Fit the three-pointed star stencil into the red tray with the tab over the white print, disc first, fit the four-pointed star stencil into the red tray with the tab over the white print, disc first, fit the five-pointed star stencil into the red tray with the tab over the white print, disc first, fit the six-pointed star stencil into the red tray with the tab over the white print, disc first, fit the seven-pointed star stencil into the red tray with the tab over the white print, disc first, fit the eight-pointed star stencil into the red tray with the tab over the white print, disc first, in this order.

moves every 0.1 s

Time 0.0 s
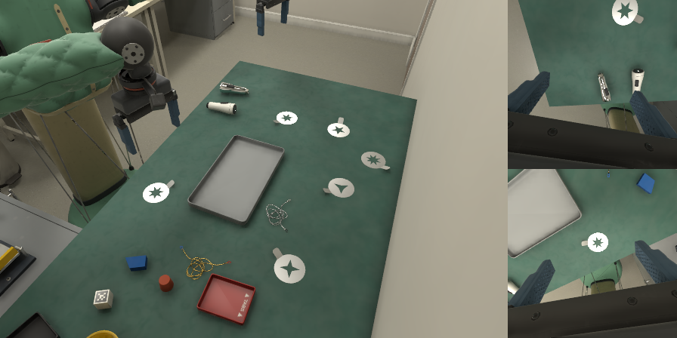C546 R443623394500600500435500424110e326584348 L512622529500600500436500424110e470586647

R498499500 L498498500
L498498500 B502503504
B508509513
B515518525
B521527537
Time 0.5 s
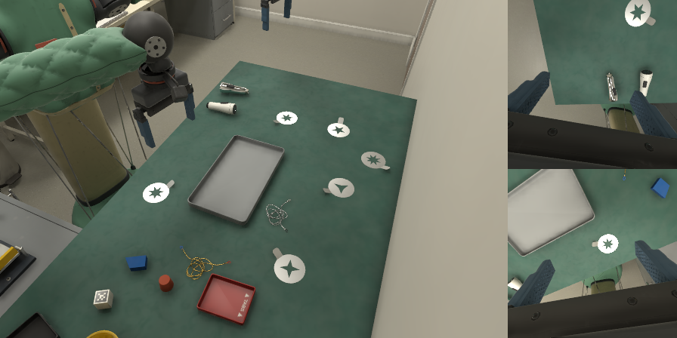C546 R455623401500600500439500420110e338584349 L518621540500600500440500420110e471586654

B525534545
B528538550
B528538550
R495496500 B526535548
B522530542
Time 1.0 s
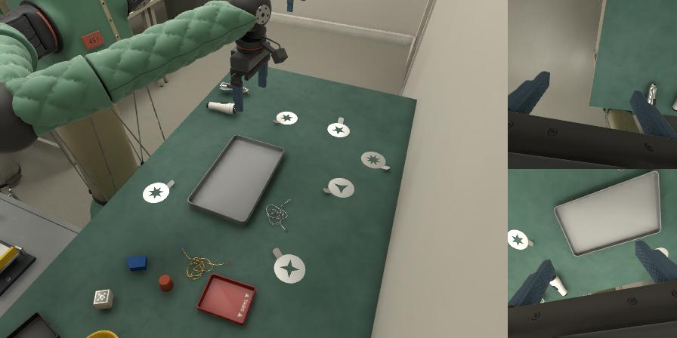C546 R499623436499600500454499411110e390584363 L537622583500600500454499411110e469586686

B517523531
B510513518
hold
hold
hold
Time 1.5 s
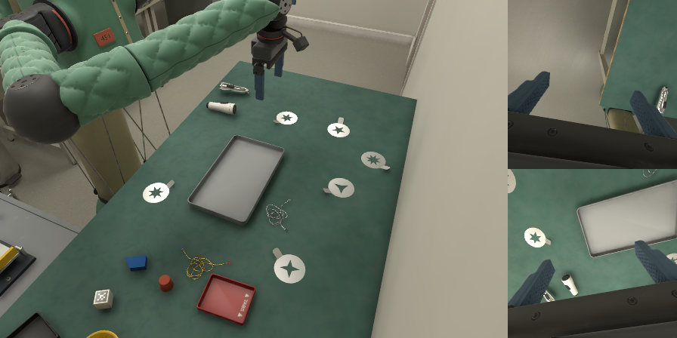C546 R508623444500600500458500409110e407584369 L539621593500600500458500409110e468585696

hold
hold
hold
hold
hold
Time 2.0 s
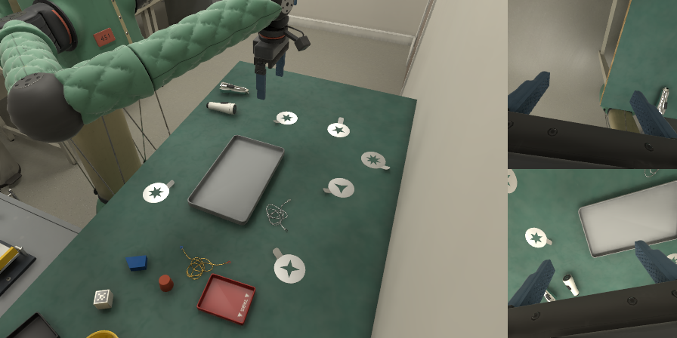C546 R509623445500600500458500409110e408584370 L540622594500600500458500409110e468586696

hold
hold
R503502497500505500460
R508505494500512499460
R513509490499520499460
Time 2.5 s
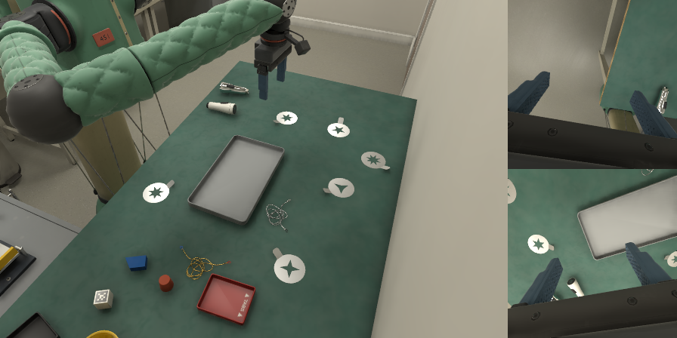C546 R511625443500600500448500415076e408584370 L540622593500600500458500409110e468586696

R518512485499527499460
R522516482499533498473
R525518481499537498500
R526519480498538498500e517505511
R526518481498538499500e519503513
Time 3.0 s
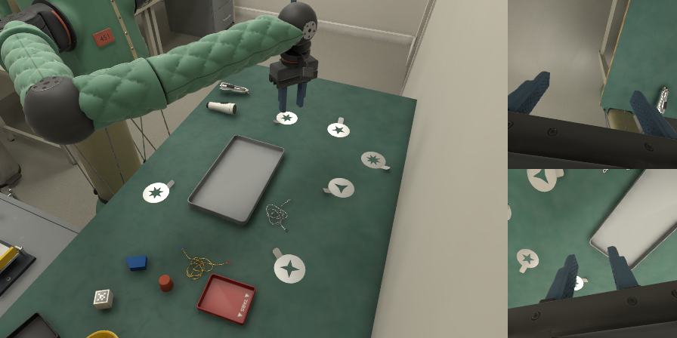C546 R524634434501600497408500461041e412587372 L540622593500600500458500409110e468586696

R526518480498539499500
R527518480497539499500
R526518479497538499500
R526518480498538500500
R525519480498539500500
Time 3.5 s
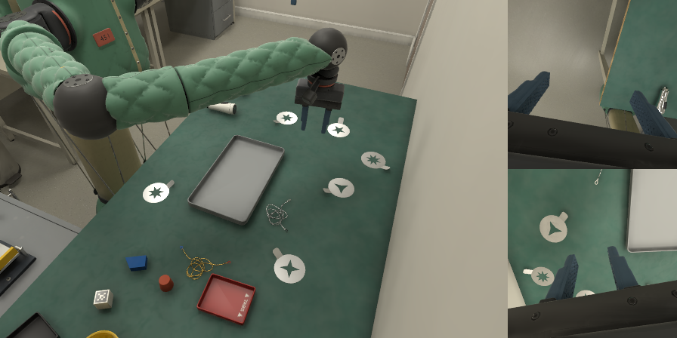C546 R538645424497600493405499530041e421589378 L540622593500600500458500409110e468586696

R526519480497539500500
R526519480497539500500
R525521481498537500500
R525526481498537501500
R524530482499534501500
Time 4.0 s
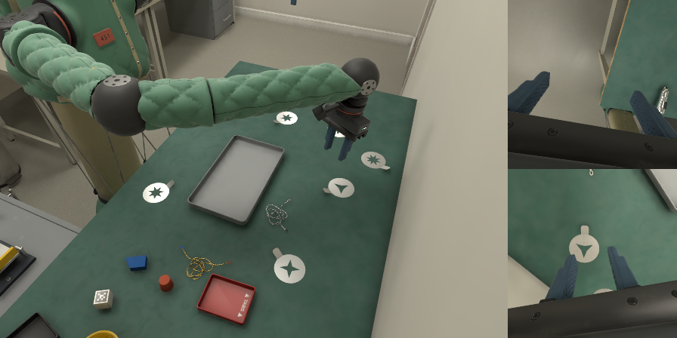C546 R553657414490599494445500584041e432595388 L539622593500600500458500409110e468586696

R518532487499526500500
R511531490499518500500
R504524494499510500500
R501516498
R499507500
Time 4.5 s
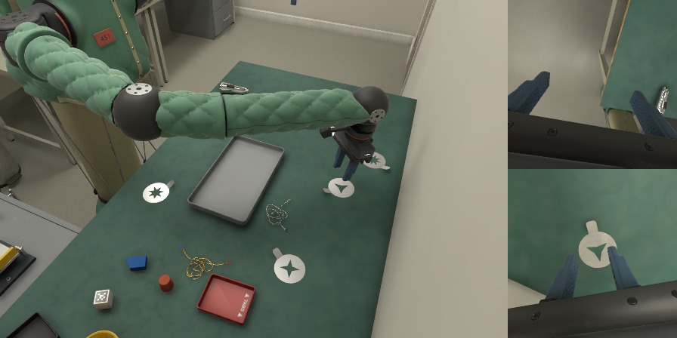C546 R558670411488599496466500594041e438603393 L539622593500600500458500409110e467586696

hold
hold
hold
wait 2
R498497499
R497497499
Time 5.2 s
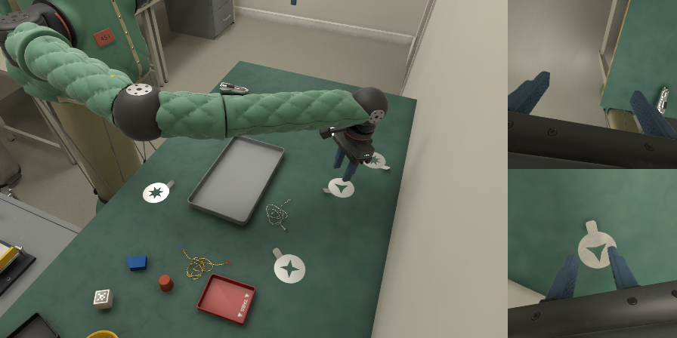C546 R557670411488599495466500594041e438604394 L540622593500600500458500409110e468586696

hold
R498498500
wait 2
R492502498499500504500
R485506496497500508500
R481515496496500510500
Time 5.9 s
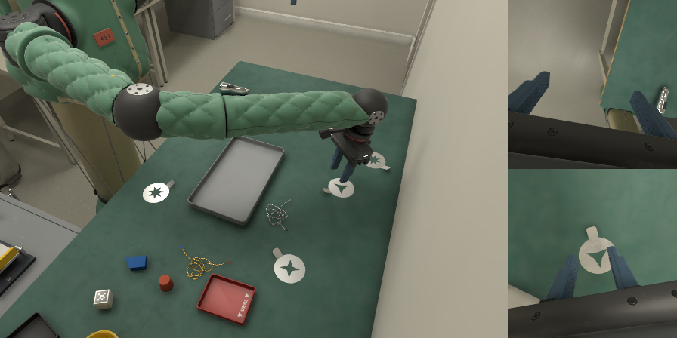C546 R555672410483598494466500594041e438604394 L539622593500600500458500409110e468586696

R482521496496500511500
R486525497497500508500e515514517
R491524498499500505500
R495518499
R497514500
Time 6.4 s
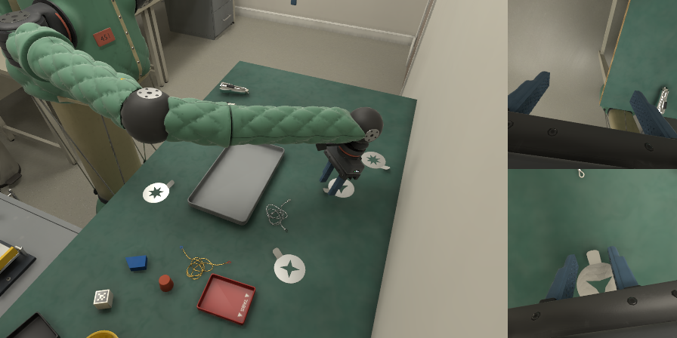C546 R549684409471595490466500594041e440609396 L540622593500600500458500409110e468585696

R498508500
R498505500
R499501499
hold
hold
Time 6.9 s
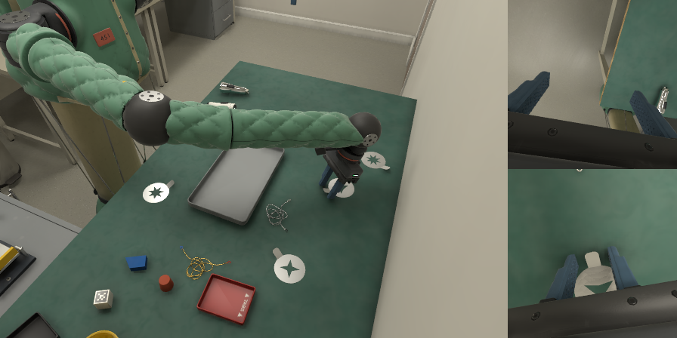C546 R549687409471595490466500594041e440610397 L540622593500600500458500409110e467586696

R498498500499500500460
R498498500499500500460
R498498500500500500460
R498498499501500500475
hold
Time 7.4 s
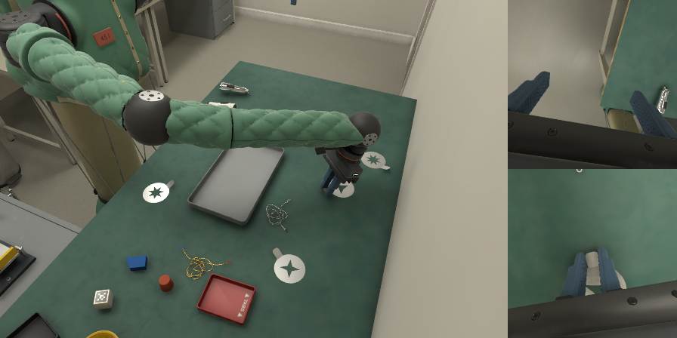C546 R549687409471595489466500594017e440610397 L540622593500600500458500409110e468586696

hold
R499499500
hold
hold
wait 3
R498490499
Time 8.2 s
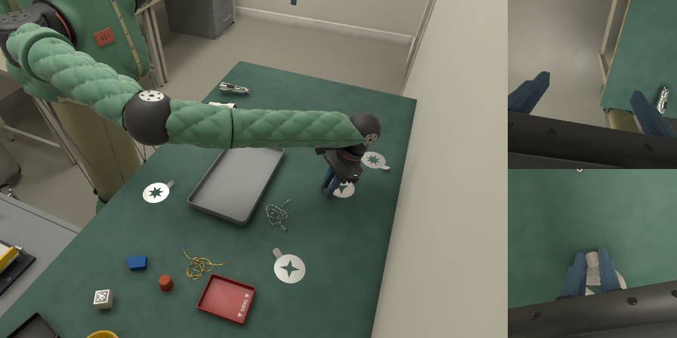C546 R549686409471595490466500594017e440610397 L540622593500600500458500409110e468585696

R497479499
R495465496500497500500
R491459491500492500500
R483462478500481500500
R474471465500470501500
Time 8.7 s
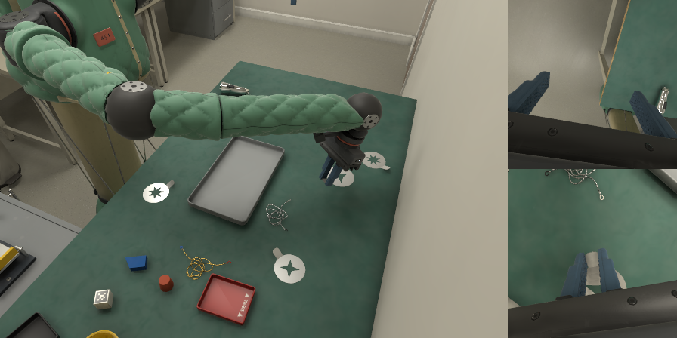C546 R544670402473595484448500586017e436601391 L540622593500600500458500409110e468586696

R469481456500464501500
R468490455499462501500
R467495454499461500500
R467498455500460501500
R467498455500461501500
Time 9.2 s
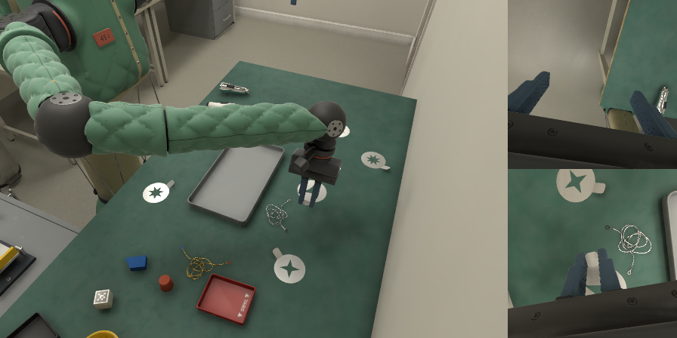C546 R529666379489595469405500532017e413594372 L539622593500600500458500409110e467586696

R467499455499462500500e456497472
R467499454499461500500
R467498455500461500500
R466499455500461500500
R468499455500461499500
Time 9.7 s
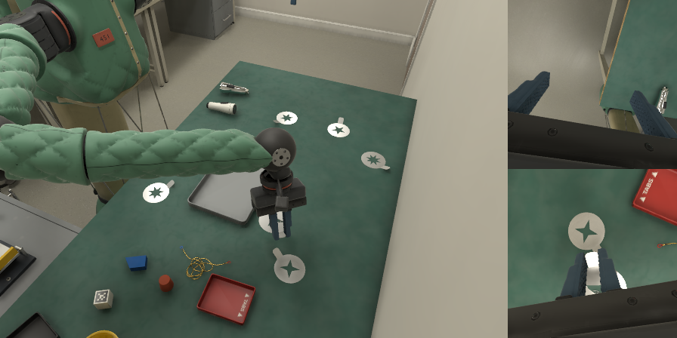C546 R512666355512594468407500463017e384593356 L539622593500600500458500409110e467586696

R467499454499460499500
R467501455499461499500e452507486
R468504456499462500500e457511489
R468508456500462500500e461513492
R474515465500469499500 Le505496495
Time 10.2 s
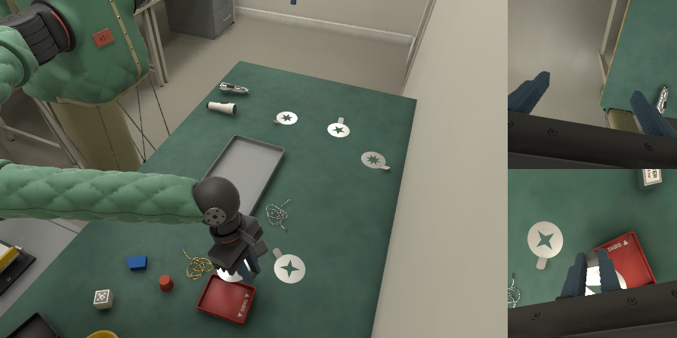C546 R496669332531594483452500412017e356598347 L539622593500600500458500409110e468586696

R481519474500477499500
R489516485499486499500
R494515493499494500500
R498507499500498500500
hold
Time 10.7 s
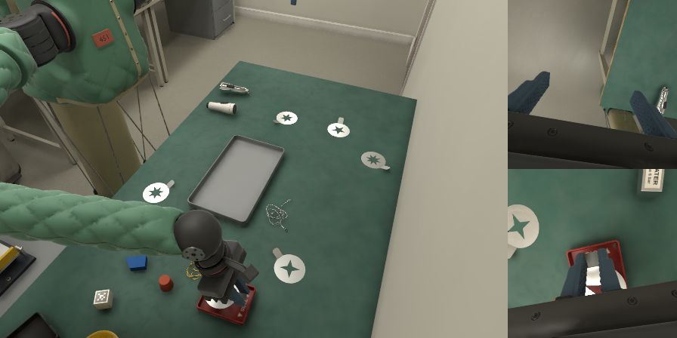C546 R493677326534593489468500405017e349602346 L539622593500600500458500409110e468586696

hold
hold
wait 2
R500498502
hold
hold
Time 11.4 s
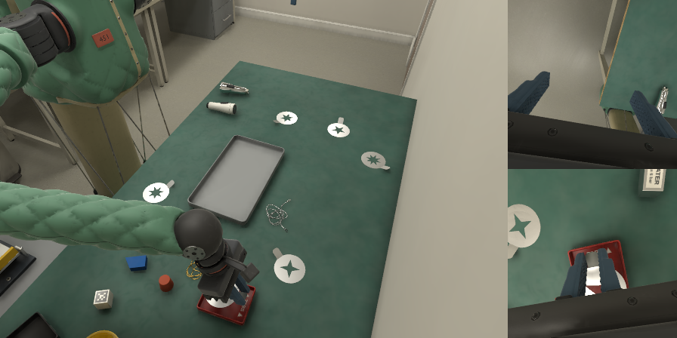C546 R493676327534593489468500405017e349602346 L539622593500600500458500409110e468586696

R499499500
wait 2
R499502500499500499500
R499507499499500497500
R499511499
R499513500
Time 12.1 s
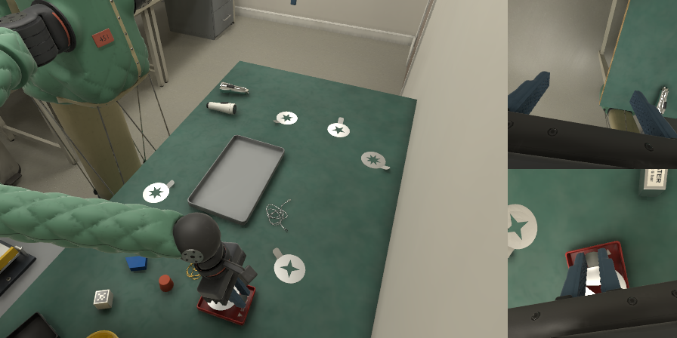C546 R493680326536592488468500405017e349603346 L539622593500600500458500409110e468586696

R499513501501500503500
R498511501502500505500
R499507501502500505500
R499504500501500503525
hold
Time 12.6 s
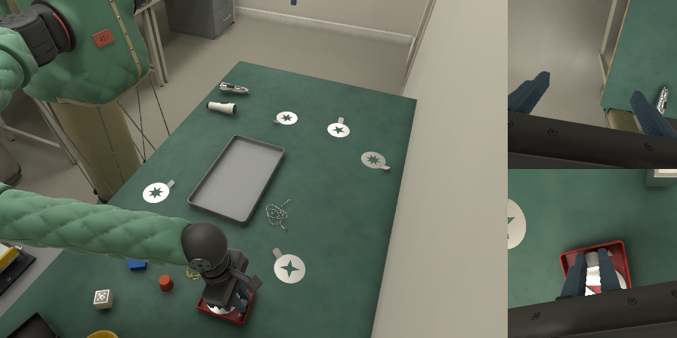C546 R493685326531595490468501405020e352605347 L540622593500600500458500409110e468586696

hold
hold
hold
R499499500
hold
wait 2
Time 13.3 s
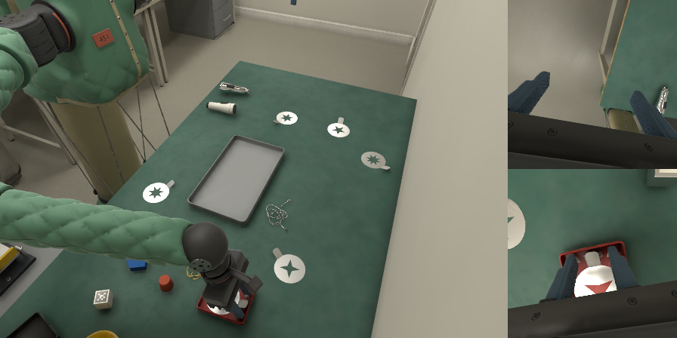C546 R493685326530595490468500405042e353605347 L539622593500600500458500409110e468586696

R499489500
R500477501
R502464506501503503500
R507458513503507507500
R518463528507515514500
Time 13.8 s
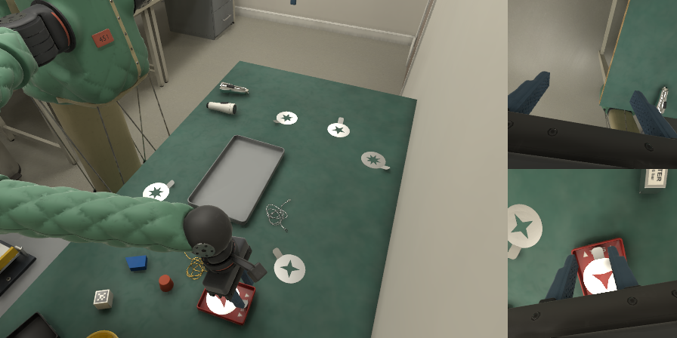C546 R494673329526596491464501407042e355600347 L539621593500600500458500409110e467586696

R528474541511523521500e577482518
R534488550515528525500e591488526
R534497551518529525500
R527507544518525520500
R520510534515519514500
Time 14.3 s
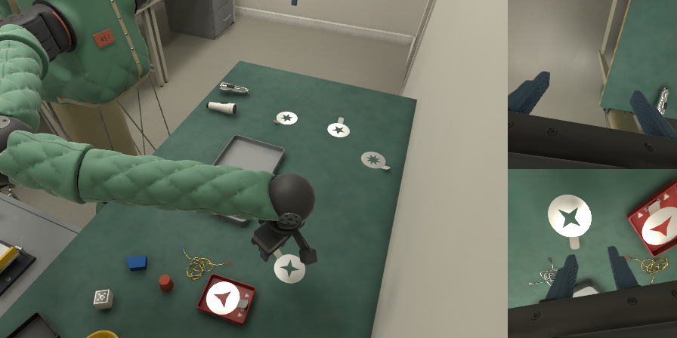C546 R510668351487598514426500432042e390597358 L540622593500600500458500409110e468586696

R510511520510512508500
R504510510505506504500
R500506503
R500502501
hold
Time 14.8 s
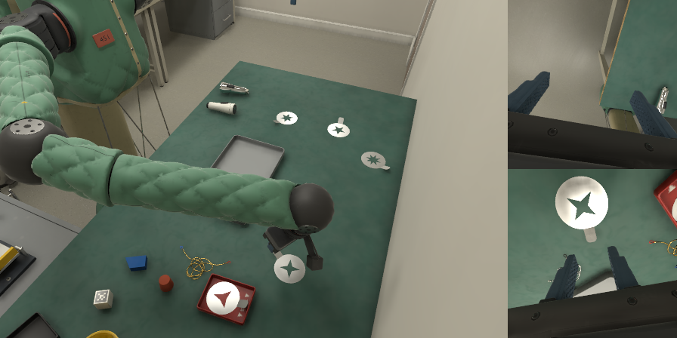C546 R513673357482595525419500441042e398601362 L539622593500600500458500409110e467586696

hold
hold
R498499499
R497499498
R497499498
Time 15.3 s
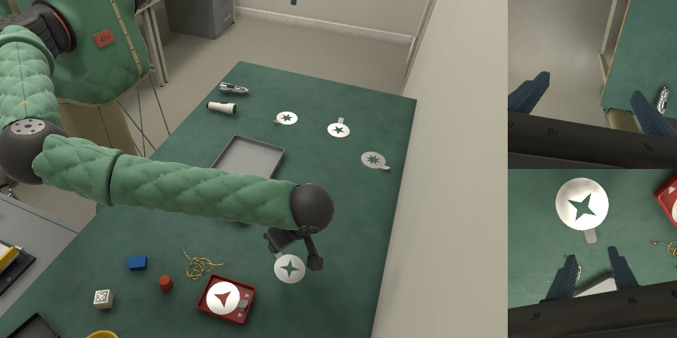C546 R513673357482595525419500441042e398601362 L539622593500600500458500409110e467586696

R497499498
hold
hold
R498500500
R497504501
R496509502
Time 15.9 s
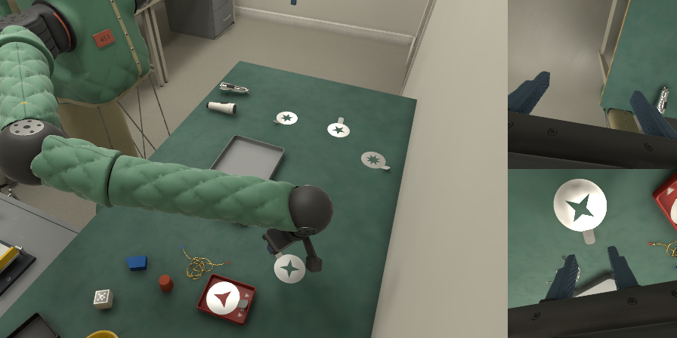C546 R513674357482595525419500441042e398601361 L540622593500600500458500409110e467586696

R496515504500499500500
R496519505
R497521504500499500500
R498520502e510512506
R499514500e511509506
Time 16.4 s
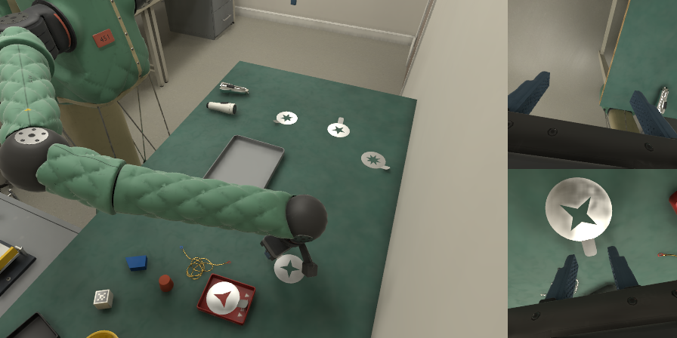C546 R512683359481595525420500440042e398606361 L540622593500600500458500409110e467586696

R498510500e511507505
R498506500
R499503500
hold
hold
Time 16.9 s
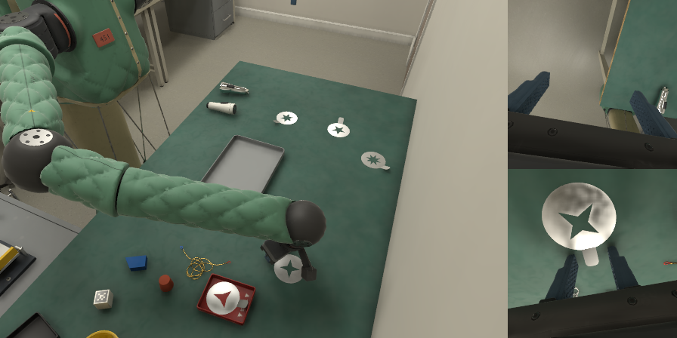C546 R512687359481595525420500440042e398607361 L539622593500600500458500409110e467586696

R498499499500500499460
R498499499500500499460
R498498500500500500460
R499498500500500500460
hold
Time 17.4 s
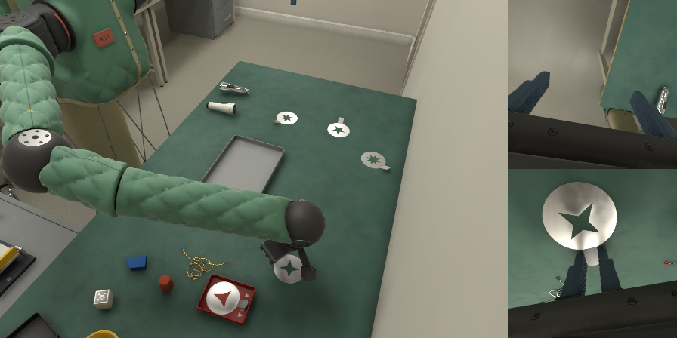C546 R512687359482595525420500440017e398607361 L539622593500600500458500409110e467586696

hold
hold
R498499500
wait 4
R499499500
R500499501
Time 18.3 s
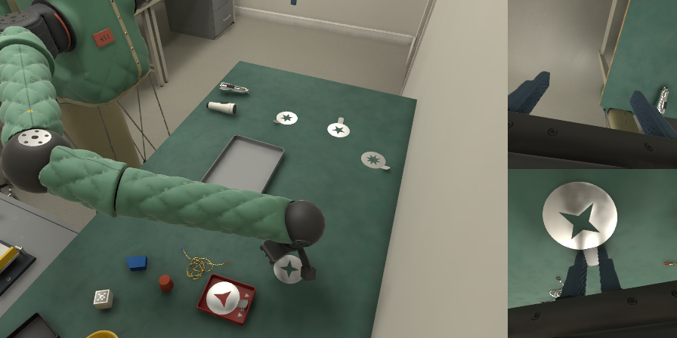C546 R512687359482595525420500440017e398607361 L539622593500600500458500409110e467586696

hold
hold
hold
R498490500
R498479500
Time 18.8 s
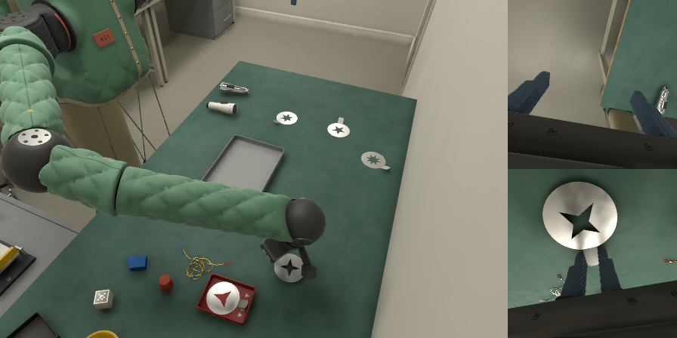C546 R512685359482595525420500440017e398606361 L540622593500600500458500409110e467586696

R498466498500503500500
R496458496500509500500
R493461491501520500500
R490471486501530500500e486491494
R488483482501537500500
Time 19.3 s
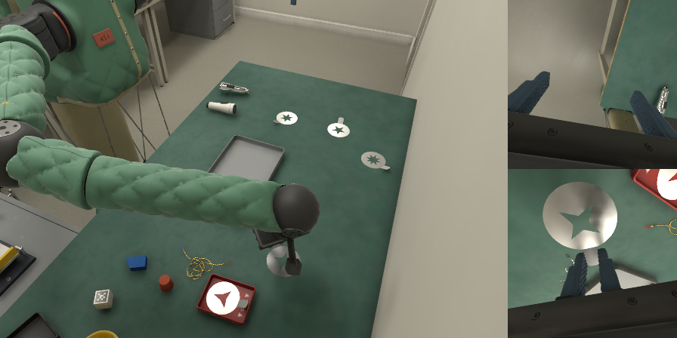C546 R509668355491595530405500470017e391599358 L539622593500600500458500409110e467586696

R488490482501540500500
R488496482501539500500
R488497482501540500500e476499492
R487498482501541500500
R487498482501540499500
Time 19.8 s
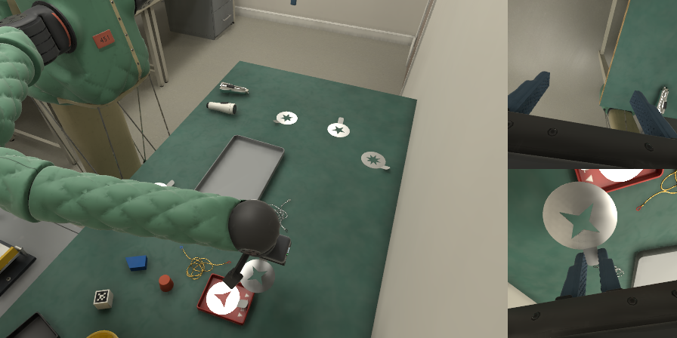C546 R504666345513595530409499541017e374597352 L539622593500600500458500409110e467586696

R487498482501540499500
R487500482500541499500
R488499482500541499500e478494496
R488498482500540499500
R488499482501540499500
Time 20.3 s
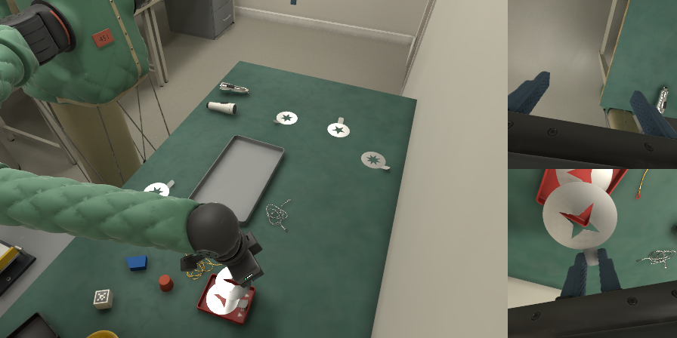C546 R498667336531594514460500592017e358594348 L539622593500600500458500409110e467586696

R488501483501540499500
R488503483500539499500
R488508483500539500500e498492501
R490514486500533500500
R493518491499524500500
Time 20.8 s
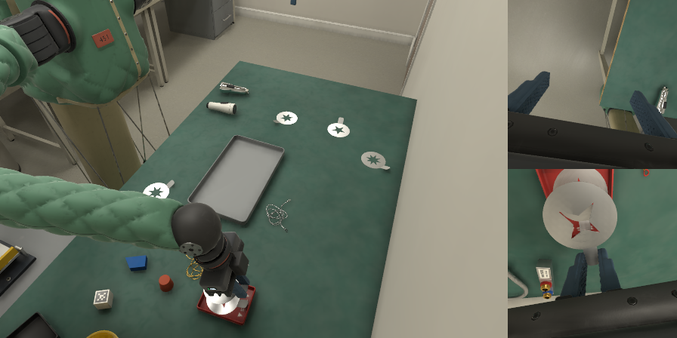C546 R493672327534594492523500597017e351592347 L539622593500600500458500409110e468586696

R495519495499514500500
R498514498
R498506500500501500500
R498501500
hold
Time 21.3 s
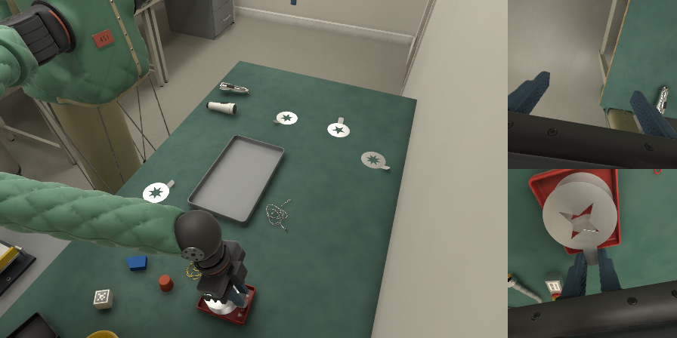C546 R492677326533594489531500595017e351593347 L539622593500600500458500409110e468586696

hold
hold
hold
R500498501
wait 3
R499502500500501498500
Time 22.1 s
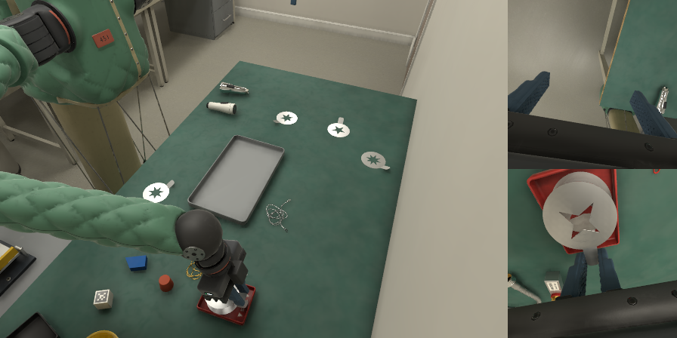C546 R492677326534594489531500595017e351593347 L539622593500600500458500409110e468586696

R500507500499501497500
R500510500499500496500
R499511501499500497500
R498510501
R498508501
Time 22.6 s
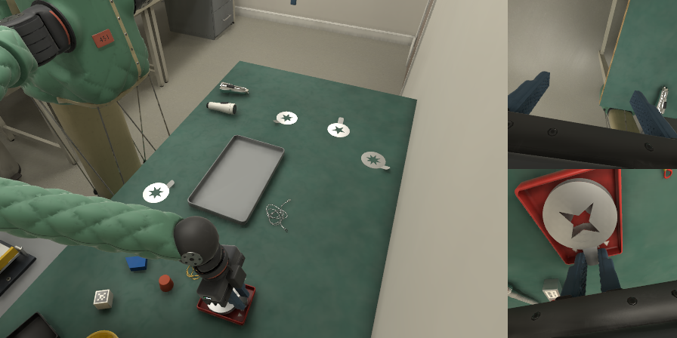C546 R492683327538592487532500595017e350596347 L539622593500600500458500409110e468586696

R499504500500500501500
R499502500501500502525
R499501500
hold
hold
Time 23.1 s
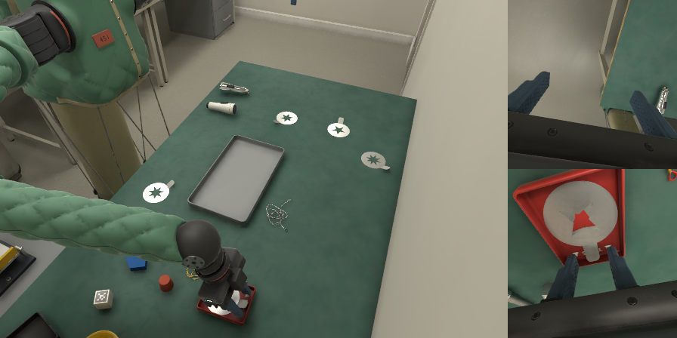C546 R492684326536593488532500595042e351596347 L539622593500600500458500409110e468586696

hold
R499498501
hold
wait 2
R499489500
R499479502
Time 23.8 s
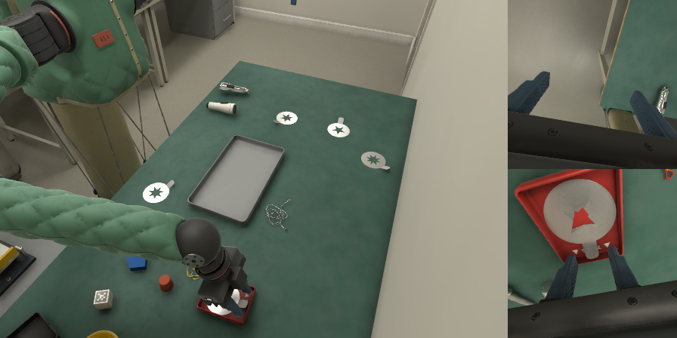C546 R492682326536593488532500595042e351596347 L539622593500600500458500409110e468586696

R503466508500498500500e505487502
R508461518500495500500
R517466534500490500500
R524478549500486501500
R528489557500484501500e535494506
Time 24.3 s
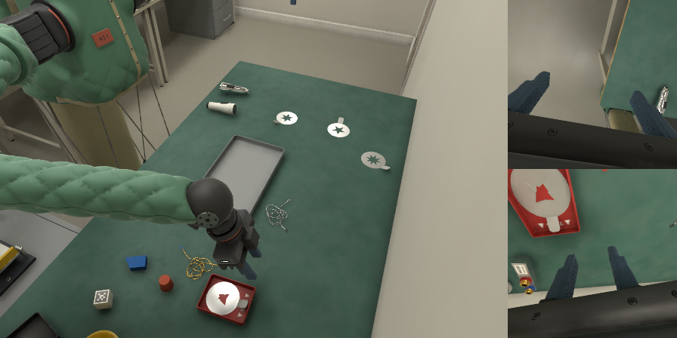C546 R500667343537593494517500599042e354590348 L539622593500600500458500409110e467586696

R530494559500483501500e538493508
R529497559500483501500
R529497560501483501500
R529498560501483500500
R528499559500484500500e545499513
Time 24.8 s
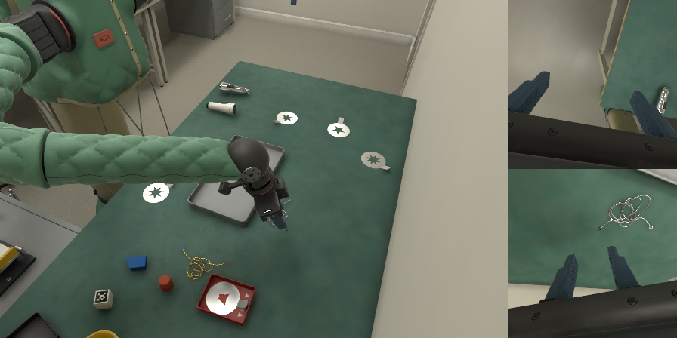C546 R516667374536593505486500599042e371588352 L540622593500600500458500409110e468586696

R528499559500484500500e546499515
R528498558500483501500e548502517
R528500558500483501500e547507518
R529498559500483500500e549505521
R529498559500483500500e551505524
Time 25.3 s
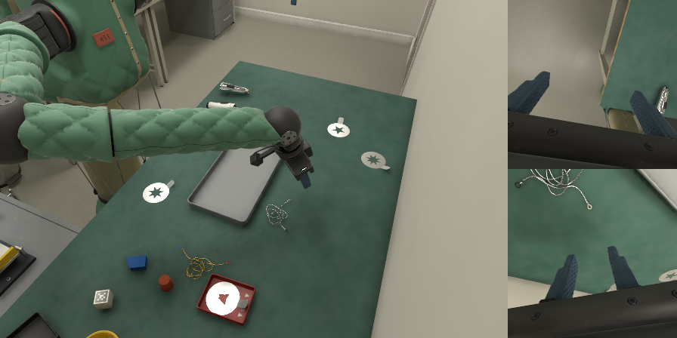C546 R532667405531594515457500590042e393587360 L540622593500600500458500409110e467586696

R528498557500484500500e549507525
R528498558500484500500e550509528
R528499558500483500500e551511531
R529498560500483500500e551511534
R528498557500484500500e549510536
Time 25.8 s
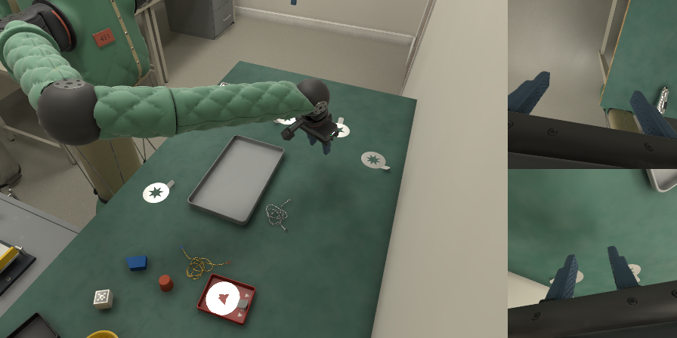C546 R547667436524594523432500574042e416589374 L540622593500600500458500409110e468585696

R528498557500484500500
R529498560499483500500
R528499559499483500500
R528498559500483500500
R528501558500483500500
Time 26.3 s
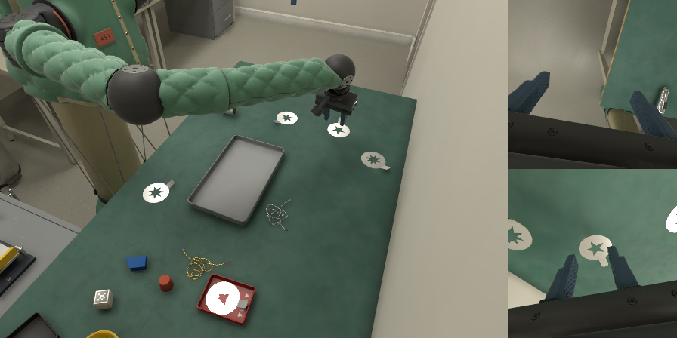C546 R562667467515595528413499550042e438594395 L540622593500600500458500409110e468585696

R527503556499484500500e545516558
R524506549499486500500e538517555
R518509540500489499500e531517547
R510511522500494499500e519518531
R504508510500497499500
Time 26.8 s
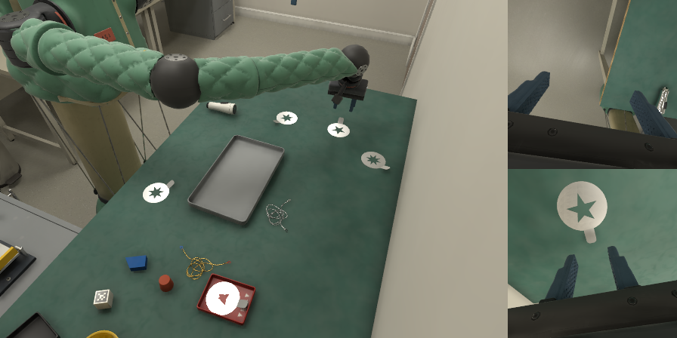C546 R572672487509595530405500532042e452599415 L540622593500600500458500409110e468585696

R500505502
R499502500
hold
hold
R499498500
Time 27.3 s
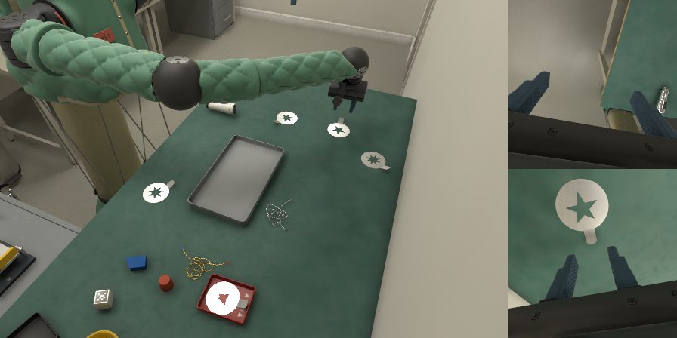C546 R573673488510595530405500531042e453601416 L539622593500600500458500409110e468585696

hold
R498497499
R498497498
hold
hold
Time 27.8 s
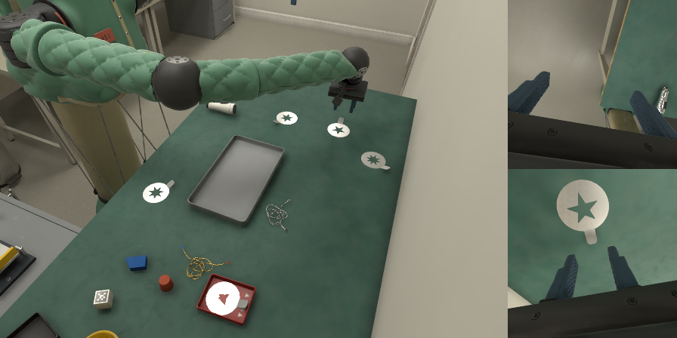C546 R573673487510595530405500531042e453601416 L539622593500600500458500409110e468585696

hold
R499503502
R500508504500499500500
R500514505
R500518505
R499521504
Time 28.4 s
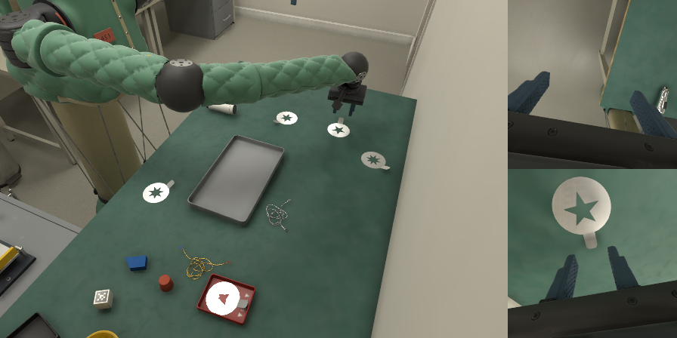C546 R573679489509595530405500530042e454604418 L540622593500600500458500409110e468585696

R499519502
R499514500
R499509499
R498505499
R498503499
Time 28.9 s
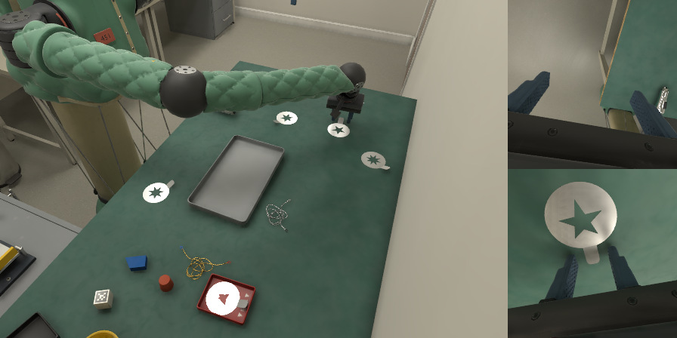C546 R573686490509595530405500530042e455609419 L539622593500600500458500409110e468585696

hold
hold
R498498500500500500460
R498498500500500500460
R499498500500500500460
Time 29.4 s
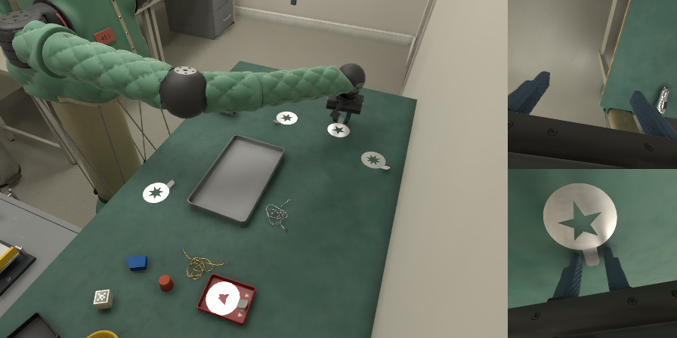C546 R573687490509595530405500530018e455609419 L540622593500600500458500409110e468585696

hold
hold
hold
R498489500
R498477498
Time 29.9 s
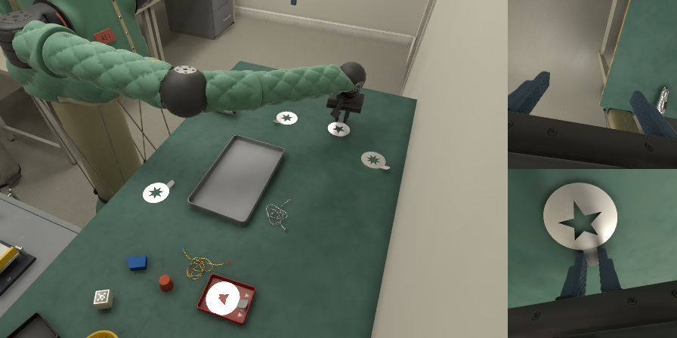C546 R574685490509595530405500530017e455609419 L540622593500600500458500409110e468585696

R495463493500502500500
R491456484500504500500
R482460467500509500500e485477476
R474472451501513500500
R469483440501516500500
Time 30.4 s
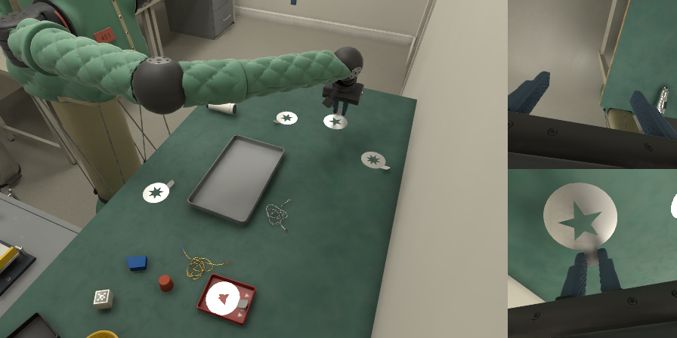C546 R566667474514595528410500544017e446596405 L539622593500600500458500409110e468585696

R468492439501517500500
R468496438501517500500
R468497439501517500500e465494463
R467498441500516500500
R467498438500517500500
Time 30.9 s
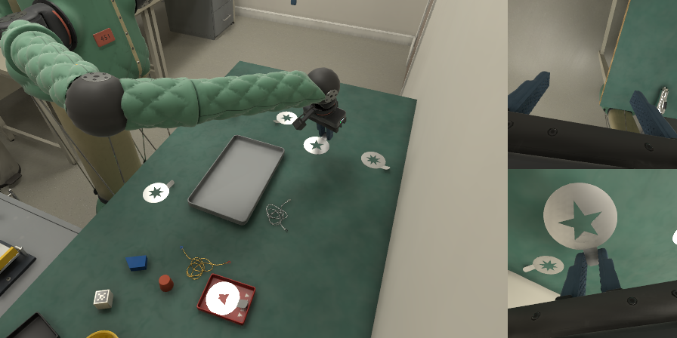C546 R550666443523594524428500569017e424590381 L540622593500600500458500409110e467585696

R467499439500517500500
R467499437500517500500e463497473
R468498439500517500500e464498476
R468498439500517500500e462499477
R468499440500516500500e465501480
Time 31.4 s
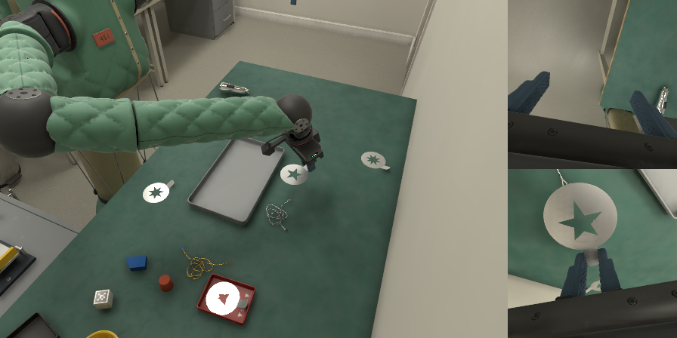C546 R534666410529594516452500588017e401588365 L539622593500600500458500409110e467586696

R468498438500517500500e463500481
R467499439501517500500e464502483
R467499438500518499500e463503484
R468499438500517499500e467503487
R468498439500517500500
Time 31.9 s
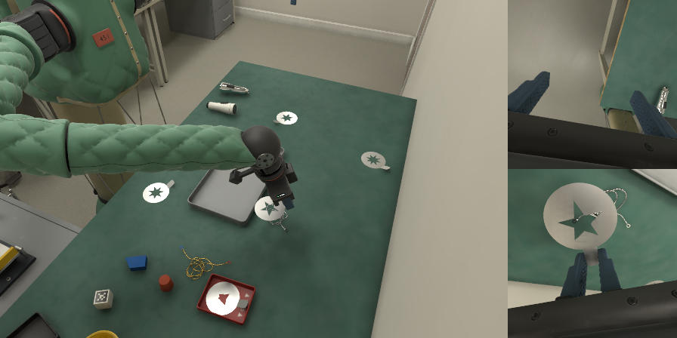C546 R518666378534594507482499598017e379587354 L539622593500600500458500409110e467586696

R467499438500517500500
R468499439500517499500
R468499439500517499500e473504493
R468500439499517500500e477502495
R468503439499517500500e479503496
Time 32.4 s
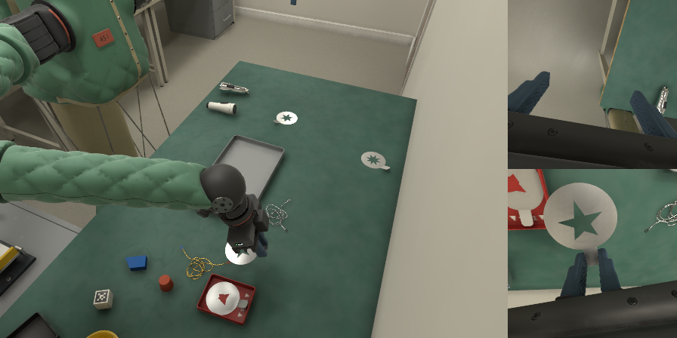C546 R502667346535593496512500599017e359588349 L539622593500600500458500409110e467586696

R469508442500516500500
R474514451500514500500
R480518463499511500500
R488518480499506500500
R494514492
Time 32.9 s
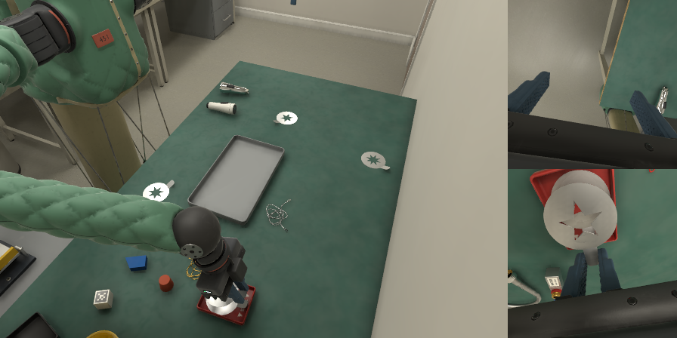C546 R492675326534593489531500595017e350593347 L539622593500600500458500409110e468586696

R498506499
hold
hold
R499499501
hold
hold
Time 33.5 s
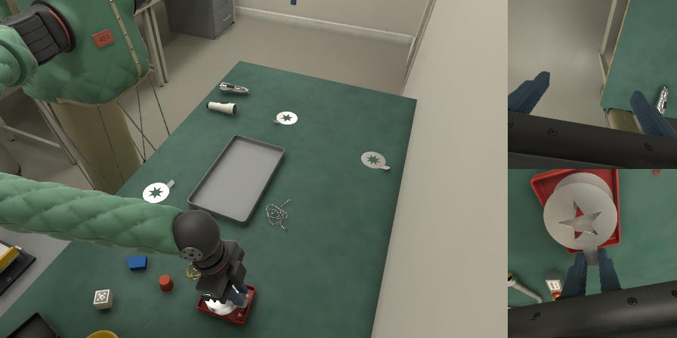C546 R492677326534593489531500595017e350593347 L539622593500600500458500409110e468586696

R500499501
R500499502
hold
hold
hold
R499503500500501498500
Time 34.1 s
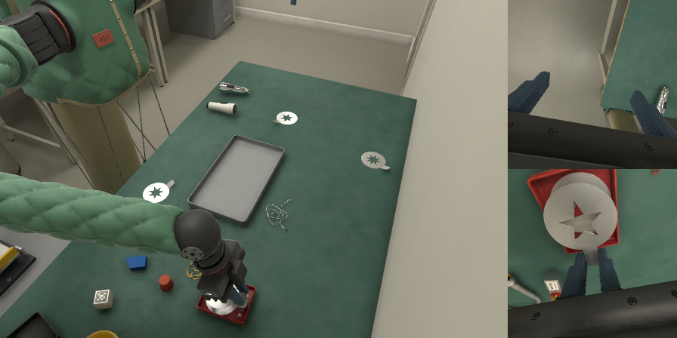C546 R492677327534593489531500595017e351593347 L539622593500600500458500409110e468586696

R499507500499501497500
R499511500499501497500
R499511501499500498500e508502501
R498510501e508501501
R498507500500500500500e510502501
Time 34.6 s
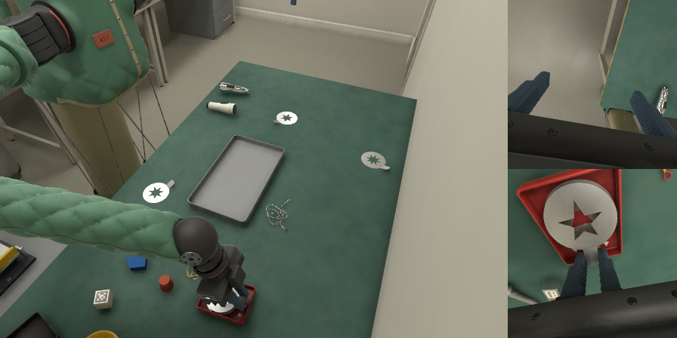C546 R492683327537592488532500595017e350595347 L539622593500600500458500409110e468586696

R498505500501500501500e510503501
R499503500501500502525e512504501
hold
hold
hold
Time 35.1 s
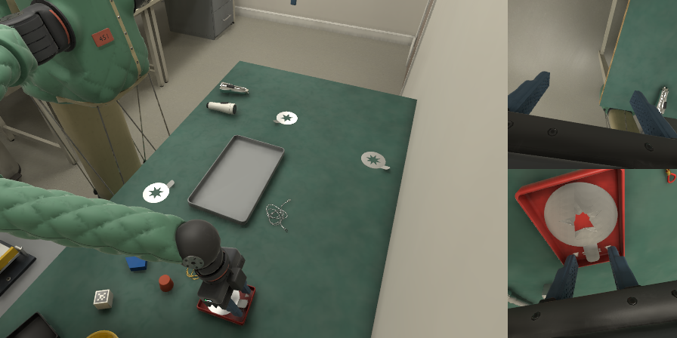C546 R492684327536593489532499595042e351595347 L539622593500600500458500409110e468585696

hold
hold
hold
R499490501
R499479502
R500466509500499500500
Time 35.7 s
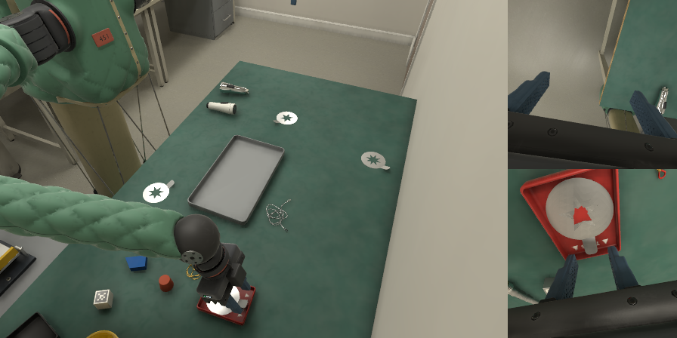C546 R492679327536593489532499595042e350594347 L539622593500600500458500409110e468585696

R503461520500497501500
R507465539501493503500e515484504
R510478555501490505500
R512488565501489506500
R512494567501489506500
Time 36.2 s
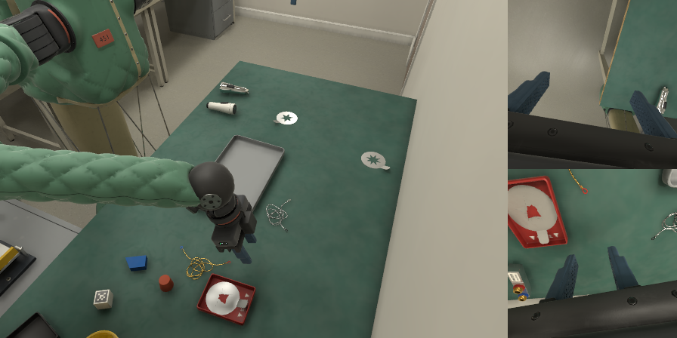C546 R497667352530595494518500598042e354588348 L539622593500600500458500409110e468586696

R512497567501489506500e535492507
R512498567501489506500e539490509
R511499566501489506500e542491511
R511500567501488506500e544492513
R512498565501488506500
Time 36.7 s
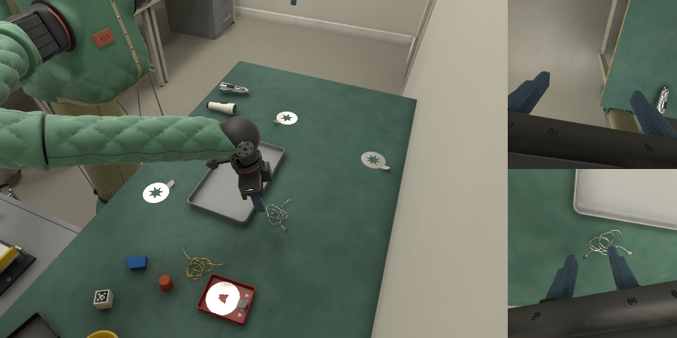C546 R503667387520598500497500600042e371582353 L539622593500600500458500409110e468586696

R512498567500488506500
R511499565500489506500
R511499565500489505500e549495521
R511498565499489505500e552494525
R511498565499489506500e553494528
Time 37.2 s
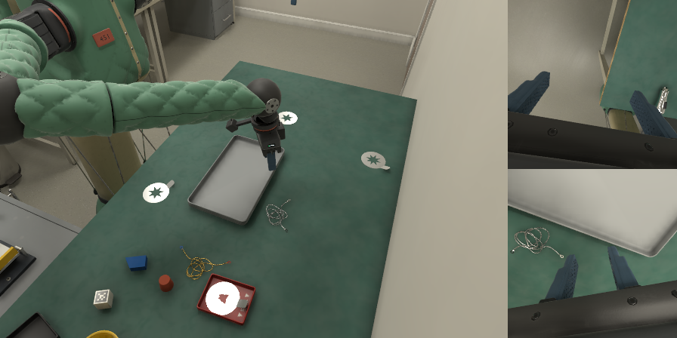C546 R509666421510600502477500597042e393578362 L540622593500600500458500409110e468585696

R512499566499489506500e554497531
R512499566499489505500e553498533
R512499567498488505500e554499537
R511498565498489505500e553500540
R511498564498489505500e551502542
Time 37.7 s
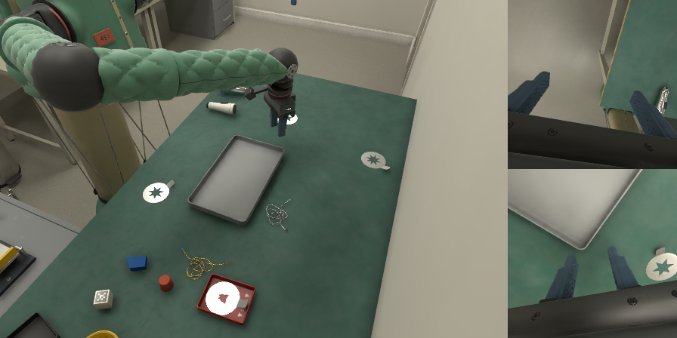C546 R516667456499600499458500591042e418575379 L540622593500600500458500409110e468585696

R511498566498489505500e551503546
R511501565498489505500e550505549
R511504564497489504500e548508551
R509507556497490504500e542510548
R507510542498493503500e532511539
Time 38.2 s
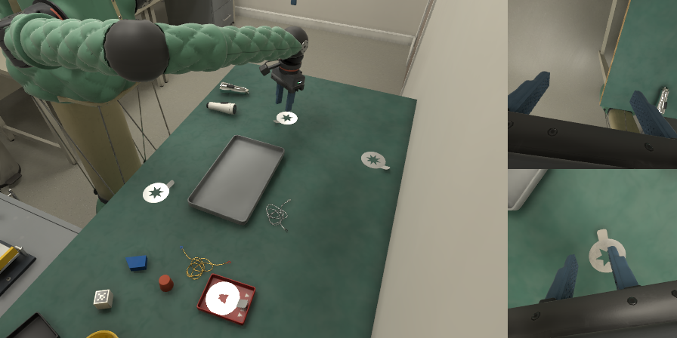C546 R522669488491599493441500581042e440575403 L540622593500600500458500409110e468585696

R503511527499495502500e523512528
R501509512e514513515
R499506503
hold
hold
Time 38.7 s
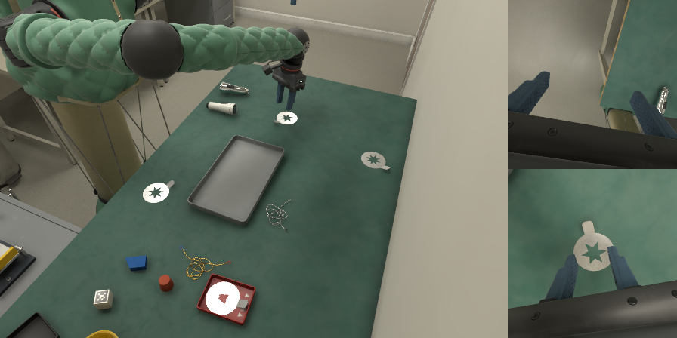C546 R523673493490599492439500579042e445578409 L539622593500600500458500409110e468585696

hold
hold
hold
R498498498
hold
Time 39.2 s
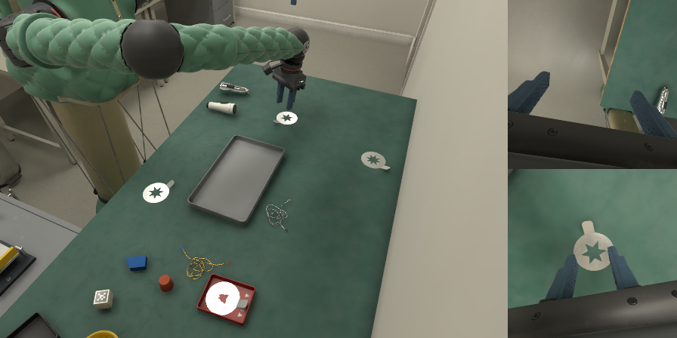C546 R523673493490599492439500579042e445578409 L540622593500600500458500409110e468585696

hold
R498498499
hold
hold
R494501496498500503500
R489504493496501506500
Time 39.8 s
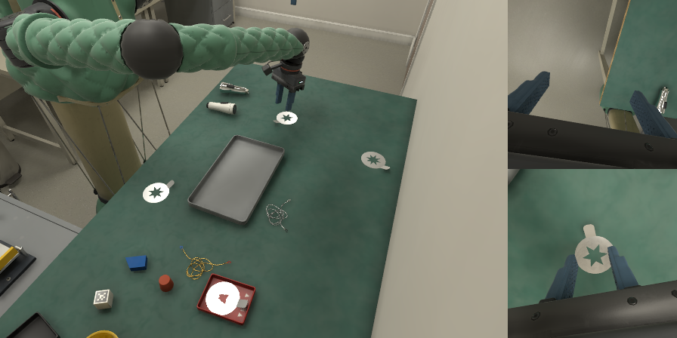C546 R521674492487599491439500579042e445577409 L539622593500600500458500409110e468585696

R485511490494502508500
R484516489493502509500
R487521491494501508500
R493521494496500505500
R496518497
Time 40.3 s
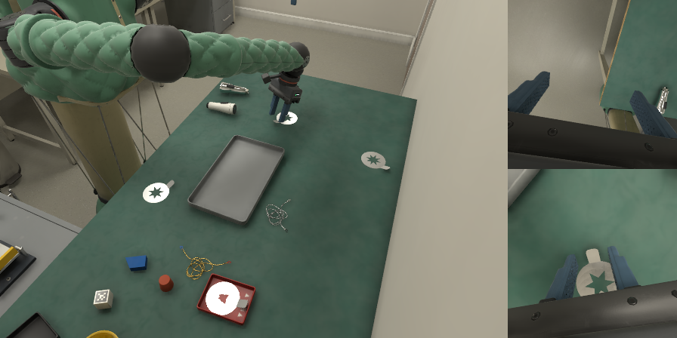C546 R516684488475595482441500581042e448581412 L540622593500600500458500409110e468585696

R497512499
R498507499
R498504499
hold
R499499500
R499498500500500500460
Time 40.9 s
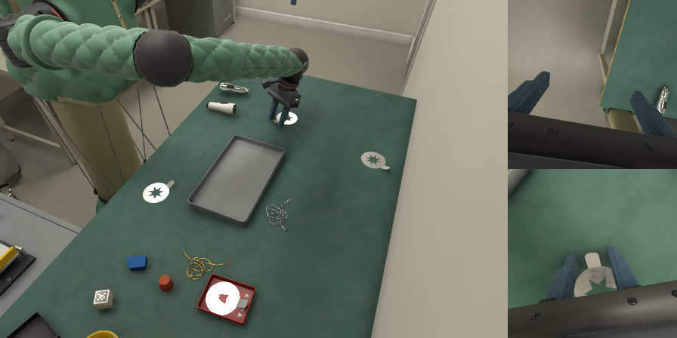C546 R516687487475595482441500581042e449584412 L539622593500600500458500409110e468585696

R499498500500500500460
R499498500500500500460
R499499500500500500464
hold
hold
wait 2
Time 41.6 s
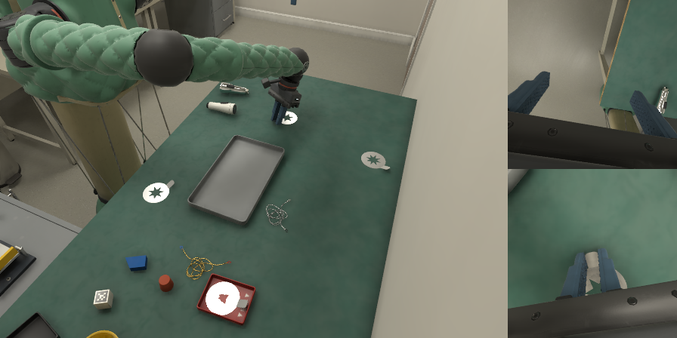C546 R516687488475595482441500580017e449584413 L539622593500600500458500409110e468585696

R498489499
R498478498e500490504
R498465493500498500500e496483500
R496458485500494500500
R493461466500487500500
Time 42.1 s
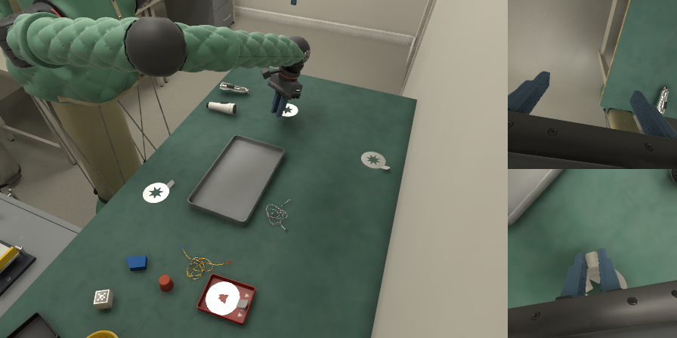C546 R515675485476595481438500578017e446576410 L540622593500600500458500409110e468585696

R490471448500480500500
R489483437499476501500
R489491433499475501500e471495467
R489495435499475500500e470497468
R488497435499474500500e467498467
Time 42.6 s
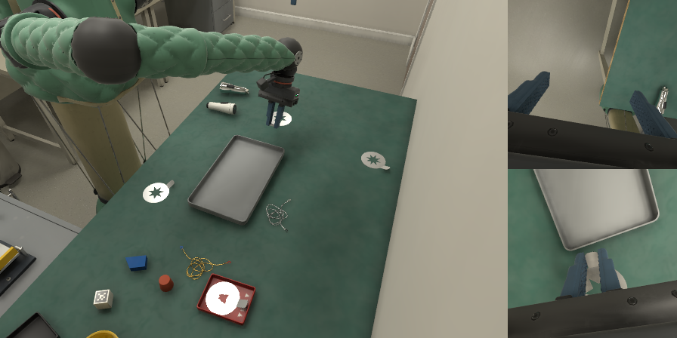C546 R511667454485595472412500547017e429570391 L539622593500600500458500409110e468585696

R488498434499474500500
R489498433499474500500
R488499433499474500500
R488499435499475500500e462505471
R488499433499475500500e459505472
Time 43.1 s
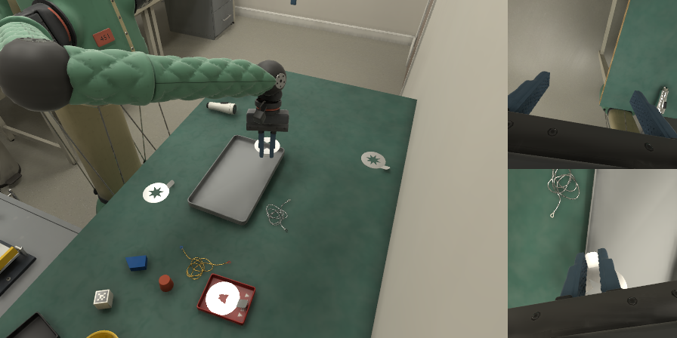C546 R506667420500594467400500502017e406570372 L539622593500600500458500409110e468585696

R489498434499474500500e457506473
R488499435499474500500e456510474
R488498434499474500500e456512476
R488499433500474500500e456514478
R489499434500475499500e459514481
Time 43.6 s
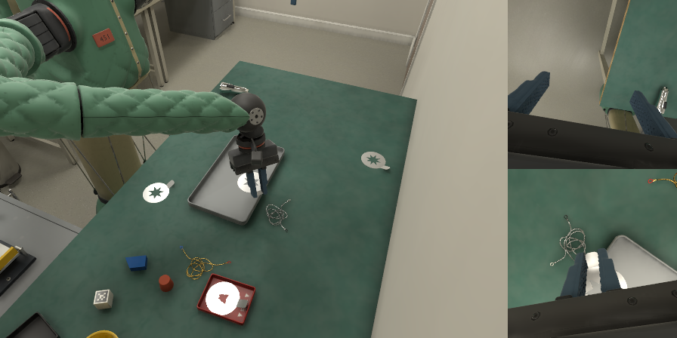C546 R501666385515594470410500456017e380574358 L539622593500600500458500409110e468586696

R489498435499475499500e462515484
R488498435499475499500e463516486
R488499434499474499500e466517488
R489500435499474499500e473516491
R489503435499475499500
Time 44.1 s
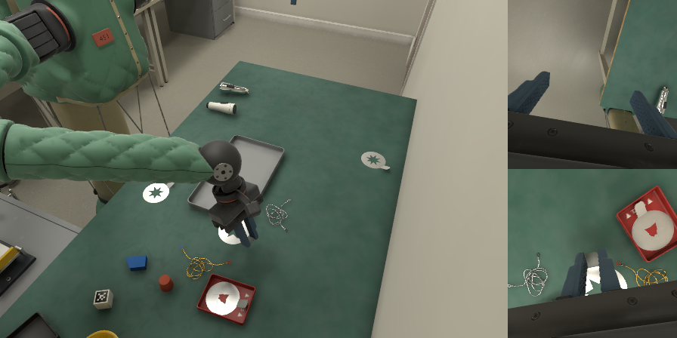C546 R496667351528594479439500421017e358581350 L539622593500600500458500409110e467585696

R489508437500476500500
R490514447500479500500
R492518461499484499500
R495517478499491499500
R497513492e511506500
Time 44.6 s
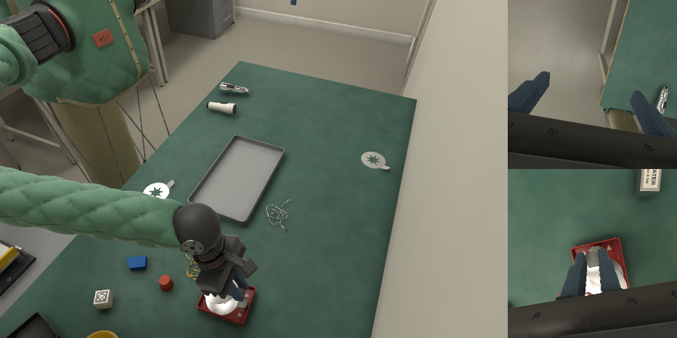C546 R492674327534593489467501405017e351591347 L539622593500600500458500409110e468586696

R499506499500499500500
hold
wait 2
R499499500
hold
R499499501
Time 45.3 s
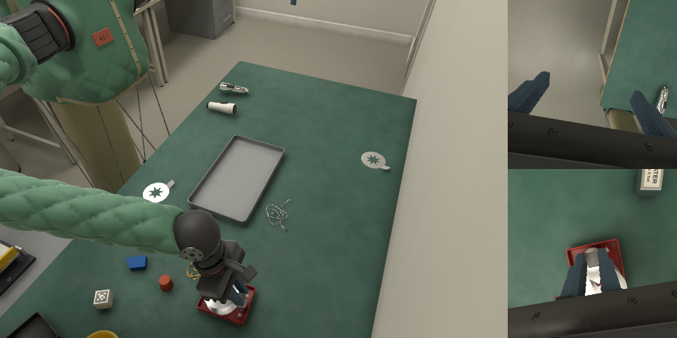C546 R492676326534593489468501405017e351591347 L539622593500600500458500409110e468585696

R500499502
hold
hold
hold
R499502499499500498500
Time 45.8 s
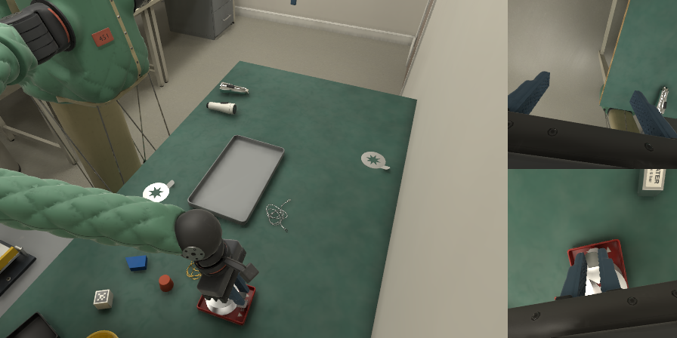C546 R492677327534593489468500405017e352591347 L539622593500600500458500409110e468585696

R500507499499501497500
R500510500499501497500
R500511501499500497500
R499509500500500499500
R498508500
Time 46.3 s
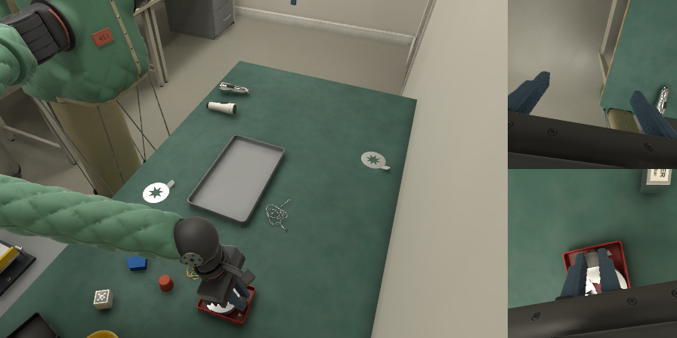C546 R493682326537592488468501405017e351593347 L539622593500600500458500409110e468585696

R498505501500500501500
R498503501500500502525
R499500501
hold
hold
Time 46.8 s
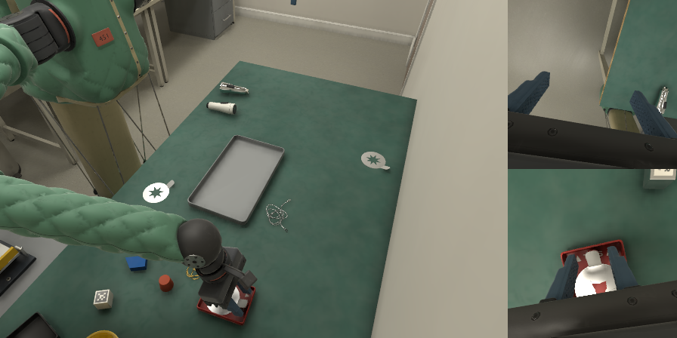C546 R492684326535593488468500405042e352594347 L539622593500600500458500409110e468585696

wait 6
R498498500
hold
hold
hold
R499490500
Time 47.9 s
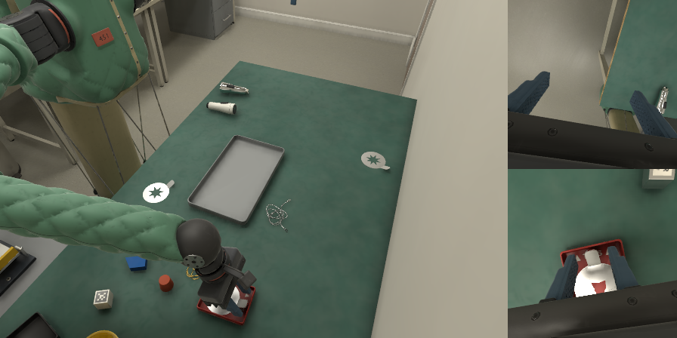C546 R492684326536593488468500405042e352593347 L539622593500600500458500409110e468585696

R498479501500501500500
R494467507501505501500e502486502
R489463516501510503500
R481466531503521506500
R471477544505531509500
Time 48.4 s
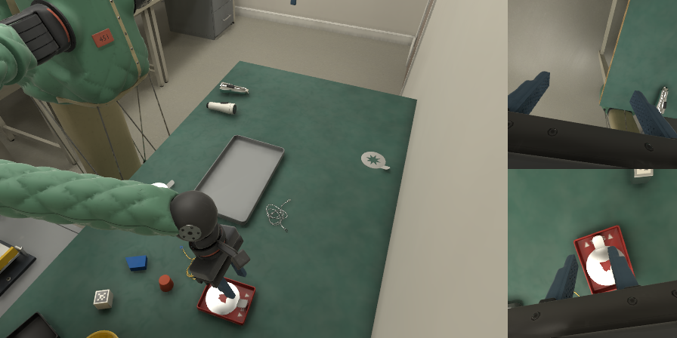C546 R488670333530594485453501412042e348586348 L539622593500600500458500409110e467586696

R466488551507536510500e504485503
R466494552509537509500e506487503
R465497554510538508500e502501500
R464499554511538507500e497510498
R463501553512538505500
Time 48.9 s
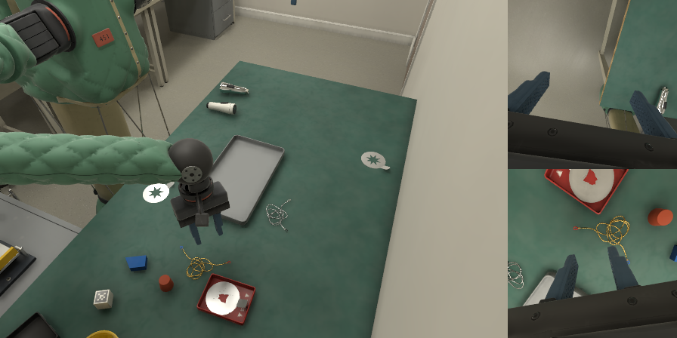C546 R470666360506599488409500459042e344584348 L540622593500600500458500409110e468586696

R463500554513539503500
R464499553513538502500
R464500554514538500500e477509498
R464500554513538498500e473510499
R464500555513539497500e466512499
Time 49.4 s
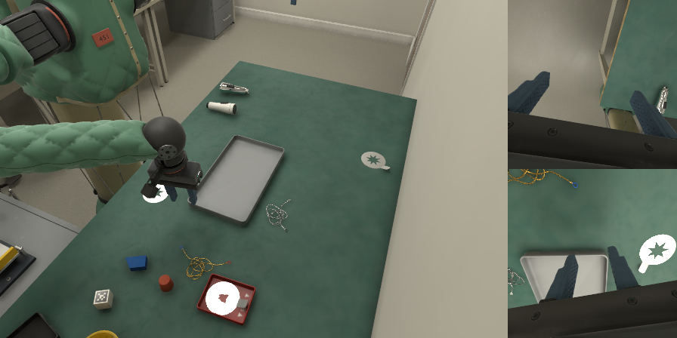C546 R452666387503600508404501526042e331588347 L539622593500600500458500409110e468585696

R464502554512538495500e462515500
R466504552511537493500e463516502
R470508546509532493500
R476510536507525494500
R485512523505516496500
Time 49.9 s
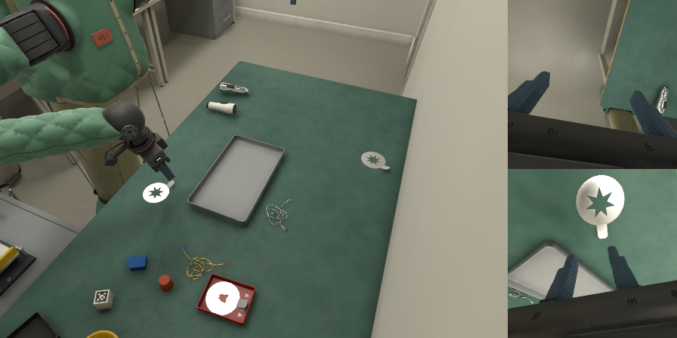C546 R436670411522596517435501576042e312597348 L539622593500600500458500409110e468585696

R492511512503508498500
R497506504
R498502501
R499499500500500500500
hold
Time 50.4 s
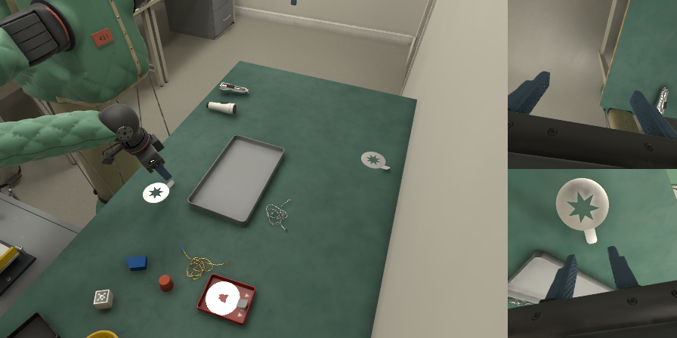C546 R435673414525595518441500581042e310599348 L540622593500600500458500409110e468585696

R499499500
R500504501
R501509502
R502515503500499500500
R503519503
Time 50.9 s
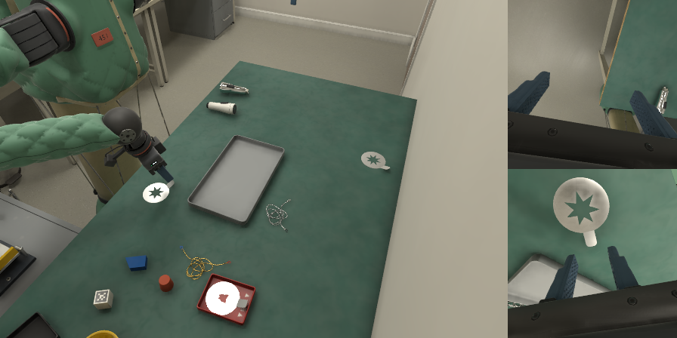C546 R435677415525595518441500581042e312599347 L539622593500600500458500409110e468585696

R502520502
R500519501e512500498
R499514500e511499499
R499510500
R499505500
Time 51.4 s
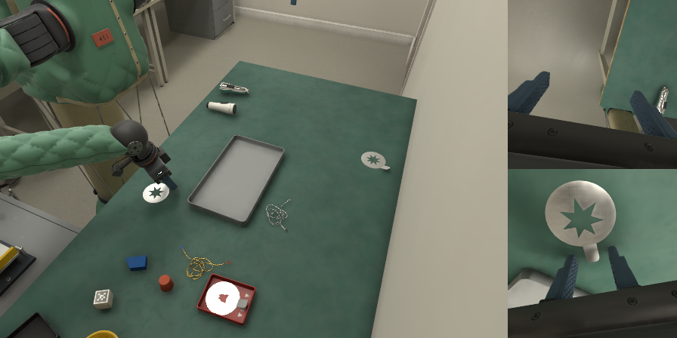C546 R436686415525595518440500580042e316600347 L539622593500600500458500409110e468585696

R498504500
hold
hold
R499499500500500500460
R499499500500500500460
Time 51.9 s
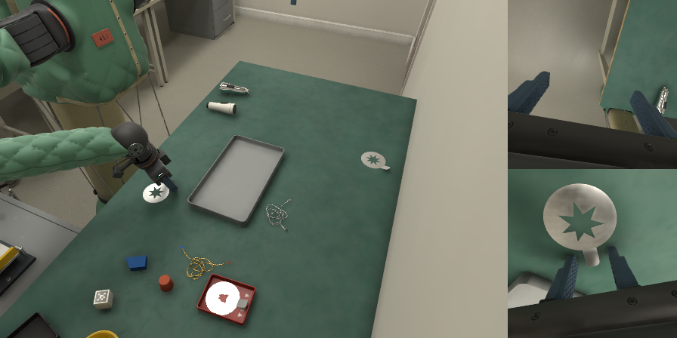C546 R436687415525595518440500580042e316600347 L539622593500600500458500409110e468585696

R499499500500500500460
R499499500500500500464
hold
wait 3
R499489500
R499479499
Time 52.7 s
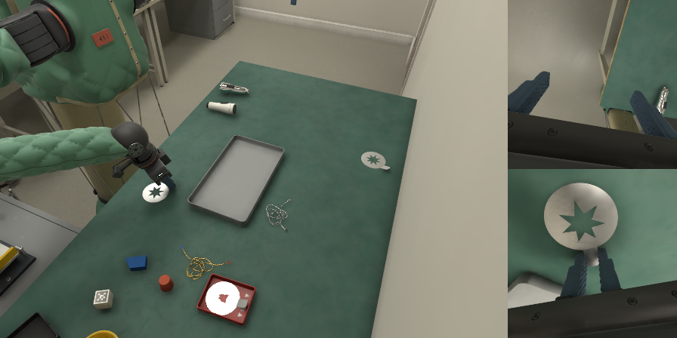C546 R436686415525595518440500580017e316600347 L539622593500600500458500409110e468585696

R502466495500502500500
R507458488500504500500
R516462473500508500500
R525472458500513499500
R531483448501516499500
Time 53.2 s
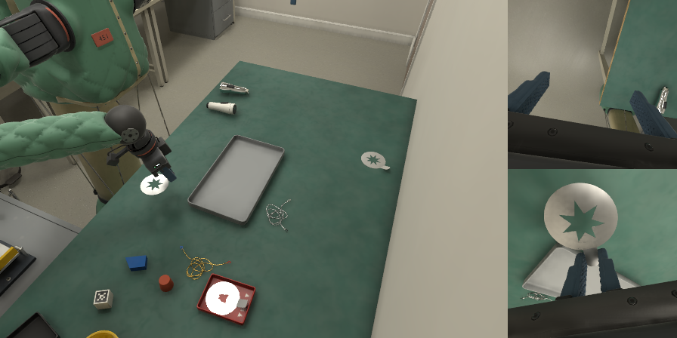C546 R443669405527595515450500587017e313597347 L539622593500600500458500409110e468585696

R533491446500517499500e517492498
R533496445500517499500e521491498
R533497443500517498500e522493498
R533498444499517498500e526494498
R532499445499517499500e529492498
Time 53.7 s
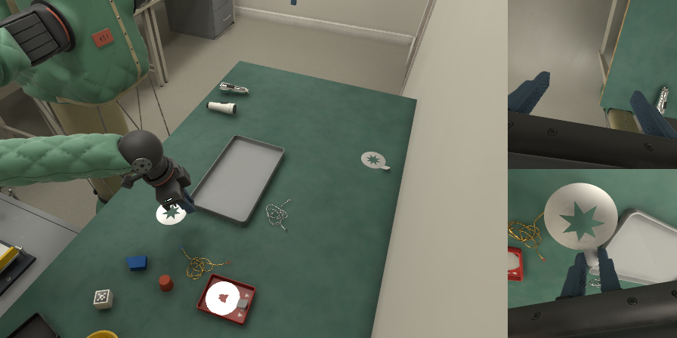C546 R461666376532595508478499598017e321594347 L539622593500600500458500409110e468585696

R533499445499518499500
R533499444499518498500
R533500444499517498500
R534501443499517499500e539494500
R533503445499517499500e543494501
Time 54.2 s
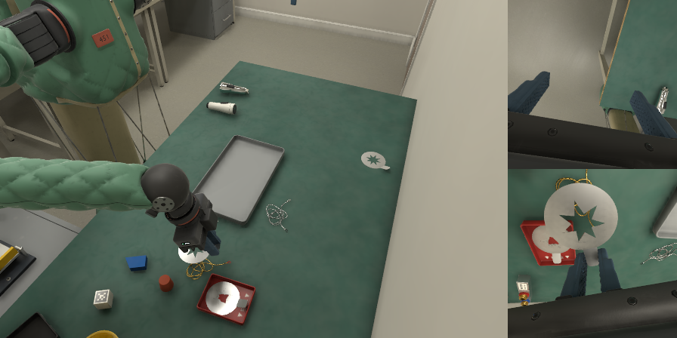C546 R479667347534594498509499600017e335592346 L539622593500600500458500409110e468586696

R532507447499517499500e544497502
R526514456499515499500e541503502
R519518468499511499500e534506502
R511518480499506499500e525506502
R504515491499503499500
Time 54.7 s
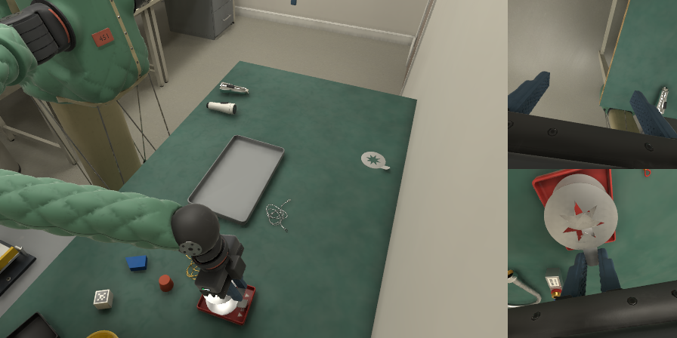C546 R492674327533594490531499595017e350592347 L540622593500600500458500409110e468585696

R500507499
hold
hold
hold
hold
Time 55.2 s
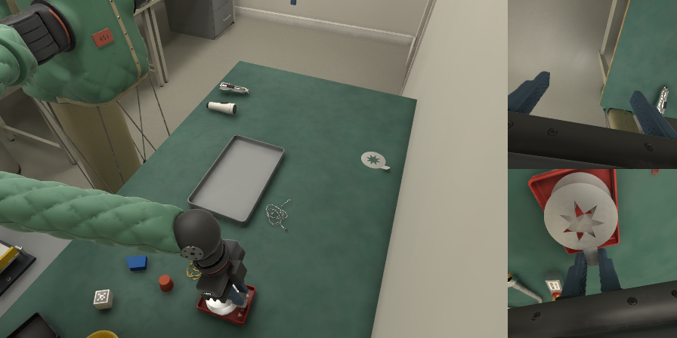C546 R492677326534593489532500595017e351593347 L539622593500600500458500409110e467586696

hold
R499502500500500499500
R499506500499500497500
R499510500499500497500
R499511501499500498500
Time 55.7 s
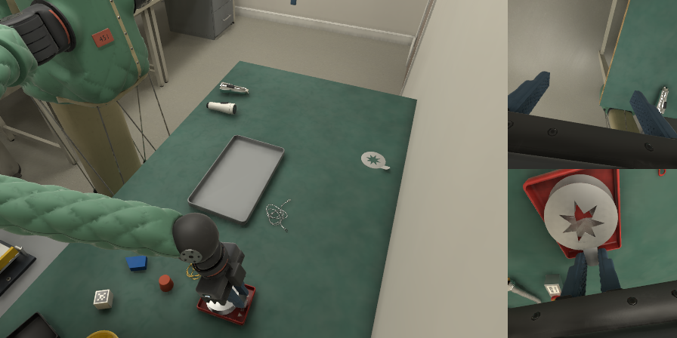C546 R492680326536592488532500595017e350594347 L539622593500600500458500409110e468586696

R499510501
R498508500500500500500
R498505500501500501500
R498503500501500502525
hold
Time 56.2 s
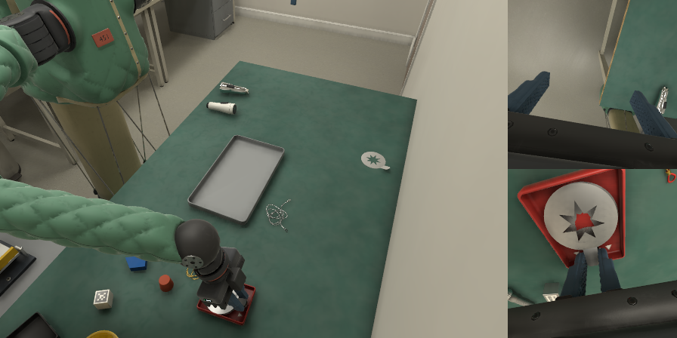C546 R492684326535593489532500595020e351596347 L539622593500600500458500409110e468586696

hold
hold
hold
hold
R499490501
R500479501500499500500
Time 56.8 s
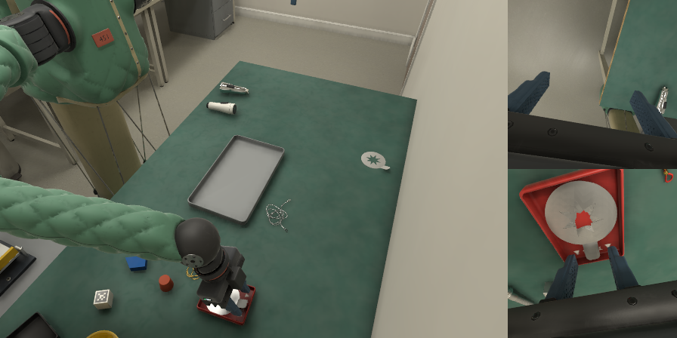C546 R492682326535593489532500595042e351595347 L539622593500600500458500409110e468586696

R505467506500496501500e509490502
R512461514500491502500e516486504
R525467529501483503500e532488506
R536479541501475505500
R544487548500470506500
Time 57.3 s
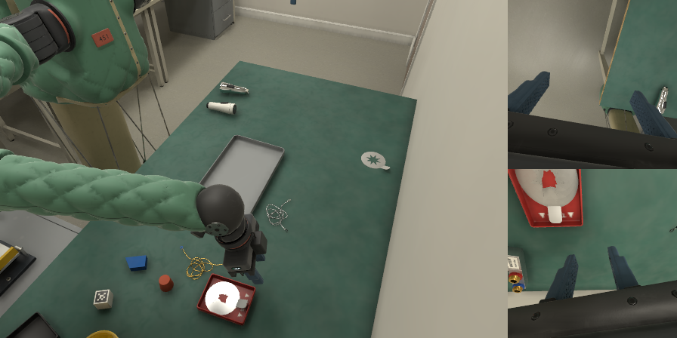C546 R504667340531595499503500600042e359590349 L539621593500600500458500409110e468585696

R544494548500469506500
R543497548499470506500e564502518
R542498549498470506500e566502522
R543497549498469506500e567505526
R543498549498469505500e569506530
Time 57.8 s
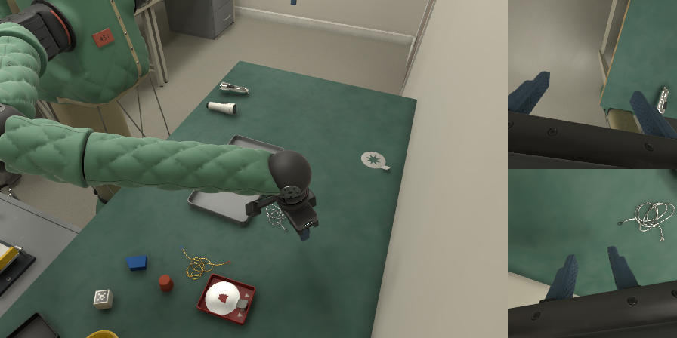C546 R527667365517598510450500586042e388590358 L539622593500600500458500409110e467586696

R544499549497469505500
R544499548495469504500
R543499547495470504500
R543498549495469503500
R543498549495469503500
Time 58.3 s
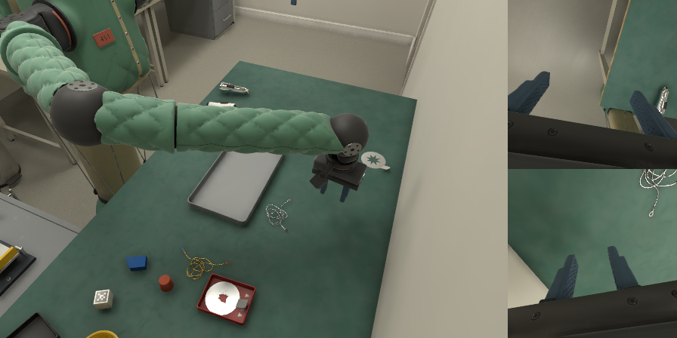C546 R550667391504600508412500547042e419591376 L540622593500600500458500409110e467586696

R541499547494470502500e560510554
R543499549494469501500e560509560
R543498547493470500500
R543498547493470500500
R543499549493469499500
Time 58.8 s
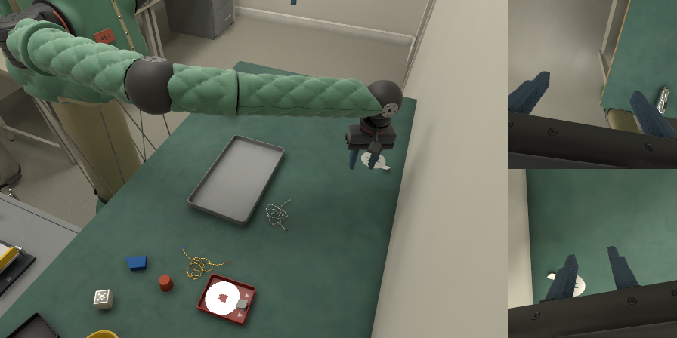C546 R573667416500600498400499493042e444594403 L540622593500600500458500409110e467585696

R543501549494469498500
R541503546494471498500
R535507540494474498500
R526510532495479497500
R515510518497487498500
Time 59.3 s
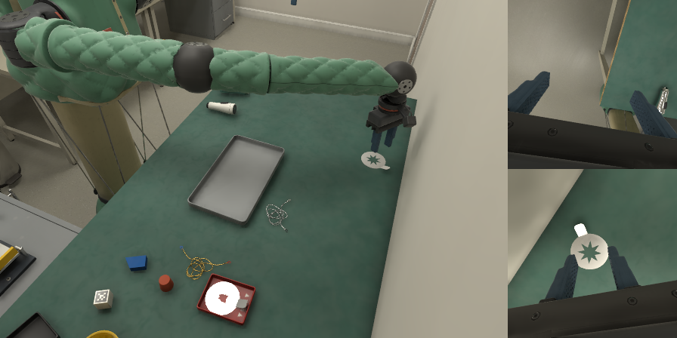C546 R592671437505599490414500449042e461601433 L540622593500600500458500409110e468585696

R505510508499494499500
R499505502
R497501500
R497498500500500499500
hold
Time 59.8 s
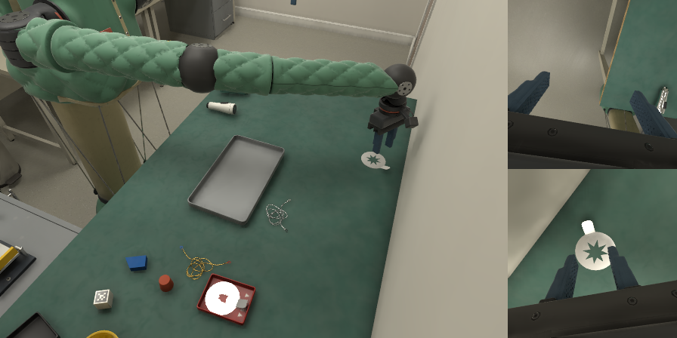C546 R594673439506599490415500447042e463604438 L539622593500600500458500409110e468585696

R497498499499500499500
R499501496497499498500
R503504491494498496500
R506510486491498494500
R507515484490497493500
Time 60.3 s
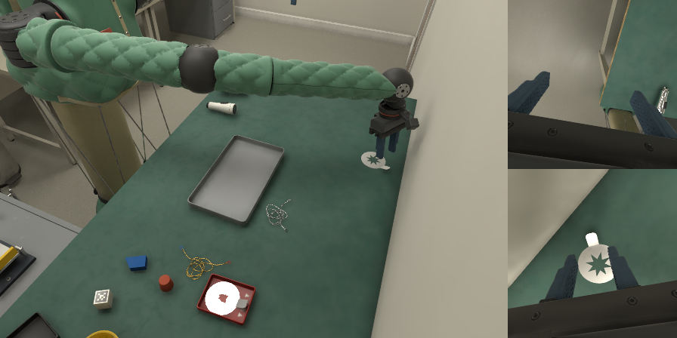C546 R597677434513597481417500445042e463604438 L539622593500600500458500409110e468585696

R504520486491498494500
R501520491494499496500
R499517497
R497512499
R497506500
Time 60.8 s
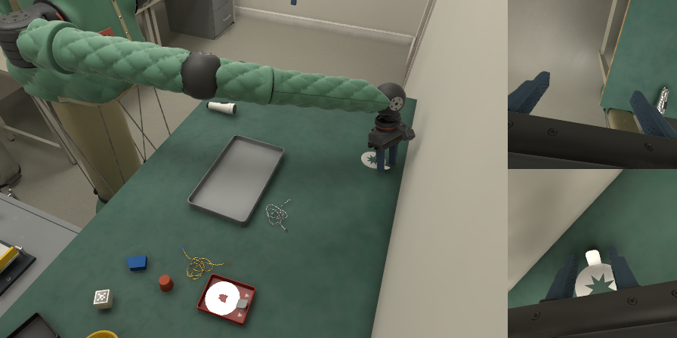C546 R598686431517595474417500444042e463609438 L540622593500600500458500409110e468585696

R496503499
hold
hold
hold
R497498500500500500460
R497498500500500500460
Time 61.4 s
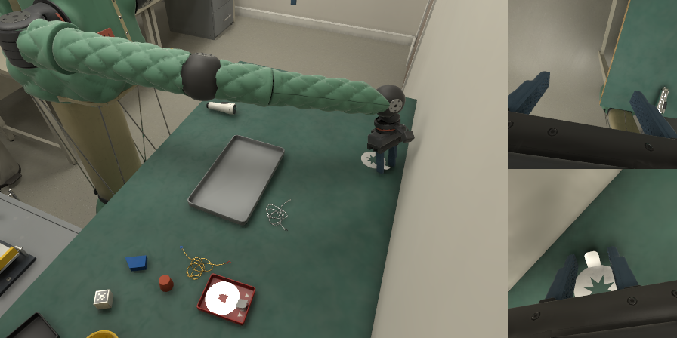C546 R598687431517595474417500444042e463610438 L539622593500600500458500409110e468585696

R496498500500500499460
R496498500500499499462
hold
R496498500500500500500
hold
hold
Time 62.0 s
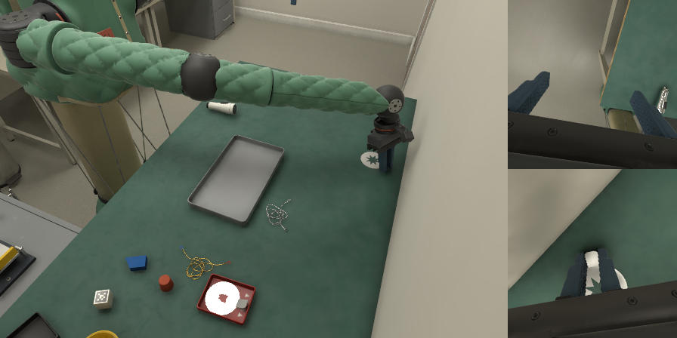C546 R598687431518595474418500443017e463610437 L540622593500600500458500409110e468585696

R497498500
hold
hold
R497489500
R496478499
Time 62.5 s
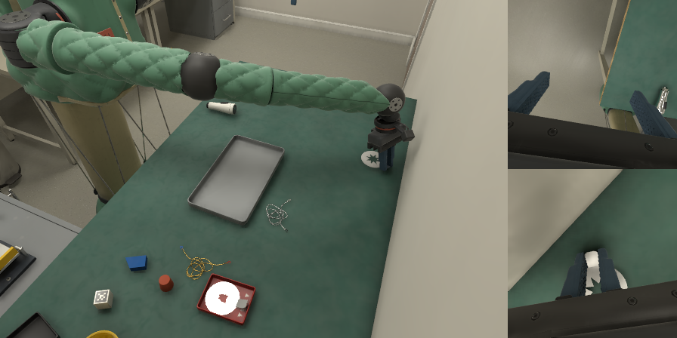C546 R598685431518595474418500443017e463609437 L540622593500600500458500409110e468585696

R493464495500499500500
R487457490500498500500e496478493
R475460477500496500500e485469471
R463469465500494500500e475470454
R454481455500493500500
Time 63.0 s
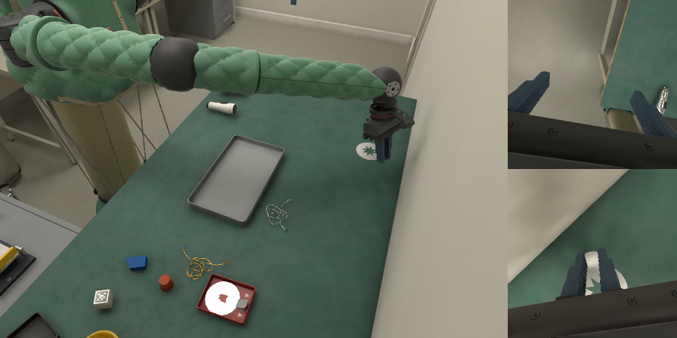C546 R587668420520595475422500438017e454591419 L539622593500600500458500409110e468585696

R451491453500492500500
R451496453500492500500
R450498453500491500500
R451499454500491500500
R450499453500492500500e459499459
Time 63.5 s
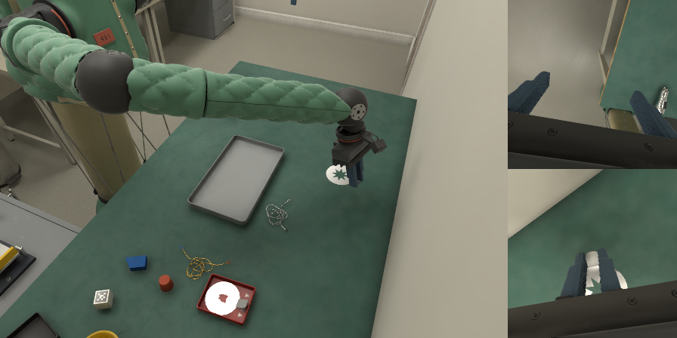C546 R563666396525594477432500426017e430582388 L539622593500600500458500409110e467585696

R450499453500492500500e459499463
R450498452500492500500
R450499452500492500500
R450500452500492500500
R451499454500492500500e456506473
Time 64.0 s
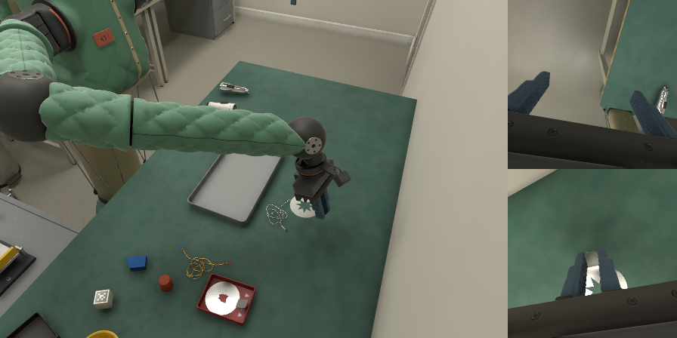C546 R538667371528594481444500417017e403581367 L539622593500600500458500409110e467586696

R451499453500492500500e455507475
R451498454500491500500e455509477
R451498454500491499500e454510479
R451499453500492499500e455510482
R451500452500492500500
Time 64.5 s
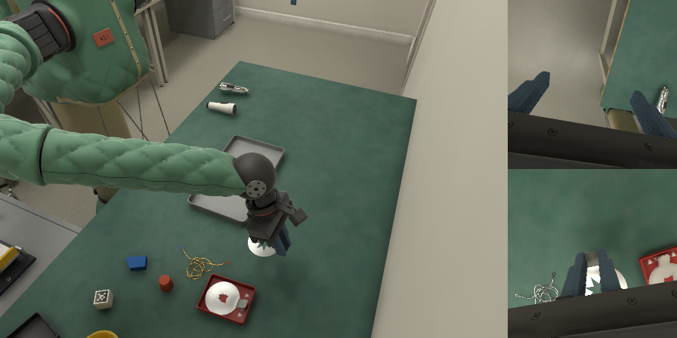C546 R513666347532594485457500410017e374583354 L539622593500600500458500409110e467586696

R451503454500492500500
R452508456500492500500
R460514463500494499500e471513493
R469518470499495499500e481513495
R482517483499497500500e494510498
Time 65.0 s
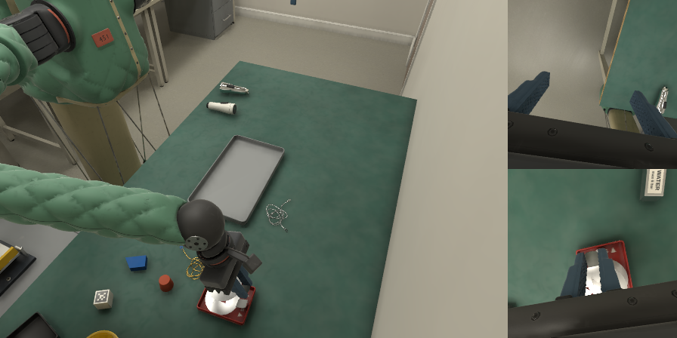C546 R493673327534593489468500405017e352590348 L539621593500600500458500409110e467586696

R491514493
R497508499
hold
hold
hold
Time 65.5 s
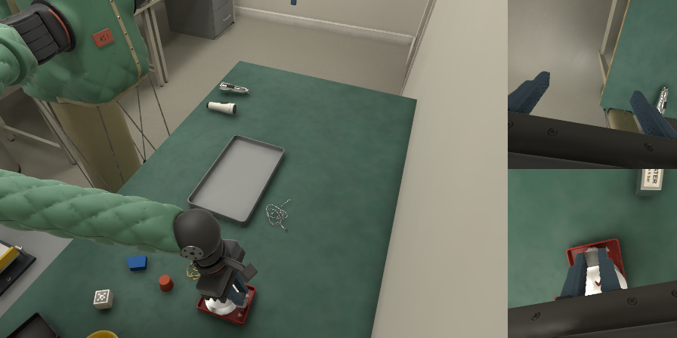C546 R492676326534593488468500405017e351591347 L539622593500600500458500409110e468586696

R499503500500500498500
R500507500499501497500
R500510501499501496500
R500510501
R498509500
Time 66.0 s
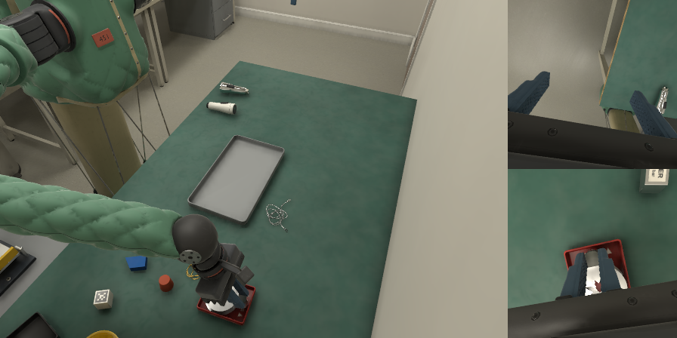C546 R492681327538592487468500405017e350593347 L539622593500600500458500409110e468586696

R498507500
R498505500500500501500
R498504501500500502525
R499501501
hold
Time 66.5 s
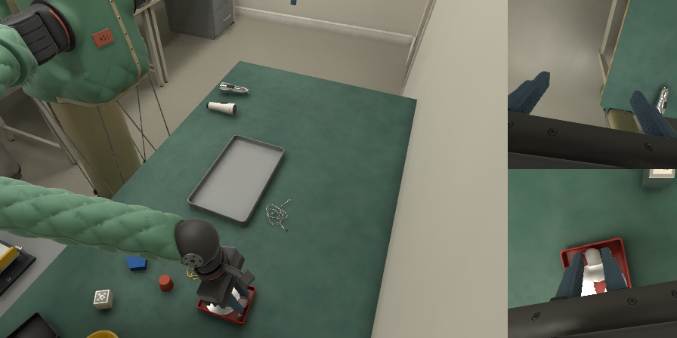C546 R492684327536592487468500405036e351594347 L539622593500600500458500409110e468586696

hold
hold
hold
R499490500
R498480500
R497468503
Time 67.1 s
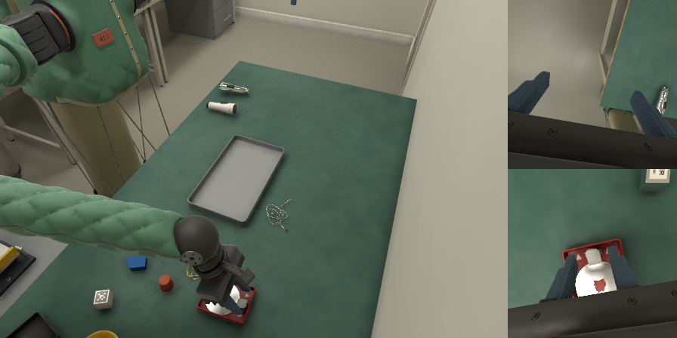C546 R492680326536592487468500405042e350593347 L539622593500600500458500409110e468586696

R493459507501500501540e499487501
R484455515502500504540e493482502
R475457524502500506540
R468462531503500508540
R466467534503500509538
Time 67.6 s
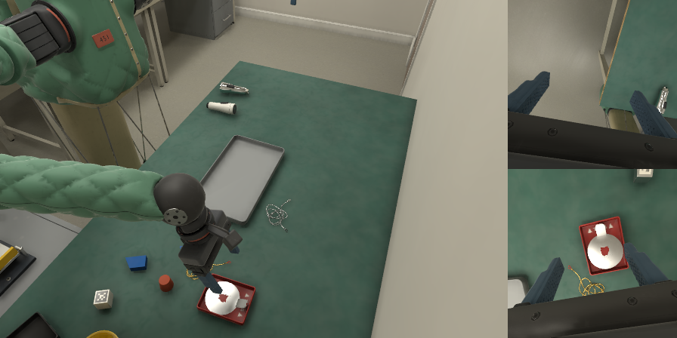C546 R483660336529595490468500405090e341586347 L539622593500600500458500409110e468586696

R468474531503500508500
R474480526503500507500e493492501
R481487518503500505500
R488491512502500504500
R493496506
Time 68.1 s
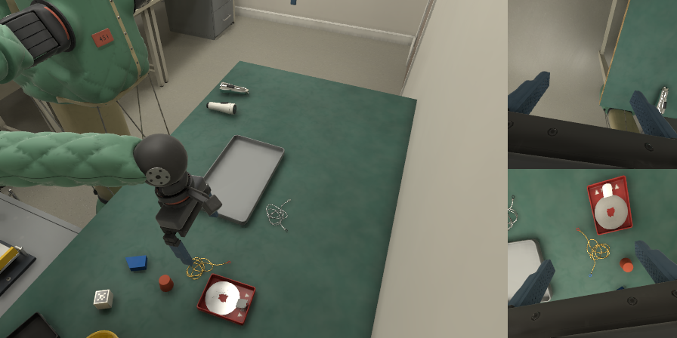C546 R471651347519598494467500405109e334584347 L539622593500600500458500409110e468586696

hold
hold
hold
hold
hold
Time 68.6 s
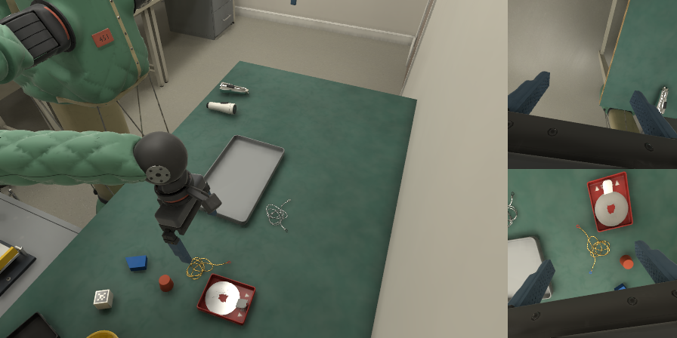C546 R470650348519598494467500406109e334583347 L539622593500600500458500409110e468586696

hold
hold
hold
hold
hold
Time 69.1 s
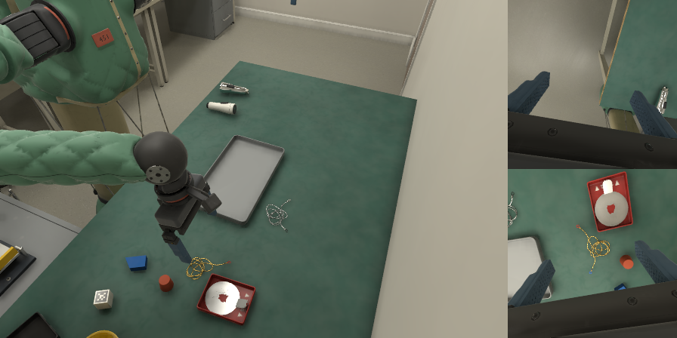C546 R470650348518598494467500406109e334583347 L539622593500600500458500409110e468586696

done
